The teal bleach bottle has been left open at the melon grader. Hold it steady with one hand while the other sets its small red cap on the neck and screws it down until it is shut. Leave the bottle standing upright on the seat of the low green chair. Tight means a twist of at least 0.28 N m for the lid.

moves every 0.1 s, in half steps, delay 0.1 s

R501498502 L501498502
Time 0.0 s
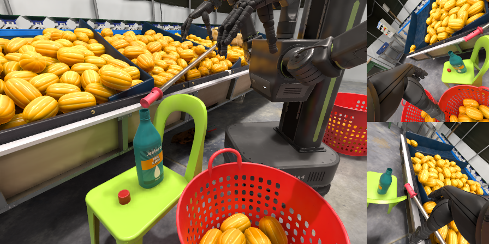C524 R512503439500600500400500495081t513490603i518589604m503590605r489590602l476588586e561455512 L528507343500600500600500505081t513510603i518411604m503410605r489410602l476412586e622485342

hold
Li501500500r500509501l500502501
R503500501 Lm501500500r500536496l502520506
Li502500500m502500500r502554473l505545497
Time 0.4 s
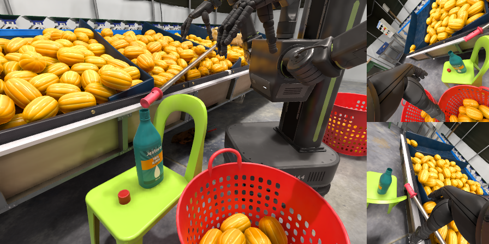C524 R512503439500600500400500495081t513490603i518589604m503590605r489590602l476588586e561455512 L528507343500600500600500505081t513510603i518411604m503410605r490412602l477413586e622485342

Lr502544457l506552473
Lr502521462l504533460
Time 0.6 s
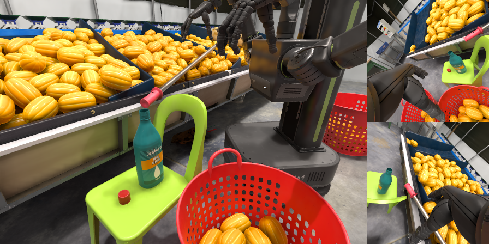C524 R512503439500600500400500495081t513490603i518589604m503590605r489590602l476588586e561455512 L528507343500600500600500505081t513510603i519411604m504410605r489446597l478434591e622485342

Ll502511468
Ll500500487
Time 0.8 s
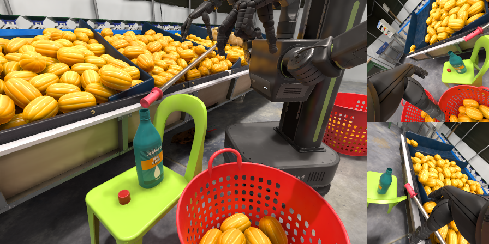C524 R512503439500600500400500495081t513490603i518589604m503590605r489590602l476588586e561455512 L528507343500600500600500505081t513510603i520411604m505410605r491467564l482468565e622485342

Li500501500r500499495l500500496
R494506494496500501500 L503512501498504501500t500494501i500509501m500506500l500499498
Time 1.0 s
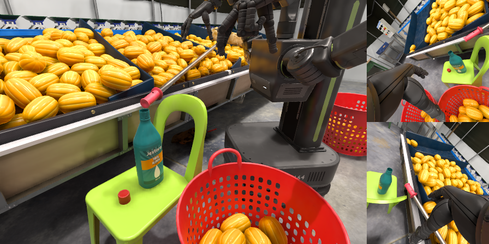C524 R512503439500600500400500495081t513490603i518589604m503590605r489590602l476588586e561455512 L528507343500600500600500505081t513511603i520411604m505410605r491467559l482468552e622485342

R480518479492498501500 L504536501498512501500t500489501i500514501m500512500
R465534459485498499500 L504568501496522501500t500488501i500512501m500512500
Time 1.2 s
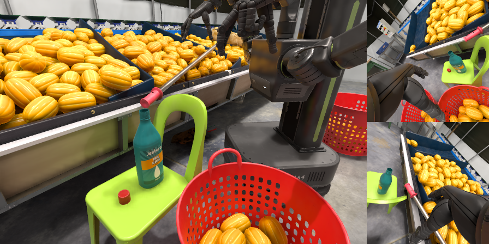C524 R512503439500600500400500495081t513490603i518589604m503590605r489590602l476588586e561455512 L528507343500600500600500505081t513509604i520414605m505412605r491466556l482468551e622485342

R450548443480496498500e436534476 L501594502496530501500t500495500i500505500m500510500
R439558430474496499500e427544468 L487610505494534502500t500495500i500503500m500505500
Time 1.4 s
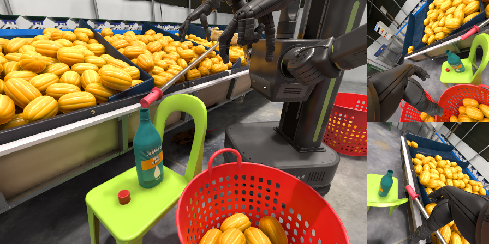C524 R509505436500600496400500494081t513490603i518589604m503590605r489590602l476588586e558456510 L529512343500600499600500499066t513501605i520424605m505421605r491466555l482467550e623489340

R432566422470496500500 L469618509494536502500t500493500i500503500
R428570417468496501500 L445618511494534502500t501479499i500510500m500508499r500500498l500500498
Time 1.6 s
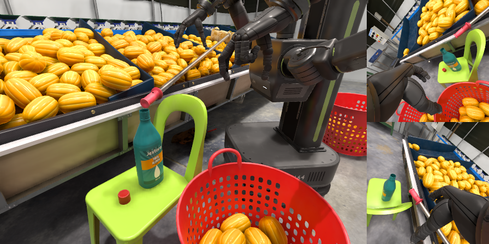C524 R504510430501599490400501493081t513490603i518589604m503590605r489590602l476588586e552459508 L528521343499600498599501489061t513499604i520425606m505425605r491466555l482467550e624494338

R426572416468496501500 L427612515494530502500t500494500i500502500m500503500r500501500l500501500
R425574414468494501500 L410604517496526501500t500504500i500497500m500499500r500500501
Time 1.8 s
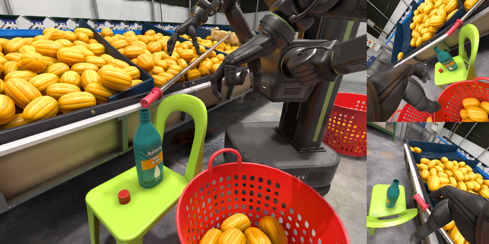C524 R498516422502598481400500492081t513490603i518589604m503590605r489590602l476588586e546464504 L524532344498600496598501479051t513491605i520429606m505427605r491466555l482467550e620499335

R425574414466494499500e425584454 L400596518496524501500r500500501l500500501
R427574413466494499500e415606462 L394592518496520501500i500497500
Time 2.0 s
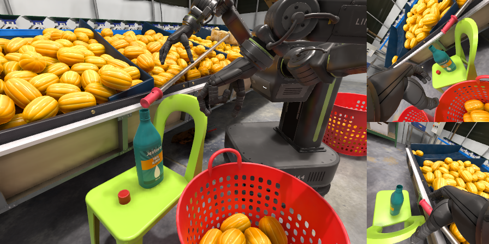C524 R492522415502596473400500491081t513490603i518589604m503590605r489590602l476588586e541469500 L517541345498600495596501471047t513489605i520429606m505429605r492467555l482468550e613504331

R425574414466496499500e413628463 L390588518497518503500
R429570419468496501500e425634461 L390584518497516503500
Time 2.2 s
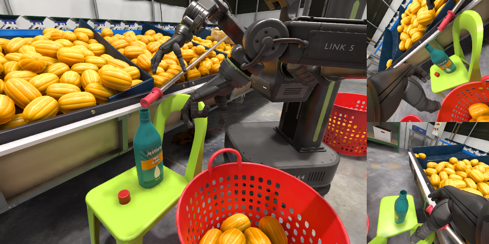C524 R487527409503594466401500489081t513490603i518589604m503590605r489590602l476588586e534477496 L510547346498600495594501466055t513494605i520427606m505427605r492466556l482467550e603513328

R433566424471496502500e440636457 L388582518497516503500
R441558434473498501500e459622457 L386580519496516501500
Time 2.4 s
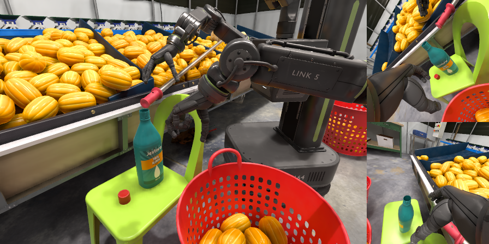C524 R479534399505590456401499487081t513490603i518589604m503590605r489590602l476588586e527488493 L498557348496600494591501459056t513495605i520426606m505426605r492466555l482467550e592527327

R451550445477498502500e475606458 L385580522496516501500e380588551
R459538457481500500500e487584462 L385580522496516501500e386558555
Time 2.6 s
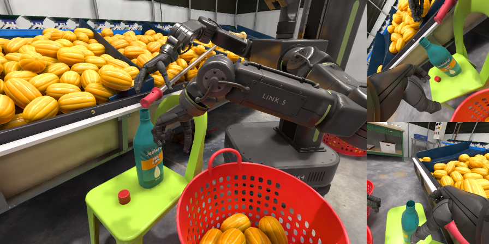C524 R474539393505586450401498486081t513490603i518589604m503590605r489590602l476588586e523499489 L489564349496600494589501455056t513495605i520426606m505426605r492466555l482467550e581540330

R470528468485500501500e493564468 L385578522496516501500e390542562
R483518481e498540477 L388574518497514503500
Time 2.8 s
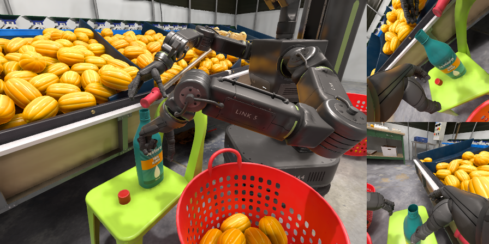C524 R470543388506583445401497486081t513490603i518589604m503590605r489590602l476588586e522506486 L479571351496600493587500450056t513495605i520426606m505426605r492466555l482467550e571545335

R490508491e500524487 L396568518497514503500
L412560514497512503500
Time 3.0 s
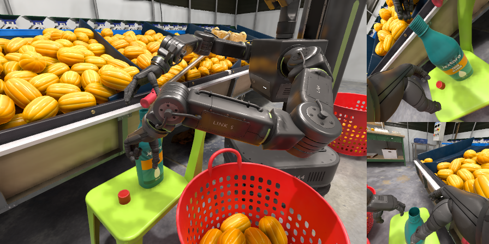C524 R468545386506581442401497486081t513490603i518589604m503590605r489590602l476588586e522510484 L469577352495600493584500446056t513495605i520426606m505426605r492466555l482467550e562549340

R500498500 L426550513496510501500
L442538510496506501500
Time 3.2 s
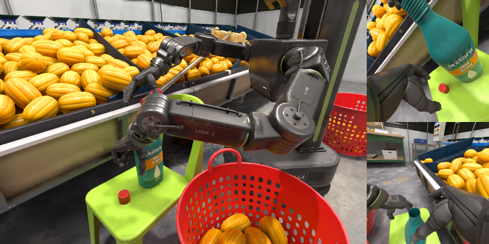C524 R468546386506581442401497486081t513490603i518589604m503590605r489590602l476588586e522511483 L462582353495600493583500444056t513495605i520426606m505426605r492466555l482467550e554550346

L456528507498504501500
L473518503499502503500
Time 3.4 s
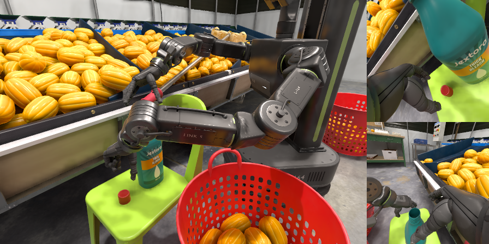C524 R468546386505581442401497486081t513490603i518589604m503590605r489590602l476588586e522511483 L455587355494600492580500440056t513495605i520426606m505426605r492466555l482467550e548550352

L487508500
hold
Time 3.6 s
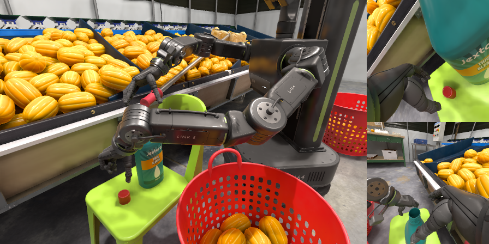C524 R468546386505581442401497486081t513490603i518589604m503590605r489590602l476588586e522511483 L452589355494600492580500440056t513495605i520426606m505426605r492466555l482467550e544549355

hold
hold
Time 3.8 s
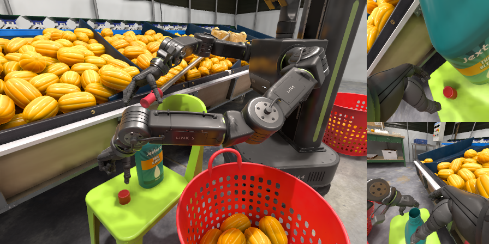C524 R468546386505581442401497486081t513490603i518589604m503590605r489590602l476588586e522511483 L451590355493599492580500440056t513495605i520426606m505426605r492466555l482467550e544550355

hold
hold
R503496503 L503496501
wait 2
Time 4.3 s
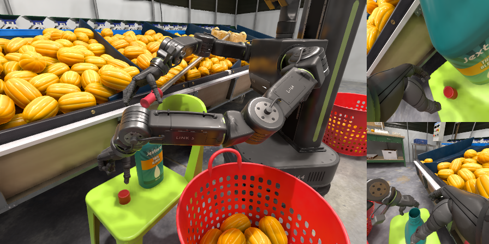C524 R468546386505581442401497486081t513490603i518589604m503590605r489590602l476588586e522511483 L451590355493599492580500440056t513495605i520426606m505426605r492466555l482467550e544550355

L503496501
hold
hold
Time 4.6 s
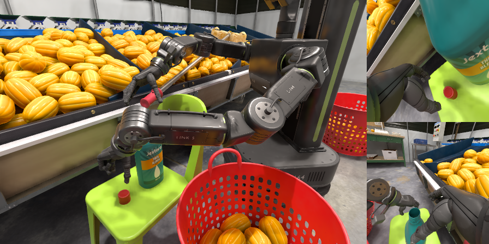C524 R468545386505581442401497486081t513490603i518589604m503590605r489590602l476588586e521511484 L451589355493599492580500440056t513495605i520426606m505426605r492466555l482467550e544550355

hold
R503510497500498500500 L501510504t500497500i500502500m500503500
R504524492503498501500e500530487 L500522506t500495500i500501500m500502500
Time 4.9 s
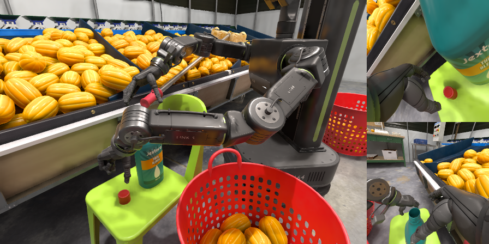C524 R468545386505581442401497486081t513490603i518589604m503590605r489590602l476588586e521511484 L452589355493599492580500440056t513495605i520426606m505426605r492466555l482467550e544550355

R504542486504498501500e501550478 L501538508499500498500t500485499i500506500m500507499r500500498l501500499
R505554483506500500500e504560475 L501548510t500499500i500499500m500501500r501500500l501500500
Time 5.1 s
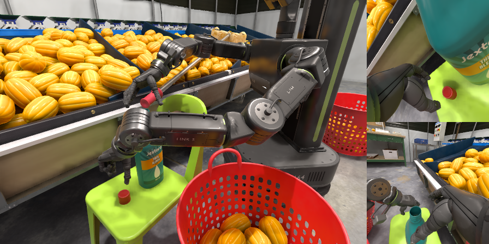C524 R468548385506582442401497485081t513490603i518589604m503590605r489590602l476588586e521512483 L451592355493599492580500440051t513492605i520428606m505428605r492466555l482467550e544550355

R504560482e507554472 L501552508i500501500r500500501
R506562481e508542468 L502552506r500500501
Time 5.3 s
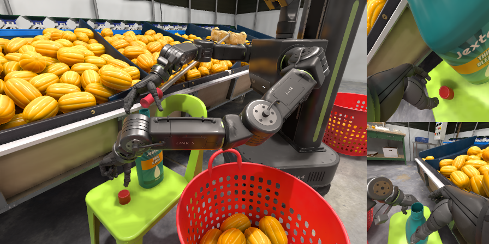C524 R468553383506583444401497485081t513490603i518589604m503590605r489590602l476588586e522517481 L451596356494599491580500440045t513487604i520429606m505431605r492466555l482467550e544552356

R503566480 L501552502
R503568480501500502500 L503552501
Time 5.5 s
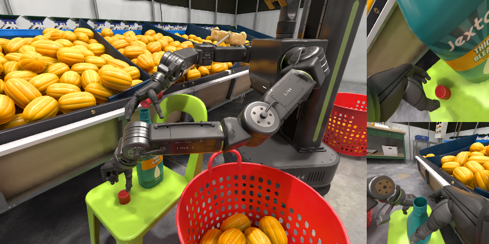C524 R469558382506583444401497485081t513490603i518589604m503590605r489590602l476588586e522521479 L451601356494599491580499440049t513491605i520429606m505429605r492466556l482467550e544553358

R502564482e515552469 L503546501
R504552486 L503538501t500499500i500502500m500502500
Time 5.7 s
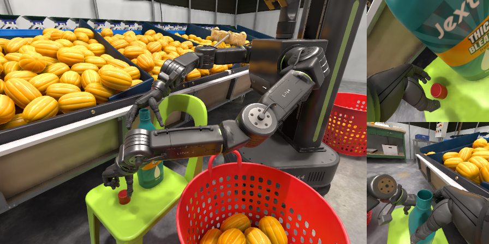C524 R469564380506583445401497485081t513490603i518589604m503590605r489590602l476588586e523524476 L451605356494599491580499440050t513492605i520429606m505429605r492466556l482467550e543555359

R503538490500500500500 L501526502t500495500i500501500
R504524494 L501516502t501485498i500506499m500507499r500500498l500500499
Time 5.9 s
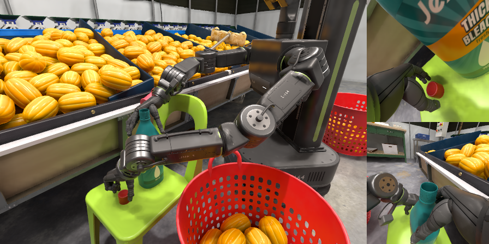C524 R469568379506583445401497485081t513490603i518589604m503590605r489590602l476588586e524528474 L452608357494599492580499440049t513492605i520430606m505429605r492466556l482467550e543556360

Lt500496500i500502500m500502500r500500499l499500500
R502504499 Lt500504500i501500500m500499500r500500501l500500501
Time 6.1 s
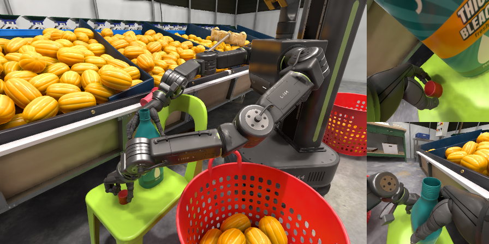C524 R469571378506583445401497485081t513490603i518589604m503590605r489590602l476588586e525530473 L451610357494599491580500440042t513486604i520431605m505432605r492466555l482467550e542556361

Li500498500r500500501l500500501
Rt500502501i500498501m500497500r500497500l500498501 Lt500498500i500503500m500503500
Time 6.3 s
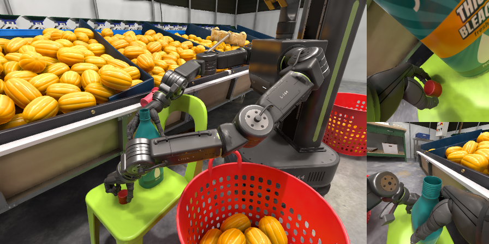C524 R469571378506583445401497485081t513490603i518589604m503590605r489590602l476588586e525531473 L451610357494599491580500440042t513487604i520432605m505432605r492466555l482467550e542556361

Rt500505501i500495501m500495500r500495500l500497502 Li500505500
Rt500504501m500495500r500495500 Li500505500m500505500
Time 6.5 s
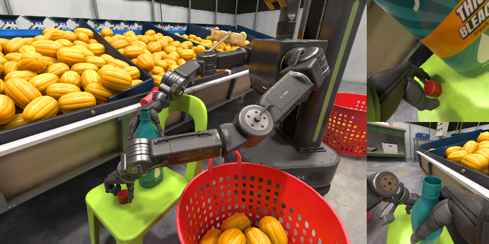C524 R469571378506583445401497485081t513491604i518588605m503588605r490588602l476587586e525531472 L451610357494599491580499440041t513487604i520434605m505433605r492466556l482467550e542556361

Rt500506500i500495500m500495500r500495500 Lt499496500i500505500m500504500
Rt500506500i500495500m500495500r500495500l500497502 Lt499496500i500505500m500504500
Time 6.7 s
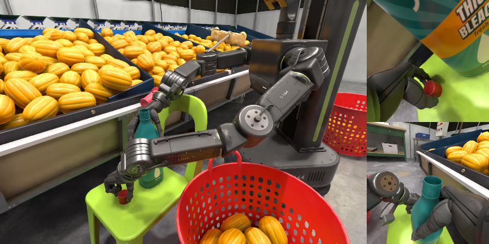C524 R469571378506583445401497485078t513494604i518584605m503585605r490585602l476585587e525531472 L451610357494599491580499440035t513484604i520437605m505436605r492466556l482467550e542556361

Ri500495500m500495500r500495500l500496502 Li500505500m500504500
Rt499500500i500499500m500495500r500495500 Lt500501500i500500499m500504500
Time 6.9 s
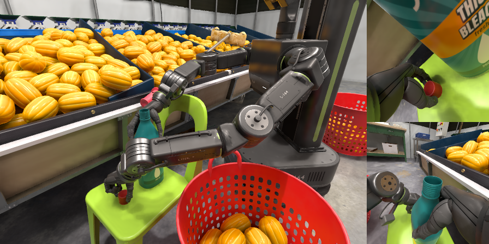C524 R469571378506583445401497485073t513496604i518581605m503582605r490582602l476584588e525531472 L451610357494599491580499440031t512483605i520438606m505439605r492466556l482467550e542556361

Rm500499500r500495500l500497501 Li500499500m500504501
Rt500516501i500493501m500498500r500496500l501495502 Lt501498500i500502500m500499500
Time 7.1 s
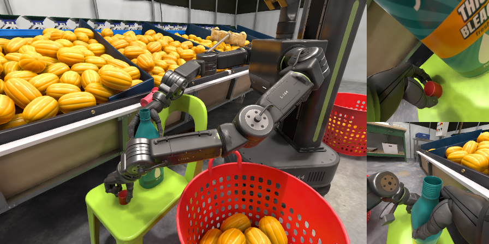C524 R469571378506583445401497485073t513495604i518581605m503580605r490579602l476581589e525531472 L451610357494599491580499440032t512484605i520439605m505441605r492466556l482467550e542556361

Rt501530500i500486501m500495500 Lt501485497i499508499m500504498r500500499l500500499
Rt502539497i499481501m500491500 Lt502474493i498513497m500509496r500500497l501500498
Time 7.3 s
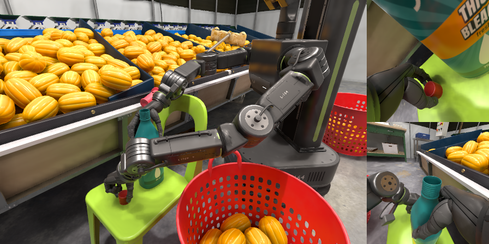C524 R469571378506583445401497485070t513497604i518580605m503580605r490576602l477579590e525531472 L451610357494599491580499440031t512484605i520439606m505440605r492466556l482467550e542556361

Rt501536497m500490500r500495500 Lt503471490i498515496m500512495
Ri499480500m500489499 Lm499512496l501500498
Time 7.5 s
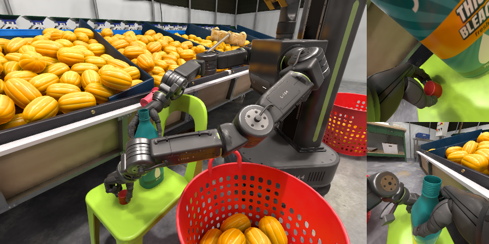C524 R469571378506583445401497485067t514501605i518580605m503581605r489576602l477577591e525531472 L451610357494599491580499440028t512481604i520439605m505441605r492466554l482467549e542556361

Ri500479500r500494500 Lt503472490i498517495m499513495r500500498l501500498
Rt500534496 Lm499514495r500500498
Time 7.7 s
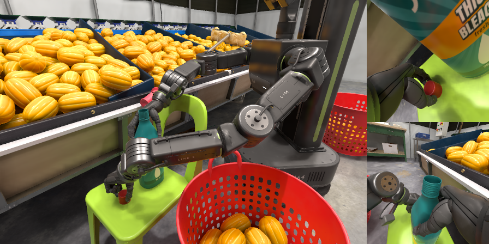C524 R469571378506583445401497485067t514501605i517580605m503580605r489575602l477577591e525531472 L451610357494599491580499440027t512480604i520439605m505441605r492466553l483467548e542556361

Rm500490500 Lt503471489i498518495m500513495r500500498l500500498
Lr500500498l500500498
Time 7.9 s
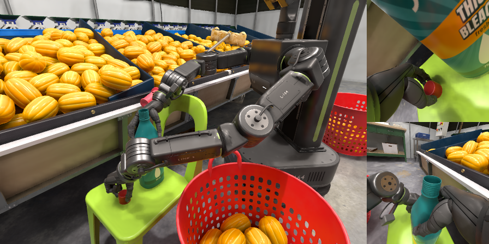C524 R469571378506583445401497485067t514500605i518579605m503580605r489574602l477577591e525531472 L451610357494599491580499440027t512480604i520440605m504442604r492466552l483467547e542556361

Lt504471489r500500498l500500498
Lr500500498l500500498
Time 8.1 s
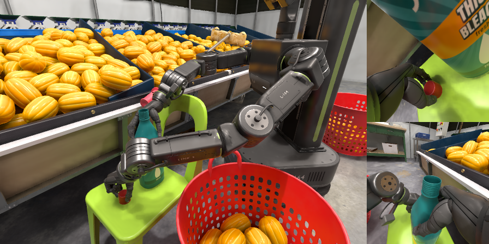C524 R469571378506583445401497485067t514500605i518579605m503580605r489574602l477577591e525531472 L451610357494599491580499440027t511480604i521440605m504442604r492467550l483467546e542556361

R501500502t498534496i499481500r501497500 L503484501
L502460499501502502500
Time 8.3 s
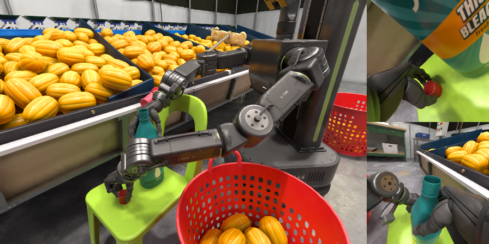C524 R469571378506583445401497485067t514500605i518579605m503580605r489574602l477577591e525531472 L451610357494599491580500440027t511480604i521440605m504442604r492467549l482467545e542556361

R501500504501502502500 L502428499r500499499l500499499
R501496502 L502398499501500502500
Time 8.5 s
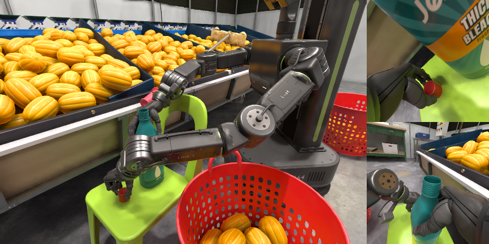C524 R469571378506583445401497485067t514500605i517579605m503580605r489574602l477577591e525531473 L451607357494599492580500439027t511480604i521440605m504442604r492467549l482467544e543556360

R501492502 L503374501500496500500
R501488502 L503358501500492500500t505470488i497519494m500514495r499499499l500499499
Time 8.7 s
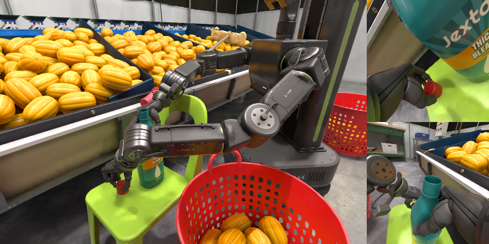C524 R469571378505583445401497486067t514500605i517579605m503580605r489574602l477577591e525530473 L451601357493599492579500439027t511480604i521440605m504442604r492466548l482466544e544554358

R501486502t499534496m501490499r501495500 L503350501500488500500e499444473
L501344502502480499500e495436479
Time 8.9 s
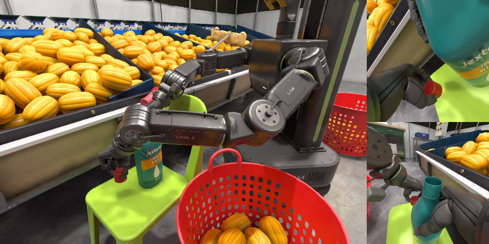C524 R469571378505584445401497486066t511501605i517579605m503580606r489575602l477577591e525530473 L451586357493599491581500441027t512480604i521440605m504442605r492465548l482466543e545551355

L501342502500472500500e496422476
Rt504533496i500481500 L503342501500464500500e496410476
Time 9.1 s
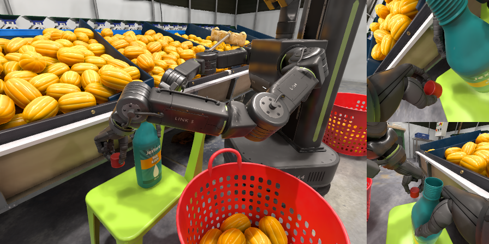C524 R469570378505584445401497486066t509501605i517579605m503580606r489575602l477577591e525530473 L451576357494599491583500445027t512480604i521440605m504442605r491465547l482465543e545546353

L506346506500456500500m500513495r500499499e502402476
L513350512500444500500e507398478
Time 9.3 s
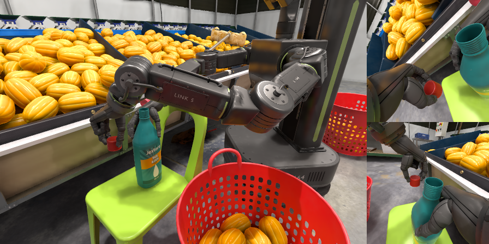C524 R469570378505583445401497486066t509501605i518579605m504580605r490575602l477577591e525530473 L451560357495599490590500456027t512480604i521440605m504442605r491465547l482465543e544538350

Rt505533496r500495500e501500496 L521370524502436499500e513404483
L529398534502428499500e516412486
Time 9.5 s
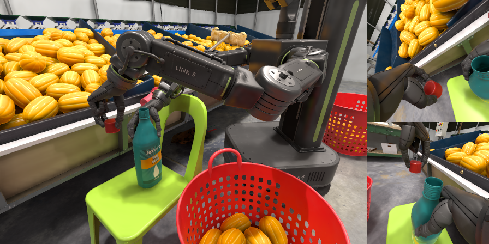C524 R469570378505583445401497486066t510501605i518579605m504580605r490575602l477577591e525530473 L452547358497599490596500471027t512480604i521440605m504442605r491464547l482465543e545530348

L537432546502426499500e518426490
L542460553500424500500e514432497
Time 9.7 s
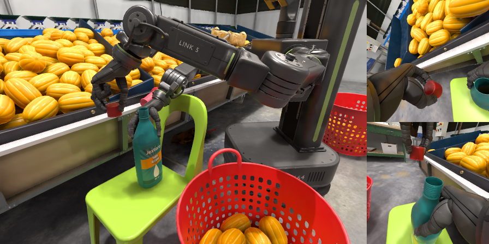C524 R469570378505583445401497486066t511501605i518579605m504580605r489575602l477577591e525530473 L455539361499599490600500492027t512480604i521440605m504442605r491464547l482465542e546522347

Rt505533496m500489499 L547480562500424500500e513420506
L548494564500424500500e510392522
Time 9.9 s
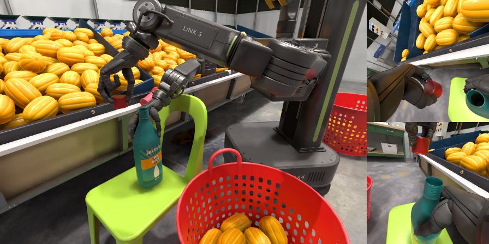C524 R469570378505583445401497486066t511501605i518579605m504580605r489575602l477577591e525529473 L459536365502599490599500514027t512480604i521440605m504442605r491464547l482465542e548516346

L548500559500426500500e509376537
L544506548500432500500e503378552
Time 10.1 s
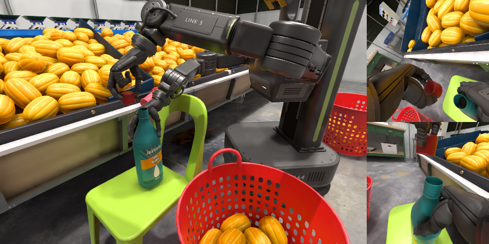C524 R469570378505583445401497486066t513501605i518579605m503580605r489574602l477577591e525530473 L462536371503599490594500535027t512480604i521440605m504442605r491464547l482465542e549508347

L536510536500438500500e499400558
L528512524502448499500e493424558
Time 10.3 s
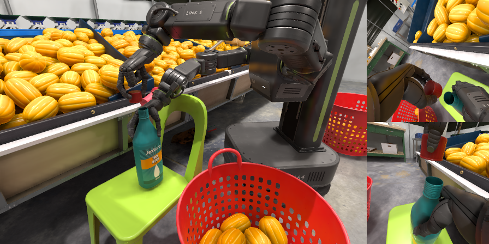C524 R469570378505583445401497486066t513501605i518579605m503580605r489574602l477577591e525530473 L466537375505599491585500553027t512480604i521440605m504442605r491464547l482465542e550497351

L518514515500458500500e488450551
L509514507500468500500e488472538
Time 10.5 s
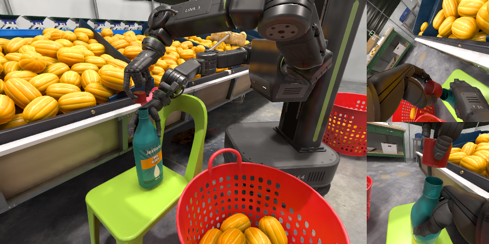C524 R469570378505583445401497486066t513501605i518579605m503580605r489574602l477577591e525530473 L468538377506600493576500565027t512480604i521440605m504442605r491464547l482465542e549489356

L503512503500480500500e488486526
L503506501500490500500e490496514
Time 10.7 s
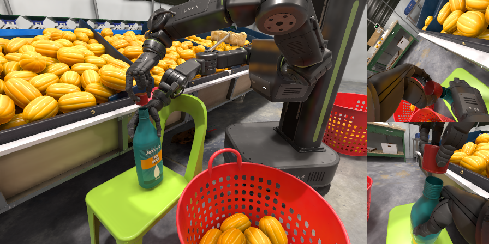C524 R469570378505583445401497486066t513501605i518579605m503580605r489574602l477577591e525530473 L469540378507600493570500572027t512480604i521440605m504442605r491464547l482465542e549486359

hold
hold
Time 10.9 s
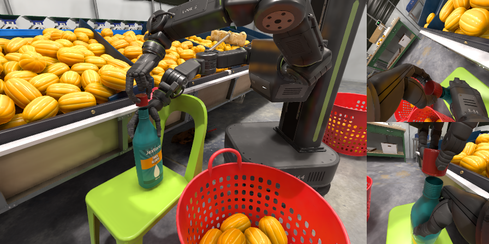C524 R469570378505583445401497486066t513501605i518579605m503580605r489574602l477577591e525530473 L469540378507600494568500574027t512480604i521440605m504442605r491464547l482465542e548485361

hold
L501498502
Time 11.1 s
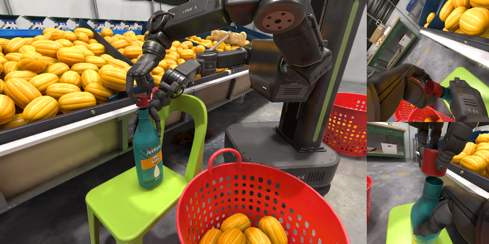C524 R469570378505583445401497486066t513501605i518579605m503580605r489574602l477577591e525530473 L469540378507600493568500574027t512480604i521440605m504442605r491464547l482465542e548485361

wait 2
L501500504t503470488
hold
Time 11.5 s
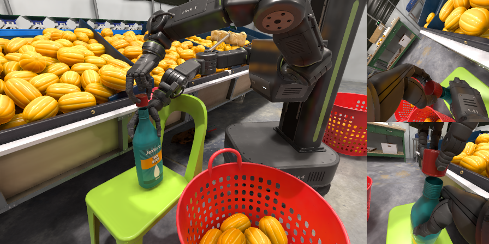C524 R469570378505583445401497486066t513501605i518579605m503580605r489574602l477577591e525530473 L469540378507600493568500574027t512480604i521440605m504442605r491464547l482465542e548485361

hold
hold
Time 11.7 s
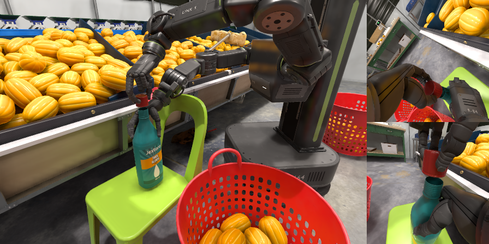C524 R469570378505583445401497486066t513501605i518579605m503580605r489574602l477577591e525530473 L469541378507600493568500574027t511480604i521440605m504442605r491464547l482465542e548485361

hold
L501498504
L502502506e497494510
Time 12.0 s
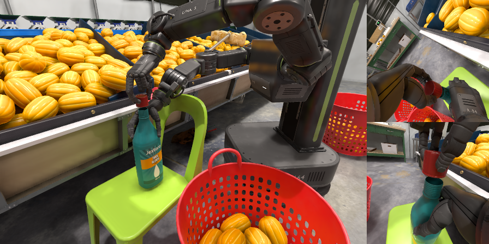C524 R469570378505583445401497486066t513501605i518579605m503580605r489574602l477577591e525530473 L469541378507600493568500574027t511480604i521440605m504442605r491464547l482465542e548485361

L502506506e496490512
L502508506499498503500e496490512
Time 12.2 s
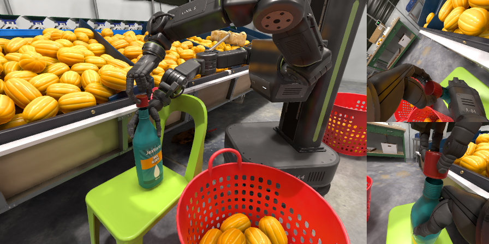C524 R469570378505583445401497486066t513501605i518579605m503580605r489574602l477577591e525530473 L469541378507600493568500574027t511480604i521440605m504442605r491464547l482465542e548485361

L502510506e496496508
L501510504e496502506
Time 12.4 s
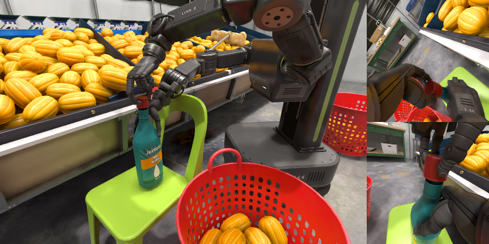C524 R469570378505583445401497486066t513501605i518579605m503580605r489574602l477577591e525530473 L469542379507600493568500574027t511480604i521440605m504442605r491464547l482465542e548484362

L503510501e494504502
L503512501
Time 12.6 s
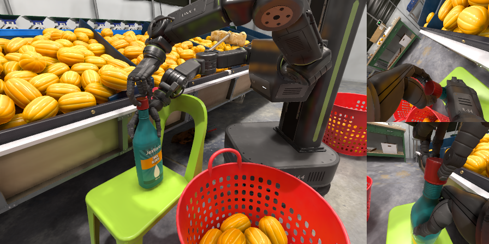C524 R469570378505583445401497486066t513501605i518579605m503580605r489574602l477577591e525530473 L469543379506600493567501574027t511480604i521440605m504442605r491464547l482465542e548484363

L503512501
L503512501
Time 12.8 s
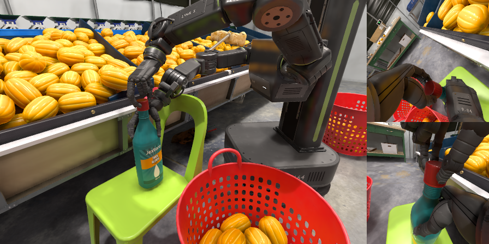C524 R469570378505583445401497486066t513501605i518579605m503580605r489574602l477577591e525530473 L469544379506600493567501574027t511480604i521440605m504442605r491464547l482465542e547484363

L503512501
L503512501
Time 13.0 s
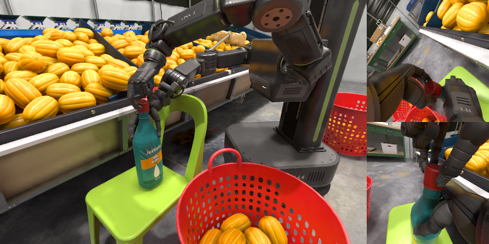C524 R469570378505583445401497486066t513501605i518579605m503580605r489574602l477577591e525530473 L469546379506600493567501574027t511480604i521440605m504442605r491464547l482465542e547484362

Rt502533496i499480500r501496500 L501512502
L501510502
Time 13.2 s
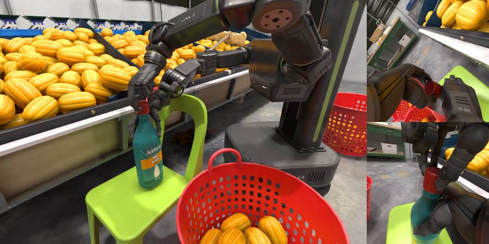C524 R469570378505583445401497486066t513501605i518579605m503580605r489574602l477577591e525530473 L469547379506600493567501574027t511480604i521440605m504442605r491464547l482465542e547485362

L503510501
L503510501
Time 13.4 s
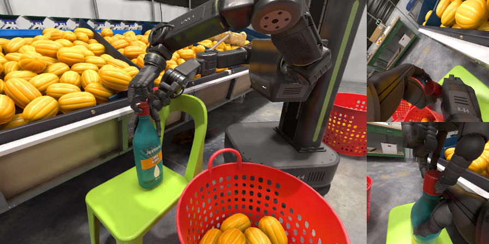C524 R469570378505583445401497486066t513501605i517579605m503580605r489574602l477577591e525530473 L469548379506600493567501574027t511480604i521440605m504442605r491464547l482465542e547485362

L502508499
hold
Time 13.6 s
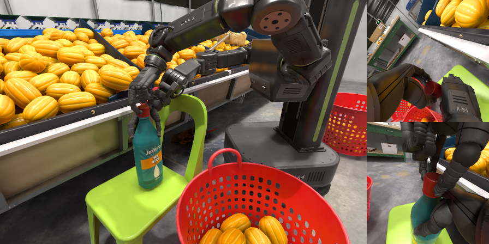C524 R469570378505583445401497486066t512501605i517579605m503580605r489574602l477577591e525530473 L469549379506600493567501574027t511480604i521440605m504442605r491464547l482465542e546486362

Lt505470489
hold
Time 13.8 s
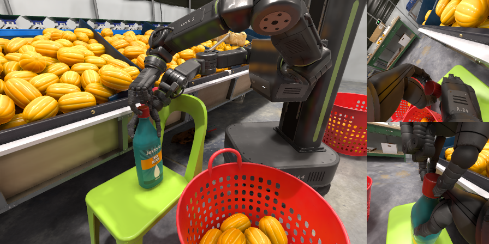C524 R469570378505583445401497486066t512501605i517579605m503580605r489574602l477577591e525530473 L469550379506600493567501574027t511480604i521440605m504442605r491464547l482465542e546486362

hold
L501500502499536498500
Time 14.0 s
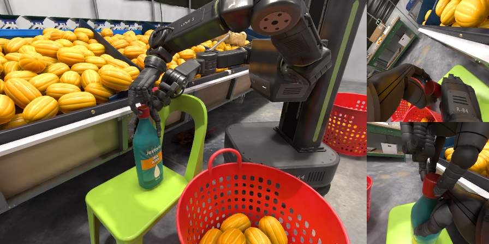C524 R469570378505583445401497486066t512501605i517579605m503580605r489574602l477577591e525530473 L469550379506600493567501574027t512480604i521440605m504442605r491464547l482465542e546486362

L501502502501572497500
L503502501501600497500e546556414
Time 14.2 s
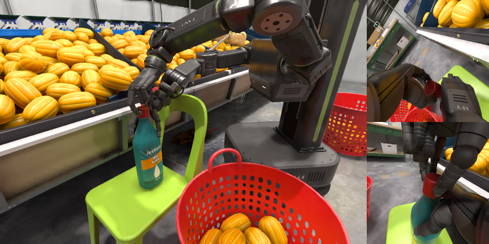C524 R469570378505583445401497486066t512501605i517579605m503580605r489574602l477577591e525530473 L469550379506599492574500567027t512480604i520440605m504442605r491464547l482465542e547486361

L503500501504610499500e547582405
L502500499502612499500
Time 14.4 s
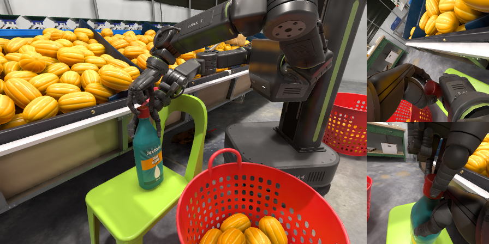C524 R469570378505583445401497486066t512501605i517579606m503579605r489574602l477577591e525530473 L469550379505599491591499542027t512480604i520440605m504442605r491464547l482465542e550489355

L501500497502612499500
L501500497502610499500
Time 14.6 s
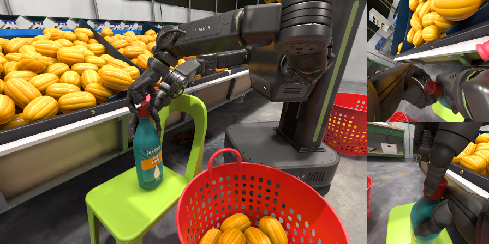C524 R469570378505583445401497486066t511501605i517579606m503579605r489574602l477577591e525530473 L469550379503600491599498511027t512480604i520440605m504442605r491464547l482465542e554496347

Rt505533496i500481500m500490500r501497500 L502500499502610499500
L500500500504610499500
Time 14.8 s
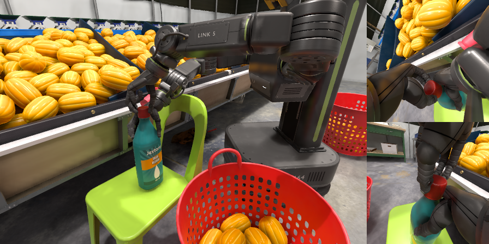C524 R469570378505583445401497486065t512501605i517579606m503579605r489574602l477577591e525530473 L468550379500600491598498479027t512480604i520440605m504442605r491464547l482465542e557501343

L500500500504612499500
L500500500503612497500
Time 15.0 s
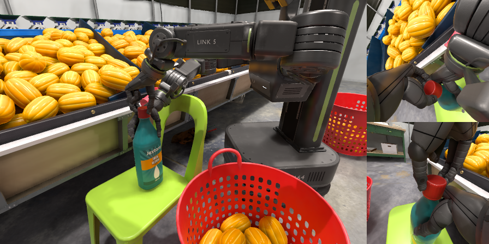C524 R469570378505583445401496486065t513501605i517579606m503579606r490574602l477577591e525530473 L468550378498600491586497449027t512480604i520440605m504442605r491464547l482465542e558505342

L501500502503612497500e449530531
Rt501533495i500480499m500489499r500495500l500498501 L501500504503612497500
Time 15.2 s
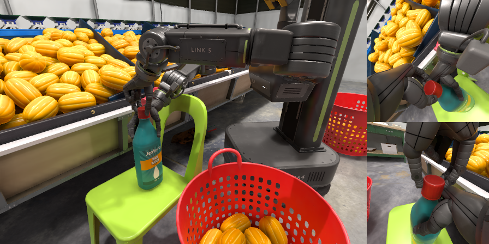C524 R469570378505583445401496486064t515502605i517578606m503579606r490574602l477577591e525530473 L468550378497600493566496425027t513480604i520440605m504443605r491464547l482465542e555508342

L502498506504606499500t502476492i498515496m500510496e431512558
L502498506504576499500t500492498i499505499m500503499
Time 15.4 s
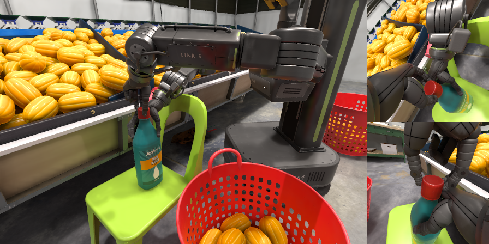C524 R469570378505583445401496486064t515502605i517578606m503579606r489573602l477576591e525530473 L468550378496600495538497408027t513481604i520440605m504443605r491464547l482465542e550510345

L502498506502542499500t500501500i500499500m500499500
Rt499533495r501496500 Lt500501500i500498500
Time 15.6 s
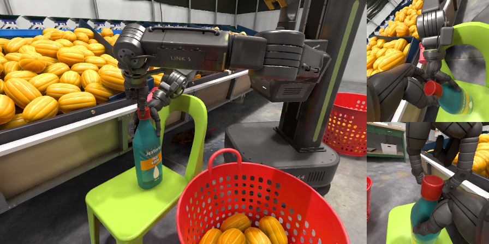C524 R469570378505583445401496486064t515502605i517578605m502579606r489573602l477575592e525530473 L468550379495600497517498401028t513482604i519440605m504442605r491464547l482465542e545511350

Lt500501500i501497500m500498500
Lt500501500i501496500m500497500
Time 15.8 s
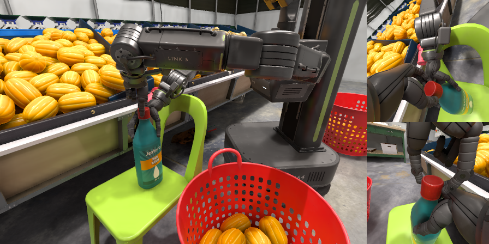C524 R469570378505583445401497486064t514502605i517578605m502579606r489573602l477575592e525530473 L468550379495600497513498401030t513484605i519440605m504442605r491464547l482465542e544511351

Lt499505499i501493500m500493500r500501501l500500501
Li501491500m501490500r500502503l501502502
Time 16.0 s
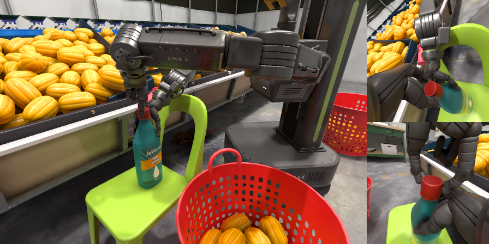C524 R469570378505583445401496486064t513502605i517577605m502579606r489573602l477575592e525530473 L468550379495600497513498401032t513485605i519439605m504441604r491464547l482465543e544511351

Lt499503500i501490500m501490501r500501505l500501504
Li501489500m501490501l500501503
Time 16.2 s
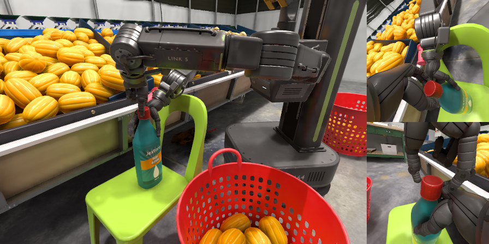C524 R469570378505583444401496486064t513502605i517577605m502579606r489573602l477575592e525530473 L468550379495600497513498401038t513488604i519437605m504438604r492466549l482466544e544511351

L501498504500494500500t500501501i501487500m501488502r500500502
L501498504500460500500t500502500i501485500m502486502r500500503l501501504
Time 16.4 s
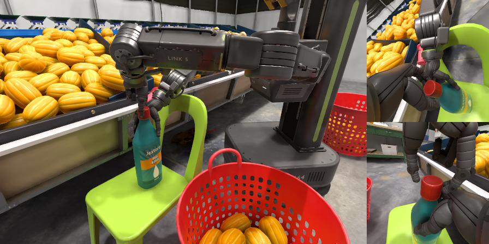C524 R469570378505583444401496486064t513502605i517577605m502579606r489573603l477575592e525530473 L468550378495600497513498401040t512489604i519435605m505436604r492466551l482467546e544511351

L504498505499424498500i501485500m502486502
L504498505499396498500i501485499m501486501e563478450
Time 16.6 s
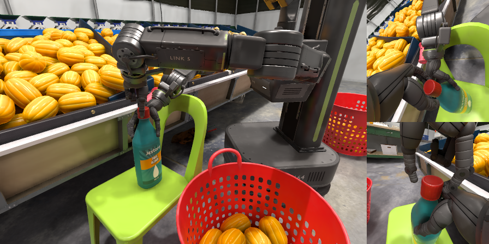C524 R468570378505582444401497486064t513502605i517577605m502579606r489573602l477575592e525530474 L468550378495600497519498402043t512489605i520433605m505434604r492466552l482467547e545511350

L503500508500384500500i500486499m500488501r500500502
L501500508501380502500i500485498
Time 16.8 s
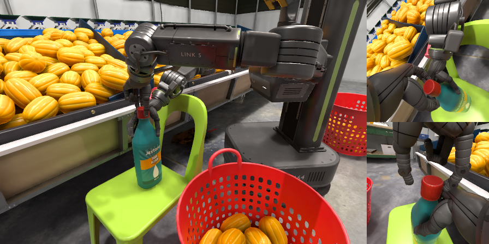C524 R468570378506582443401498486064t513502605i517577605m503579606r489573602l477575592e525530474 L468550378498600494553496415049t512490604i521432605m507427605r492466554l482468550e550509345

L500500506503378503500i499485498m499495500e535454490
L500500506503380503500i499484499m499503500
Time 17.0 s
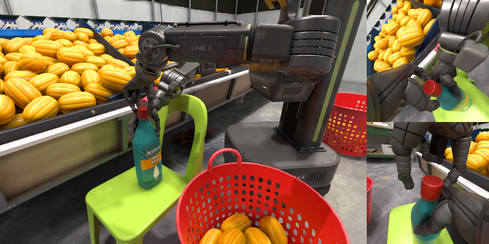C524 R468570378506582443401498486064t513502605i517577605m503579606r490573602l477575592e525530473 L469550378499600494573496431051t512490604i520432605m506421606r492466555l482468550e555506343

L500500506503380503500i500485499m499509500e502464512
L499496504501380504500i500504501m500509500
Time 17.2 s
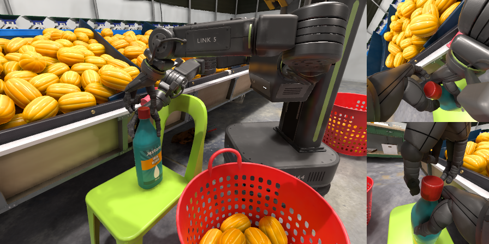C524 R469570378506583444401497486064t512502605i517577605m503579606r489573602l477575592e525530473 L469550379502600495595497469058t512491604i520418604m506422605r492466555l482468550e558502342

L499494503502380506500i500512501
L499494503500380506500i500513501m500503499
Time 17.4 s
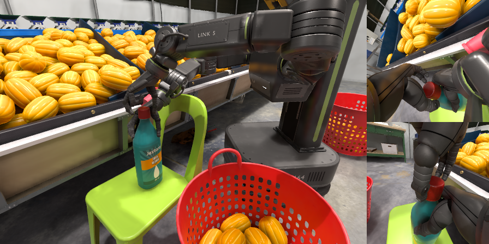C524 R469570378505583445401497486064t512502605i517577605m503579606r489573603l477575592e525530473 L469550379503600496600497503054t512491604i520420605m506429606r492466555l482468550e557500344

L501494502498380507500e449456567
L501496502498380505500m500501500e443448584
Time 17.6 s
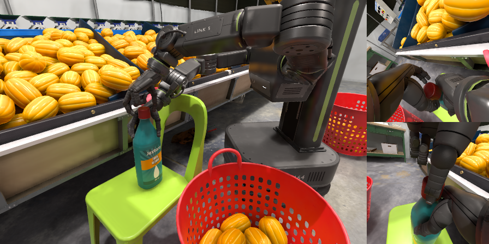C524 R469570378505583445401497486064t512502605i517577605m503579606r489573603l477575592e525530473 L468550379502600498593498537049t512491604i520429605m506430605r492466555l482468550e554497347

L501494502497386503500e444440600
L501494502497418503500
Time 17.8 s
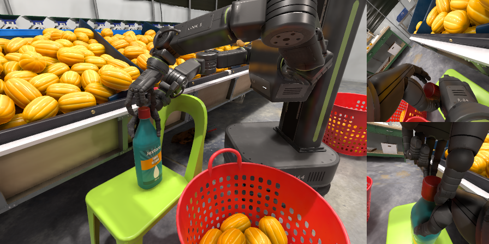C524 R469570378505583445401497486064t512502605i517577605m503579606r489573603l477575592e525530473 L468550379502600498574500567048t511491604i520430605m506431605r492466555l482468550e550493353

hold
Lt505501501
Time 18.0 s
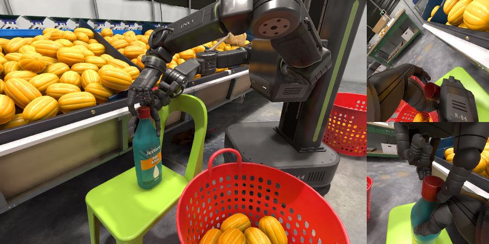C524 R469570378505583445401497486064t512502605i517577605m503579606r489573603l477575592e525530473 L468550379501600498557501583046t509489604i520430605m506431605r492466555l482468550e546488361

Lt504502501
hold
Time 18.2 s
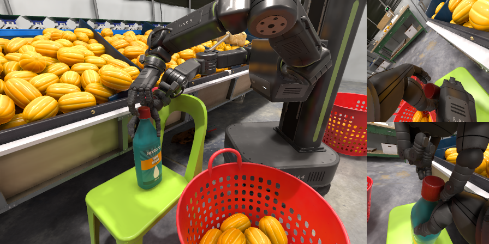C524 R469570378505583445401497486064t512502605i517577605m503579606r489573603l477575592e525530473 L468550379501600498554501584046t512489605i520430605m506431605r492466555l482468550e545488362

Lt503502500
Lt503503500
hold
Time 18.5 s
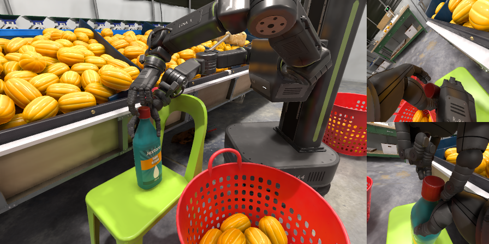C524 R469570378505583445401497486064t513502605i517577605m503579606r489573603l477575592e525530473 L468550379501600498554501584046t513489605i520430605m506431605r492466555l482468550e545487363

L503500501t500499500i500501500m500501500
Lt500491499i500505500m500505499r500500499l500499499
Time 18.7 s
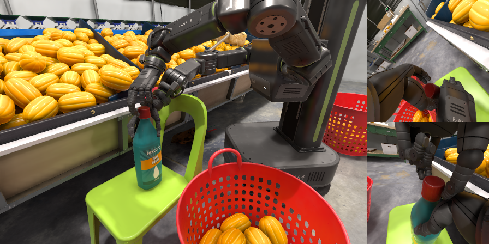C524 R469570378505583445401497486064t513502605i517577605m503579606r489573603l477575592e525530473 L468550379501600498554501584046t514489605i520430605m506431605r492466555l482468550e545487363

Rt500533496m501489499 L504500501t499496500m500505500r500501500l500499500
Lt499496500i500505500m500505500
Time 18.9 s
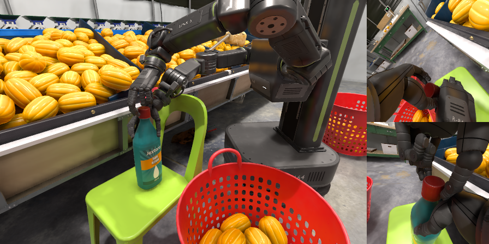C524 R469570378505583445401497486064t512502605i517577605m503579606r489573603l477575592e525530473 L468550379501600498554501584042t513487605i520432605m506432605r492466555l482467550e545488363

Lt499502500i500505500m500504500r500500501l500500501
Li500505500m500505500
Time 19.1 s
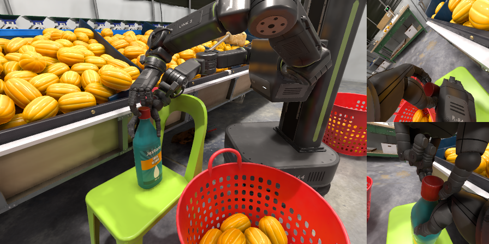C524 R469570378505583445401497486064t512502605i517577605m503579606r489573603l477575592e525530473 L469550379501600498554501584036t513484605i520436605m506436605r492467555l482467550e545488362

Li500505500m500505500
Lt500501500i500504500m500504500
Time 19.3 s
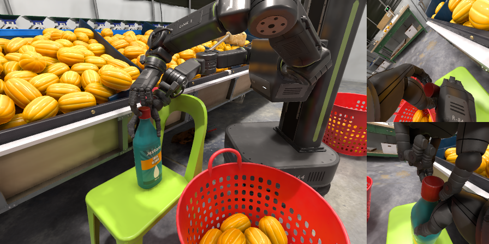C524 R469570378505583445401497486064t512502605i517577605m503579606r489573603l477575592e525530473 L469550379501600498554501584034t513486604i520439605m506439605r492466556l482467550e545488362

Li500504500m500502500
Li500505500m500499500
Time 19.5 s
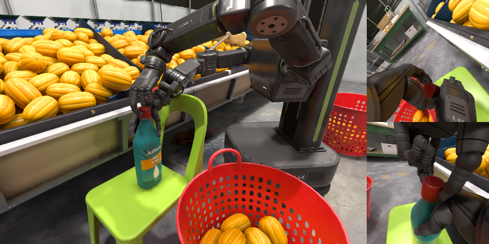C524 R469570378505583445401497486064t511501605i517577605m503579606r489573603l477575592e525530473 L469550379501600498554501584033t513486604i520441605m506441605r492466556l482467550e545488362

Rt502534496i500482500r500496500 Lt500494499i500502499m500502499
Lt501481496i499507498m499508497r500500498l500500498
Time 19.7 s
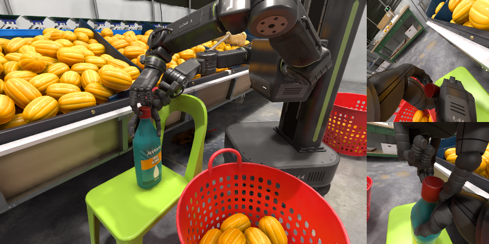C524 R469570378505583445401497486064t511501605i518577605m503579606r489573602l477575592e525530473 L469550379501600498554501584033t513487604i520443606m506441605r492466556l482467550e545488362

Lt502475494i499510497m499511496l501500498
Lt502478495r500500497
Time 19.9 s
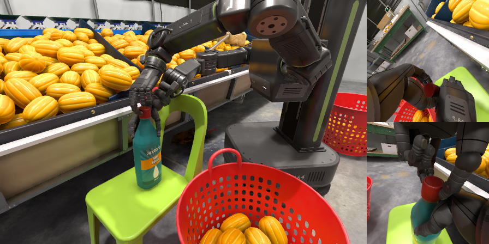C524 R469570378505583445401497486064t511501605i518577606m503579606r489573603l477575592e525530473 L469550379501600498554501584030t513485604i520442605m505441605r492466555l482467550e545488362

Rt503533495 L501496502500522500500t501478495i499512497m500511497l501500498
L501498502501562497500r500500498e532506459
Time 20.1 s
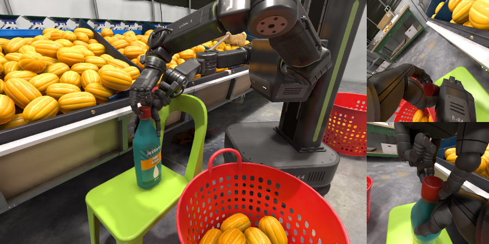C524 R469570378505583445401497486064t511502605i518577606m503579606r489573603l477575592e525530473 L469550379501600498554501584028t513483604i520443605m505442605r492466553l483467548e545488362

L501498502501600497500i498511497r500500498l500500498e549532423
L503498501501620497500t501477494i498512497m500512496r500500498l500500498e555562404
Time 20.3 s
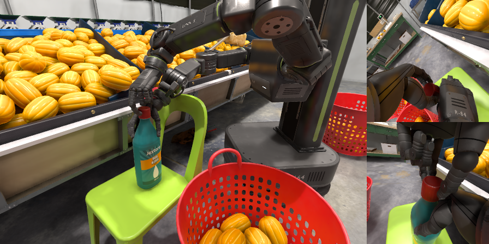C524 R469570378505583445401497486064t512502605i518577606m503579606r489573603l477575592e525530473 L468550379502600498569500572028t513483604i521443605m505442605r492466552l483467547e547488360

L503498501503626497500t502474492i497513496m500514495r500500498
L504498499504628499500t502471490i498515495m500515494r500500498l500500498
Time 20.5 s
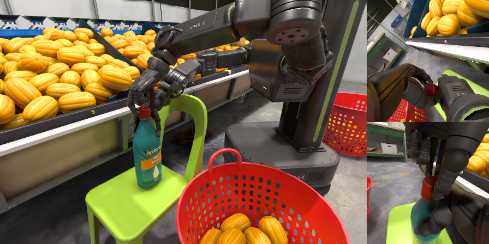C524 R469570378505583445401497486064t512502605i518577606m503579606r489573603l477575592e525530473 L469550379502600498586499551028t513483604i520443605m505442605r492466551l482467546e551492352

L504498499504630499500t502469489i498516495m499516494r500500498
L501498497504630499500r500499498l500499498
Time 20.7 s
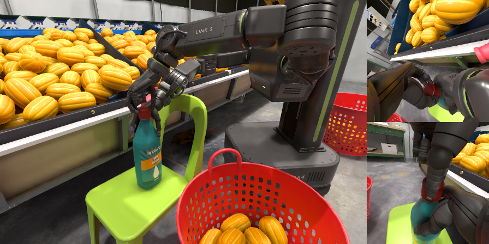C524 R469570378505583445401497486064t512502604i518577606m503579606r489573603l477575592e525529473 L469550379503600498599497517028t513483604i520443605m506442605r492467550l482467545e555497346

L501498497504628499500
L499498498504628499500
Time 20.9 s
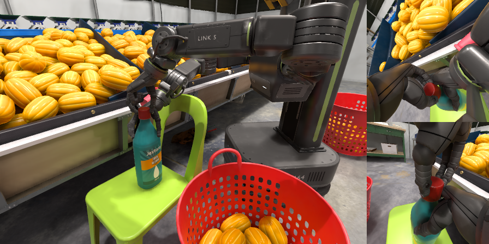C524 R469570378505583445401497486064t513502604i518577606m503579606r489573603l477575592e525529473 L469550379503600497595496470027t514483604i521443605m505442605r492466549l482466544e558502342

L501496502504614501500
L501496504504590501500t501470489i497515495r499499499l500499499e460522525
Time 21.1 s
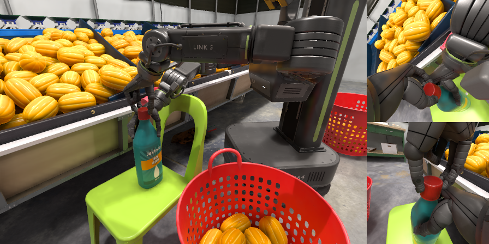C524 R469570378505583445401497486064t513502605i518578606m503579606r489573603l477575592e525530473 L469550379503600496578496438027t514483604i521444605m504442605r492466548l482466543e556507342

L501496504504564501500
L503496501502550499500t500473491i497513496m500514495
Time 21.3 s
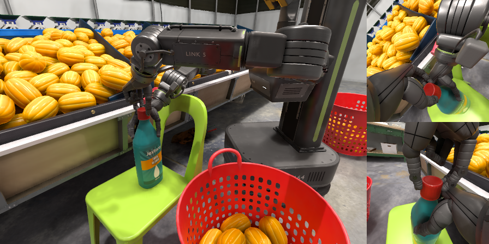C524 R469570378505583445401497486063t513502605i518578606m503579606r489573603l477575592e525530473 L469550379502600498560497420027t514483604i520444605m504442605r492465548l482465543e553509344

L503496501502544499500t499479494i498510497m501511496r500499499
L501496502499544498500t499477493i498511496m501512495
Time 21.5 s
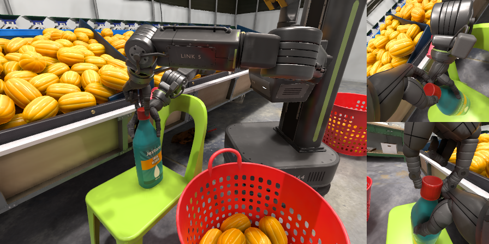C524 R469570378505583445401497486063t513502605i518578606m503579606r489573603l477575592e525530473 L469550379501600498548498412028t514483605i520443605m504442605r491465547l482465543e550510345

L501498502500536500500t499478494i499511497m501511496e469504526
hold
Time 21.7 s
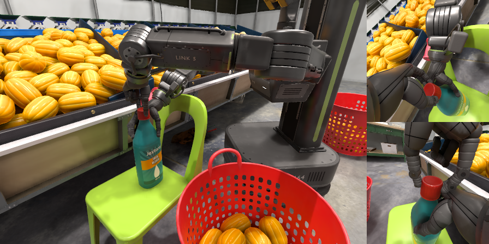C524 R469570378505583445401497486063t514502605i518578606m503579606r489573603l477575592e525530473 L469550379502600498537498407028t514483604i520443605m505442605r491464547l482465542e548511347

L503496501500510500500t499475492i498512496m499512495
Lt499472491i498514496m499513495
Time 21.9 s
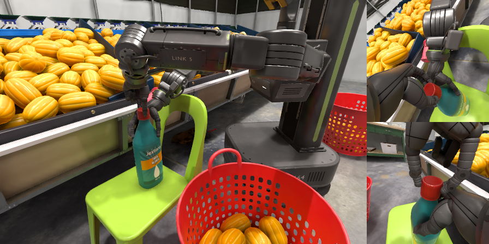C524 R469570378505583445401497486063t514502605i517578606m503579606r489573603l477575592e525530473 L468550379501600498531498405028t515483605i520443605m506443605r491464547l482465542e546511349

Lt499469489i498516495m499515494
hold
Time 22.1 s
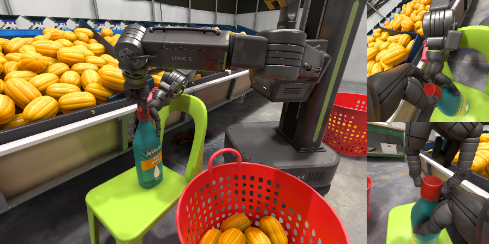C524 R469570378505583445401497486063t514502605i517578606m503579606r489573603l477575592e525530473 L469550379502600498530498405027t515483604i520443605m504443605r491464547l482465542e546511349

Lt498469489
Li498515495
hold
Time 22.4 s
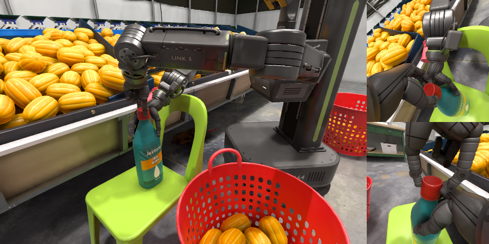C524 R469570378505583445401497486063t514502605i517578606m503579606r489573603l477575592e525530473 L469550379502600498530498405027t514483604i520444605m504443605r491464547l482465542e546511349

L503494501
hold
Rt499532495r501495500
hold
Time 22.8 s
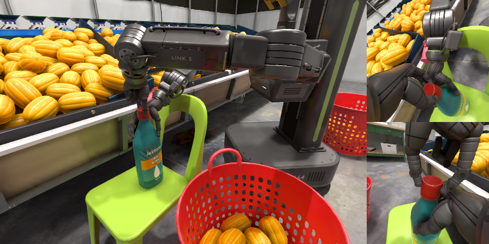C524 R469570378505583445401497486063t514502605i517578606m503579606r489573603l477575592e525529473 L469550379502600498530498405027t514483604i520444605m504443605r491464547l482465542e546511349

hold
Lt498484496i499508498m501508497
Lt500501500i500501500m500501500
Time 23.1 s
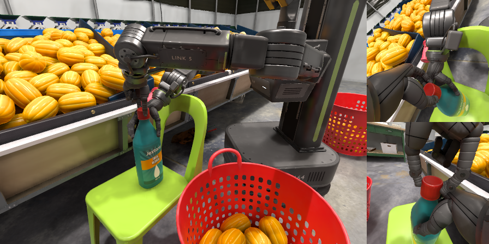C524 R469570378505583445401497486063t514502605i517578606m503579606r489573603l477575592e525529473 L469550379502600498530498405027t514483604i520444605m504443605r491464547l482465542e546511349

Li500499500m500499500
Lt500501500i500498500m499498500
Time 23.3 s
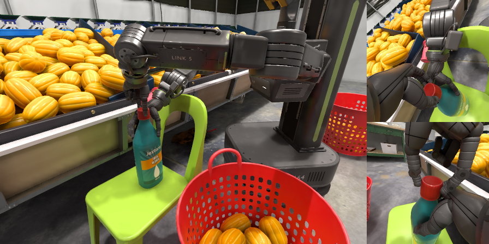C524 R469570378505583445401497486063t513502604i518577606m503579606r489573603l477575592e525529473 L469550379502600498530498405030t515485605i520443606m504442605r491464547l482465542e546511349

Lt499501500i500498500m500497500
Lt499502500i500497500m500497500
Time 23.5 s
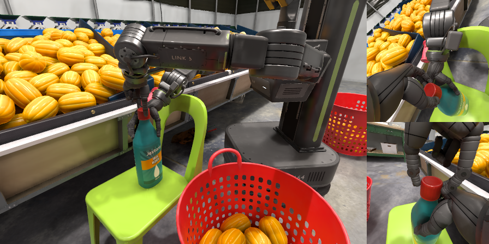C524 R469570378505583445401497486063t512502604i518577606m503579606r489573603l477575592e525530473 L469550379502600498530498405032t515486605i520441606m504441605r491464547l482465542e546511349

Lt498504500i500492500m501493500r500500502l500501503
Lt498502500i499491500m501492500r500501503
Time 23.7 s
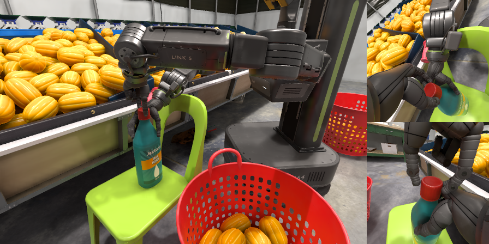C524 R469570378505583445401497486063t512502604i518577606m503579606r489573603l477575592e525530473 L469550379502600498530498405034t515487605i520440606m504440605r491464547l482465543e546510349

Lt499500500m501492500r500502506l501502505
Li499492499m501493500r500501503l500501502
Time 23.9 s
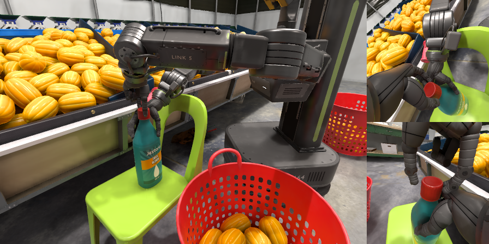C524 R469570378505583445401497486063t511502604i518577606m503579606r489573603l477575592e525530473 L469550379502600498530498405039t513489605i520437605m505437605r492465549l482466545e546510349

L501498504498490501500t499502500i500489499m501490500l500500501
L501498504499470503500i500489500m501490501r500500502l500500501
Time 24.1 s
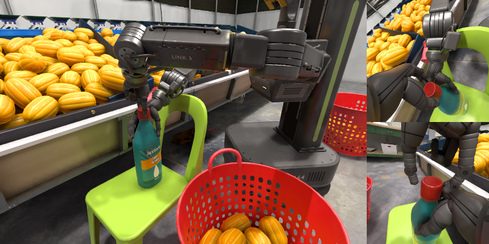C524 R469570378505583444401497486063t511502604i518577606m503579606r489573603l477575592e525530473 L469550379502600498530498405040t513488605i519436605m505435604r492466552l482467547e546510349

L503500503499452503500i500489500m501490501
L504500505499444503500t500501500i500489500
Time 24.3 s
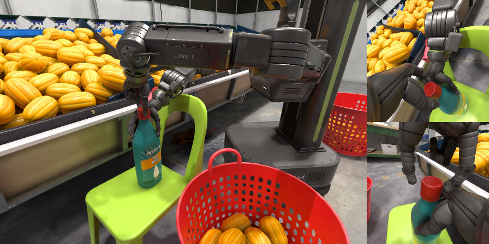C524 R468570378505583444401497486063t511502604i518577606m503579606r489573603l477575592e525530473 L469549379501600498539497408045t513490605i519434605m506431604r492466553l482467547e547510348

L502502506499450503500r500500502l500500501e531486479
Rt503533496i499482499r501496500 Li500489500m500496501l500500501
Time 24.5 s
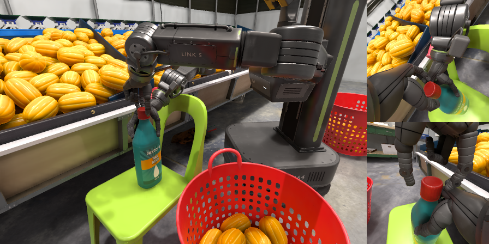C524 R468570378506583444401497486063t511502604i518577606m504579606r489573603l477575592e525530473 L469549379501600497553497416047t513490605i520433605m506428605r492466554l482467548e551510345

Ll500500501
L501502502500496500500i500488500m499499501r500500501l501500501
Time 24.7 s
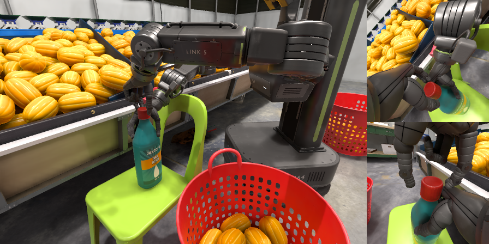C524 R469570378506582444401497486063t512502604i518577606m504579606r490573603l477575592e525530473 L469549379500600498560498420048t513490605i520433605m506426605r492466555l482467549e553508344

Lm499501501
hold
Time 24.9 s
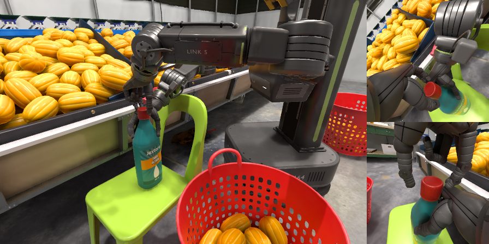C524 R469570378506582444401497486063t512502604i518577605m504579606r490573603l477575592e525530473 L469549379500600498561498421049t513490605i520432605m506426606r492466555l482467549e553508344

Li501488500m500503500l500500501
Lm500503500
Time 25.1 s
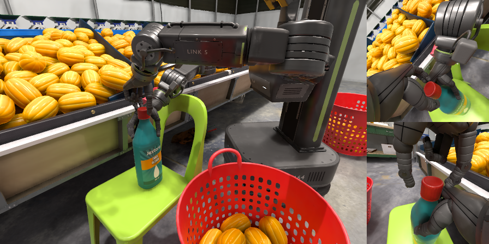C524 R469570378506583444401497486063t513502604i518577605m504579606r490573603l477575592e525530473 L469549379500600498561498421049t513491605i519432605m505427606r492466555l482467549e553508344

L499502504t500499500i501494501
L499496504t500498499i500499500m500501499
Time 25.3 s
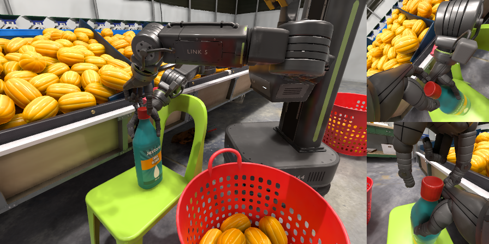C524 R469570378506583444401497486063t513502604i518577605m504579606r490573603l477575592e525530473 L469549379500600498561498421048t513491605i520432605m505429606r492466556l482467550e553508344

L501490504499494498500t500490499i500504500m500504499r500500499l500500499
L499490504497462499500t500499500i500497500m500503500r500501500l501500500
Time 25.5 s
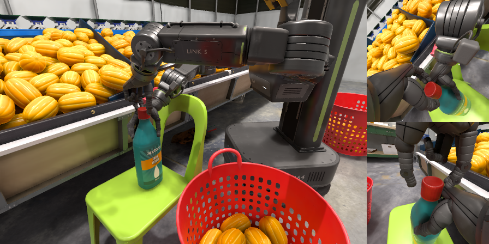C524 R469570378506583444401497486063t513502604i518577605m504579606r490573603l477575592e525530473 L469549379500600498561498421046t513490605i520434605m505429606r492466556l482467550e553508344

L500494506498426501500t500502500m500502500
L498498505496398501500i500495500e531462491
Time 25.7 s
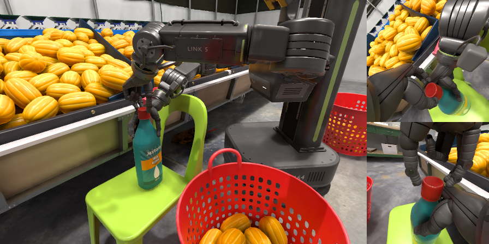C524 R469570378505583445401497486063t513502604i518577605m504579606r490573603l477575592e525530473 L469548379502600497570497428040t513486604i520434605m505432605r492466555l482467550e554507344

L498502505499388503500i500497500
L497504503499386503500i500499500r500499500e504462511
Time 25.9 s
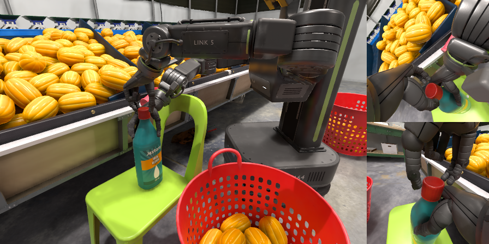C524 R469570378505583445401497486063t513502604i518577605m503579606r490573603l477575592e525530473 L469548379503600497588496453045t513489604i520431605m505432605r492467556l483467550e556504342

L499504503499386504500i500501500
L499504503499386504500e472480529
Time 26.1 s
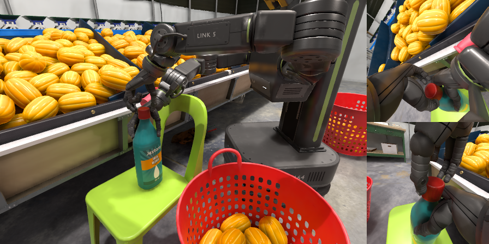C524 R469570378505583445401497486063t513502604i518577605m503579606r490573603l477575592e525530473 L468549379503600497597496476045t513489604i520430605m505432605r492467556l483467550e557501343

L499502503498390505500
Rt503533496r500496500 L498500501497422503500
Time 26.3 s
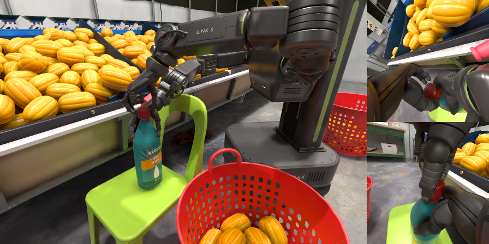C524 R469570378505583445401497486063t513502604i518577605m503579606r490573603l477575592e525530473 L468550379503600498599497517045t513489604i520431605m505432605r492466556l483467550e556498345

L500498500497458503500
hold
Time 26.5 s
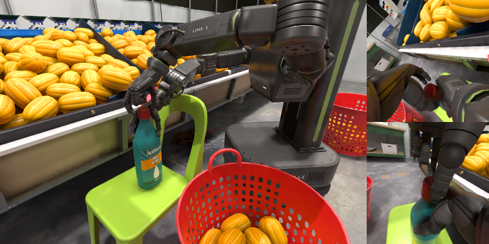C524 R469570378505583445401497486063t513502605i518577605m503579606r490573603l477575592e525530473 L468550379502600498592499539045t513489604i520432605m505432605r492466556l483467550e553497348

L503498501500496500500
hold
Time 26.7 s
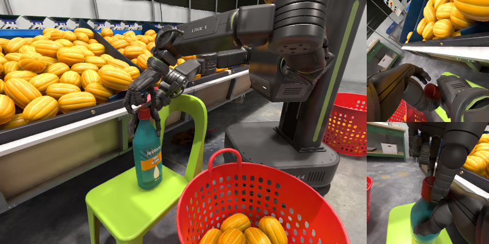C524 R469570378505583445401497486063t513502605i518577605m503579606r490573603l477575592e525530473 L468550379502600498591499542045t513489604i520432605m505432605r492466556l483467550e552497349

hold
hold
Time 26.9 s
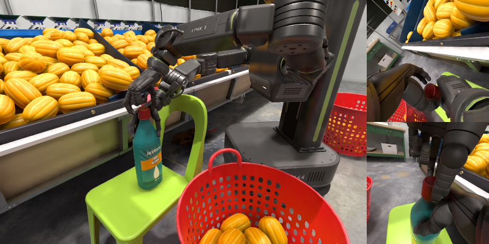C524 R469570378505583445401497486063t513502605i518577605m503579606r489573603l477575592e525530473 L468550379502600498591499542045t513489604i520432605m505432605r492466556l483467550e552496349

hold
hold
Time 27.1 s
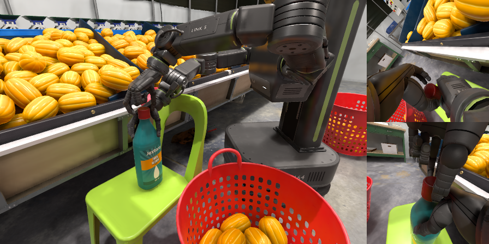C524 R469570378505583445401497486063t513502605i518577605m503579606r489573603l477575592e525530473 L468550379502600498591499542045t513489604i520432605m505432605r492466556l483467550e552496349

L501500502
hold
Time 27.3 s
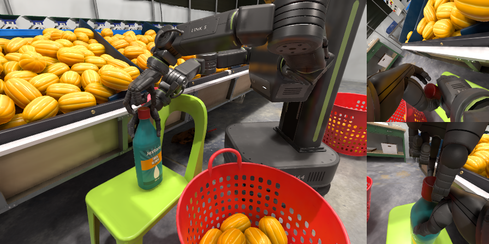C524 R469570378505583445401497486063t514502605i518577605m503579606r489573603l477575592e525530473 L468550379502600498591499542045t513489604i520432605m505432605r492466556l483467550e552496349

hold
hold
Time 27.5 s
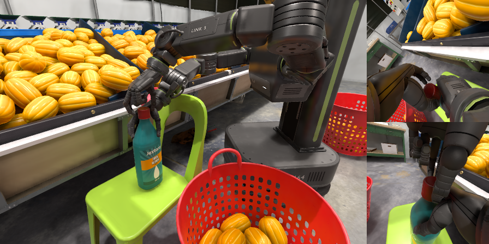C524 R469570378505583445401497486063t514502605i518577605m503579606r489573603l477575592e525530473 L468550379502600498591499542045t513489604i520432605m505432605r492466556l483467550e552497349

L504498499t500498500i500502500m500502500
L506498498t500493500i500503500m500503500r500500499
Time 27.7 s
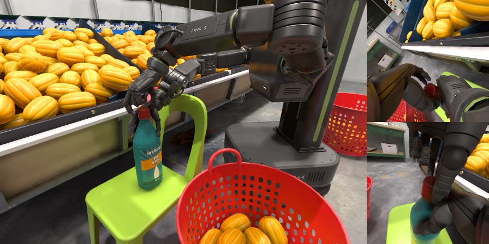C524 R469570378505583445401497486063t514502605i518577605m503579606r489573603l477575592e525530473 L468550379502600498591499542045t513489604i520432605m505432605r492466556l483467550e552497349

Lt500498500i500502500m500502500r500501500
Rt501532496i499481500 Lt500496500i500505500m500505500r500501500
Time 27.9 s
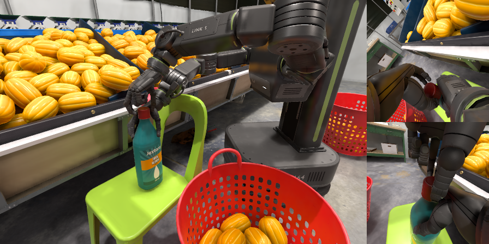C524 R469570378505583445401497486063t514502605i518577605m503579606r489573603l477575592e525530473 L468550379502600498591499542040t513486604i520434605m505434605r492466555l483467550e552497349

Lt500496500i500505500m500505500r500500501
Lt500496500i500505500m500505500r500499500
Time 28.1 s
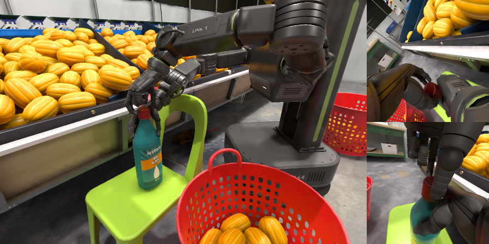C524 R469570378505583445401497486063t514502605i518577605m503579606r489573603l477575592e525530473 L468550379502600498591499542038t513486604i520435605m505435605r492467556l483467550e553497349

Lt500501500i500505500m500505500
Li500505500m500505500
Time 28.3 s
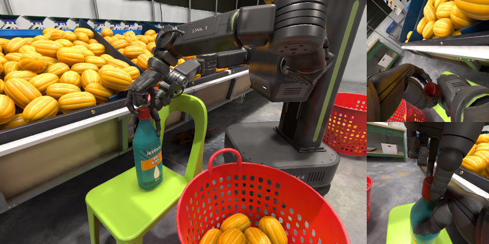C524 R469570378505583445401497486063t514502605i517578606m503579606r489573603l477575592e525530473 L468550379502600498591499542032t513484604i520439605m505439605r492466556l483467550e553497349

Lt500499500i500501500m500501500
Lt501485497i499505498m500504498r500500499l500500499
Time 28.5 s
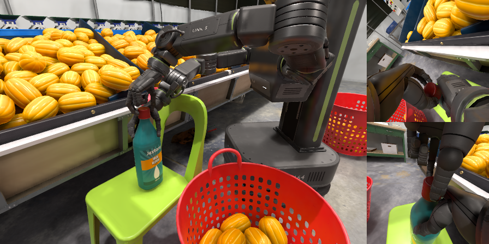C524 R469570378505583445401497486063t514502605i517577606m503578606r489573603l477575592e525530473 L468550379502600498591499542032t513486604i520441606m505441606r492466556l483467550e553497349

Rt500533495r501496500 Lt502473493i499510497m500509496r500500497l500500498
L503498501500502500500t503468489i498515496m500514494
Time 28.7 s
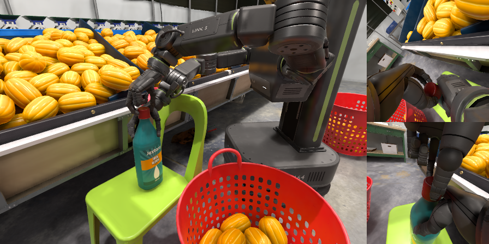C524 R469570378505583445401497486063t514502605i517577606m503579606r489573603l477575592e525530473 L468550379502600498591499542031t513484604i520440605m505441605r492466556l483467550e553497349

L502498499500516500500l500500498
L500498500500530500500t503470489i498516495m499516494r500500498l500500498
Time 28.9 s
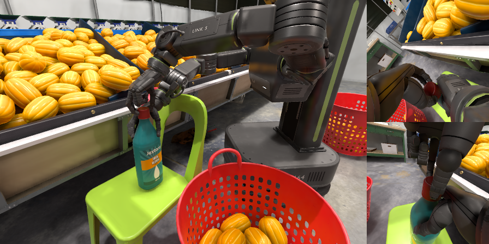C524 R469570378505583445401497486063t513502605i517578606m503579606r490573603l477575592e525530473 L468550379502600498591499542028t513481604i520441605m505441605r492466553l482467548e553497348

L500498500500542500500r500500498
L501498502502546499500t501470489i498517495r500500498l501500498
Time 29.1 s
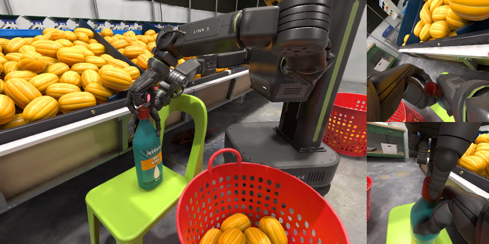C524 R469570378505583445401497486063t514502605i517578606m503579606r490573603l477575592e525530473 L468550379502600498593499536028t514481604i520441605m505441605r492466553l482467547e554498347

L501498502502548499500
L501498502502548499500t498469489m501513495r500500498l500500498
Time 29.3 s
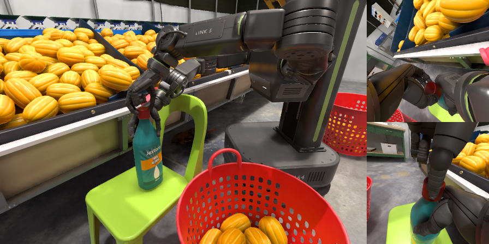C524 R469570378505583445401497486063t514502605i517578606m503579606r490573603l477575592e525530473 L468550379502600498598498520027t517481604i519441605m504443605r492466551l483467546e555499346

L503498501500548500500
R503498501500498500500t499532495 L503498501500546500500t495470488r500500498l500500498
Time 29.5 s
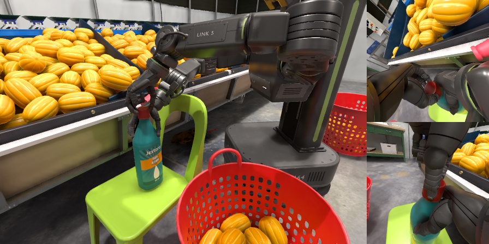C524 R469570378505583445401497486063t514502605i517578606m503579606r490573603l477575592e525529473 L468550379502600498600498506027t518481604i519440605m504443605r492466550l482467545e556501344

L503500501502538499500
L501500502502528499500t492470489r499499498l500499499
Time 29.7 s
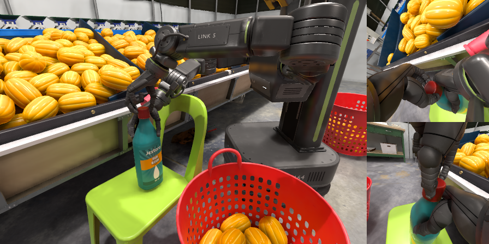C524 R469570378505583445401497486063t514502605i517578606m503578606r489572603l477575592e525529473 L468550379502600497600498493027t519481604i519440605m504443605r492466549l482467544e557502343

Rt497532495i501480499 L501500502502522499500
L501500504500518500500t490471489
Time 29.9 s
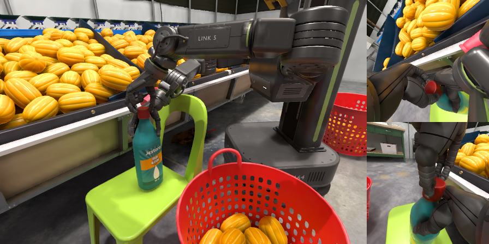C524 R469570378505583445401497487063t515502605i517578606m503578606r489572603l477575592e525529473 L468550379502600498599498486027t520480604i519440605m504443605r492466548l482466543e557503342

R501498502500500500500 L501498502500500500500
Lt489470488r500499499l500499499
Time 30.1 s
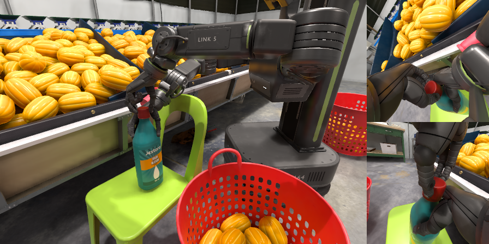C524 R469570378504583445401497487063t515502605i517578605m503578606r489572603l477575592e525529473 L468550379502600498598498482027t520481604i519440605m504443605r491465548l482466543e558504342

Rt495532495
Lt489471488m501514494
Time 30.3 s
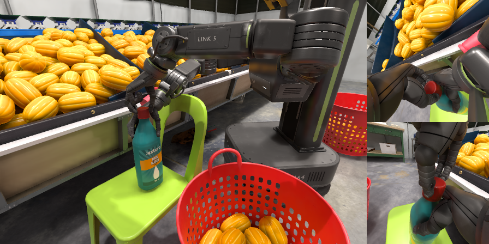C524 R469570378504583445401497487063t515502605i517578605m503578606r490572603l477575592e525529472 L468550379502600498599498485027t518481604i519440605m504442605r491465547l482465543e557504342

hold
L503498501t491471489i499517495r500499500
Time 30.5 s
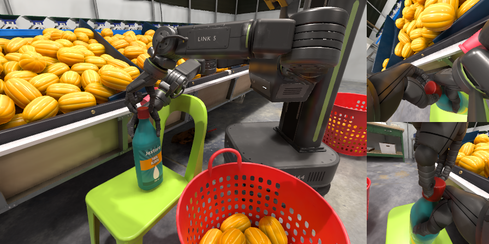C524 R469570378504583445401497488063t515502605i517578605m503578606r490572603l477575592e525529472 L468550379502600498599498485027t518481604i519440605m504442605r491465547l482465542e557504342

R503498503 Lt495486497i500508499m501507498
Lt501500500i500499500m499500500r500501500
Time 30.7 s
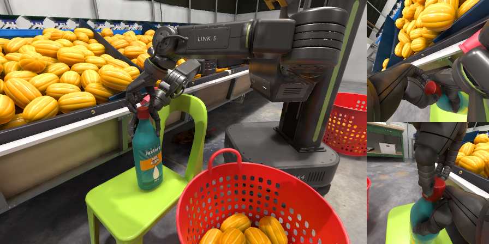C524 R469570378504583445401497488063t515502605i517578605m503578606r490572603l477575592e525529472 L468550379502600498599498485027t518481604i519440605m504442605r491464547l482465542e557504342

Rt494532495m501490499 Lt500501500m500499500r500501500
Lt498501500i500498500m500498500
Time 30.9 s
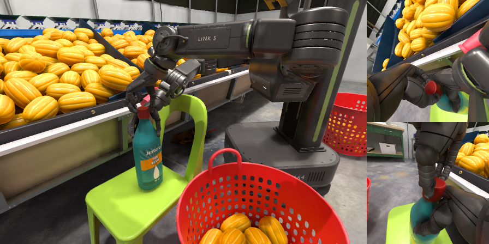C524 R469570378504583445401497487063t513502604i518577605m503578606r490572603l477575592e525529472 L468550379502600498599498485029t520482604i519439606m504442605r492465547l482465542e557504342

Lt497502500i500498500m500497500
Lt498502500i500497500m500496500
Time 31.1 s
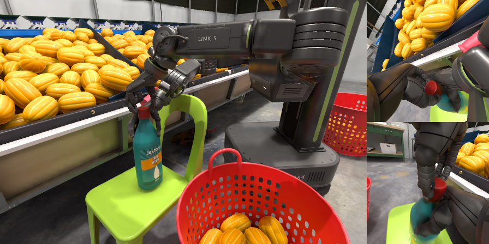C524 R469570378505583445401497487063t511502604i518577605m504578606r490573603l477575592e525529473 L468550379502600498599498485032t520484605i519437606m504441605r492465547l482465542e557504342

Lt496506500i500494500m500493500r500501503l500500502
Rt499533496i499482500r500497499 Lt496505500i501497500m501495500l500501503
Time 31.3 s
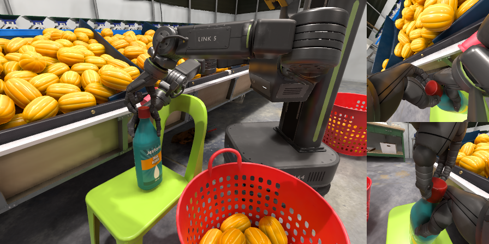C524 R469570378505583445401497487063t510502604i519577605m504578606r490573603l477575592e525529473 L468550379502600498599498484035t518485605i519436606m504438605r492465547l482465542e557504342

Lt496503500i501499500r500501506l501502505
Lt497500500m501499500l500501503
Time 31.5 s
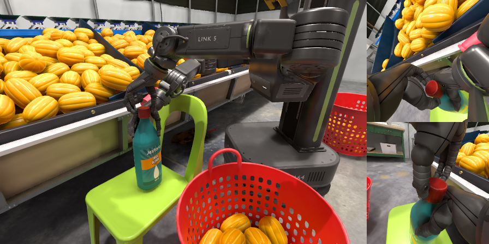C524 R469569378505583445401497487064t510502604i519577605m504579605r490573602l477575592e525529473 L468550379502600498599498484042t515489605i519433606m504435605r492466549l481466545e557504342

Rt501532496r500495500 L501490502t498501500i500498500m501497500
L501476502r500500502l500500501
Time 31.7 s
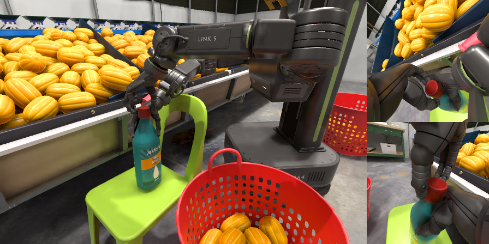C524 R469569378505583445401497487064t510502604i519577606m504579605r490573602l477575592e525529473 L468550379502600498599498484042t514489605i520433606m505434605r492466553l482467547e557504342

L501456502r500500502l500500501
R502500499t503532496r500496500 L502436499i500500499
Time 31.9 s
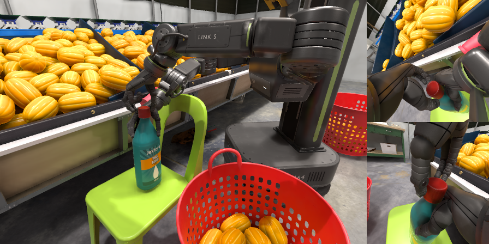C524 R469569378505583445401497487064t510502604i519577606m504579605r489573602l477575592e525529473 L468548379502600498599498484045t513489605i520432606m505432605r492466554l482467547e557504342

R501502497 L505418490t500506500i500495500m500495500l500500501
R502502495 L512406474i500495500r500500501l501501502e513472502
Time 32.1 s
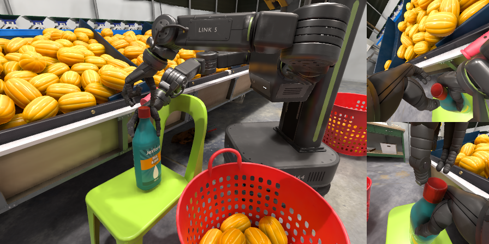C524 R469569378505583445401497487064t511502604i519577606m504579605r489573602l477575592e525529473 L468542379502600498599498484046t513490605i520432605m505431605r492466555l481466548e558502342

L521408452
R503502497t502531496r501497500 L531418432m500498500
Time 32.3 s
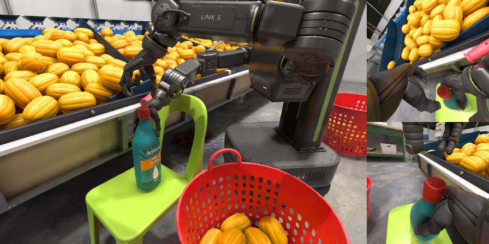C524 R469570378504583445401496487064t511502604i519577606m504579605r489573602l477575592e526530472 L469537377502600498599498484053t513493605i520428606m505428605r492466555l482467549e559500343

Rt501515500i499491500m500495500r500499500 L535434420
Rt499500500i500501500m500501500r499500500 L535446418
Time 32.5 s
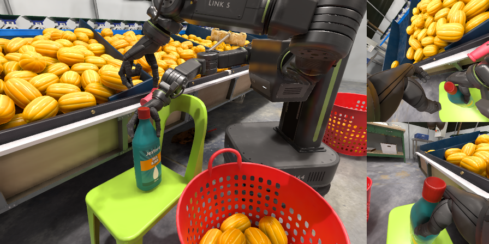C524 R469570377504583445401496486064t512502604i519577606m504579605r490573602l477575592e526530471 L471529372502600498599498484056t513495605i520427606m505427605r492466556l482467550e561499341

Rt499499500r500501500l500501500 L532458427
Rt499499500i500501500m500501500r500502500l500502499 L529466437
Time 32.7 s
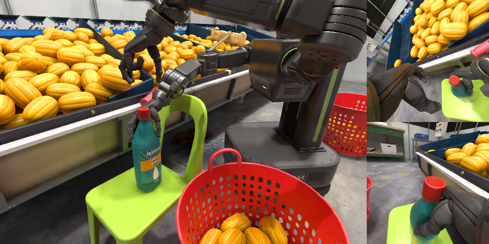C524 R469570377504583445401496486067t512500604i519579605m504580605r489573602l477575592e526530471 L475523363502600498599498484056t513495605i520427606m505426605r492466556l482468550e565499339

Rt499499500i500501500m500502500r500503500l500503499 L523474452
Rt499498500i500503500m500503500r500504500l500504499 L518478462
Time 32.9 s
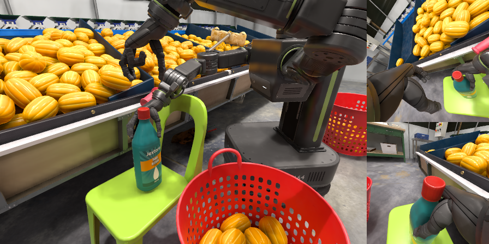C524 R469570377505583445401497487069t512499604i519580605m504581605r489574602l477575592e526530471 L477521358502600498599498484056t513495605i520427606m505426605r492466556l482468550e567500338

R503492503t500491499i499506500m499509500r500512500l500508497 L511484477
R501480504t501490499i499507499m499508500r500514500l499511495 L507492489
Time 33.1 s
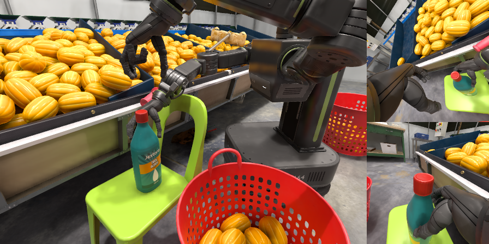C524 R469570377505583445401497487071t512498604i519582605m504583605r489576602l477576591e526530471 L478520355502600498599498484056t513495605i520427606m505426605r492466556l482468550e569500337

R502462506t501493499i499506499m499505500
R501446508l499506497
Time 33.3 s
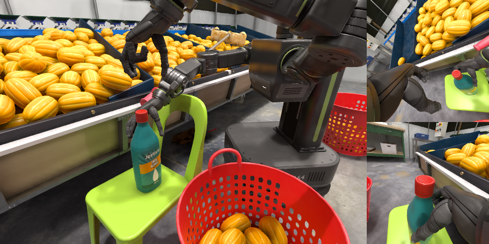C524 R469568377505584445401497487081t512490603i518587605m504590606r489588602l477584588e526529471 L479519354502600498599498484056t513495605i520427606m505426605r492466556l482468550e569500337

R502428512
R501410515
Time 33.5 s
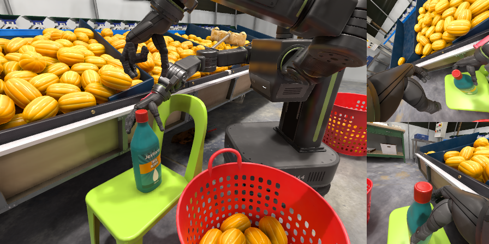C524 R469565378505584445401497487081t512489603i518589604m503590606r489590602l476587586e525527472 L479519354502600498599498484056t513495605i520427606m505426605r492466556l482468550e569500337

R503398514
R501392515
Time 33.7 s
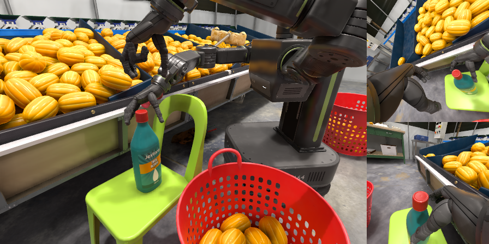C524 R469556379504584445401496487081t512489603i518590604m503590606r489590602l476588586e524523474 L479519354502600498599498484056t513495605i520427606m505426605r492466556l482468550e569500337

R502396512
R501402510
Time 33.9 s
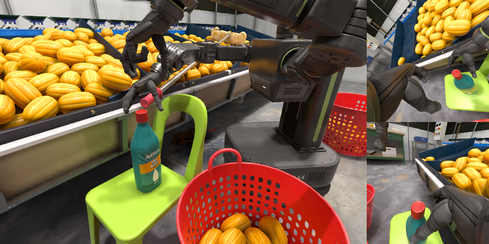C524 R469547380504584445401497487081t512489603i518590604m503590606r489590602l476588586e524519475 L479519354502600498599498484056t513495605i520427606m505426605r492466556l482468550e569500337

R503416508
R503428508
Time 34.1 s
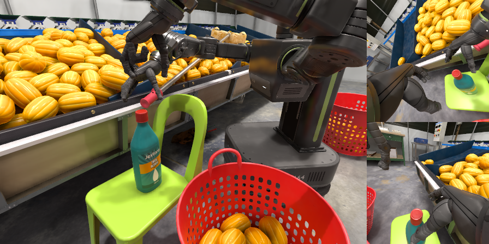C524 R469539381505584445401497487081t512489603i518590604m503590606r489590602l476588586e524514475 L479519354502600498599498484056t513495605i520427606m505426605r492466556l482468550e569500337

R502444506
R502456506e509474495
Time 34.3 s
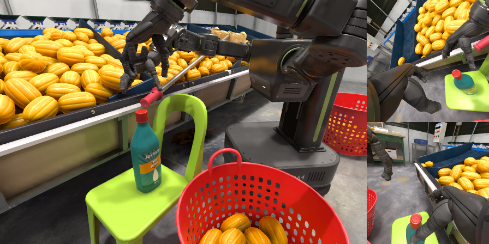C524 R469533381505584445401497487081t512489603i518590604m503590606r489590602l476588586e525511475 L479519354502600498599498484056t513495605i520427606m505426605r492466556l482468550e569500337

R503472503e507482495
Re505486496
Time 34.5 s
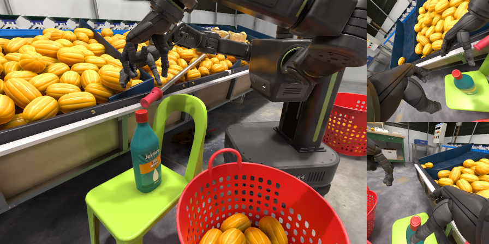C524 R469530381505584445401497487081t512489603i518590604m503590606r489590602l476588586e526509475 L479519354502600498599498484056t513495605i520427606m505426605r492466556l482468550e569500337

R501494502
hold
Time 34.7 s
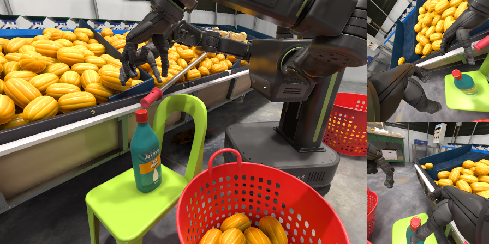C524 R469529381505584445401497487081t512489603i518590604m503590606r489590602l476588586e526507474 L479519354502600498599498484056t513495605i520427606m505426605r492466556l482468550e569500337

hold
hold
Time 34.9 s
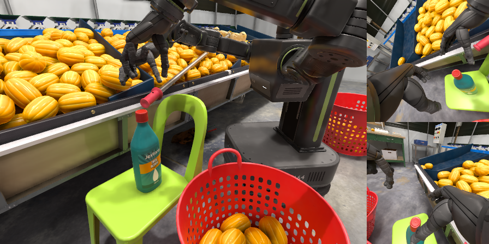C524 R469529381505583445401497487081t512489603i518590604m503590606r489590602l476588586e526507474 L479519354502600498599498484056t513495605i520427606m505426605r492466556l482468550e569501337

hold
hold
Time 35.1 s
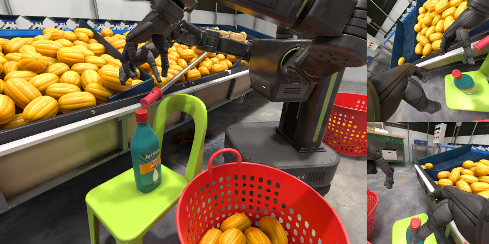C524 R469529381505583445401497487081t512489603i518590604m503590606r489590602l476588586e526507474 L479519354502600498599498484056t513495605i520427606m505426605r492466556l482468550e569500337

hold
hold
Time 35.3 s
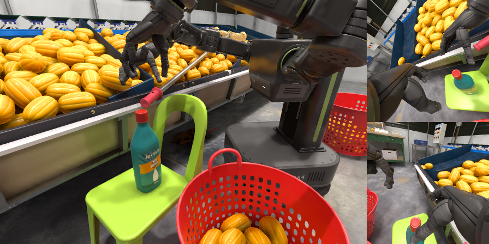C524 R469529381505584445401497487081t512489603i518590604m503590606r489590602l476588586e526507474 L479519354502600498599498484056t513495605i520427606m505426605r492466556l482468550e569500337

hold
hold
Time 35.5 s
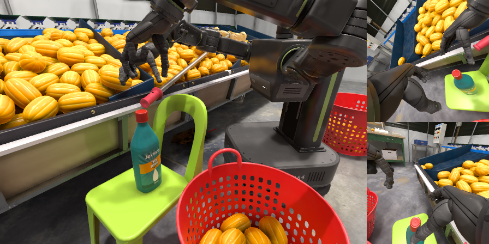C524 R469529381505584445401497487081t512489603i518590604m503590606r489590602l476588586e526507474 L479519354502600498599498484056t513495605i520427606m505426605r492466556l482468550e569500337

done
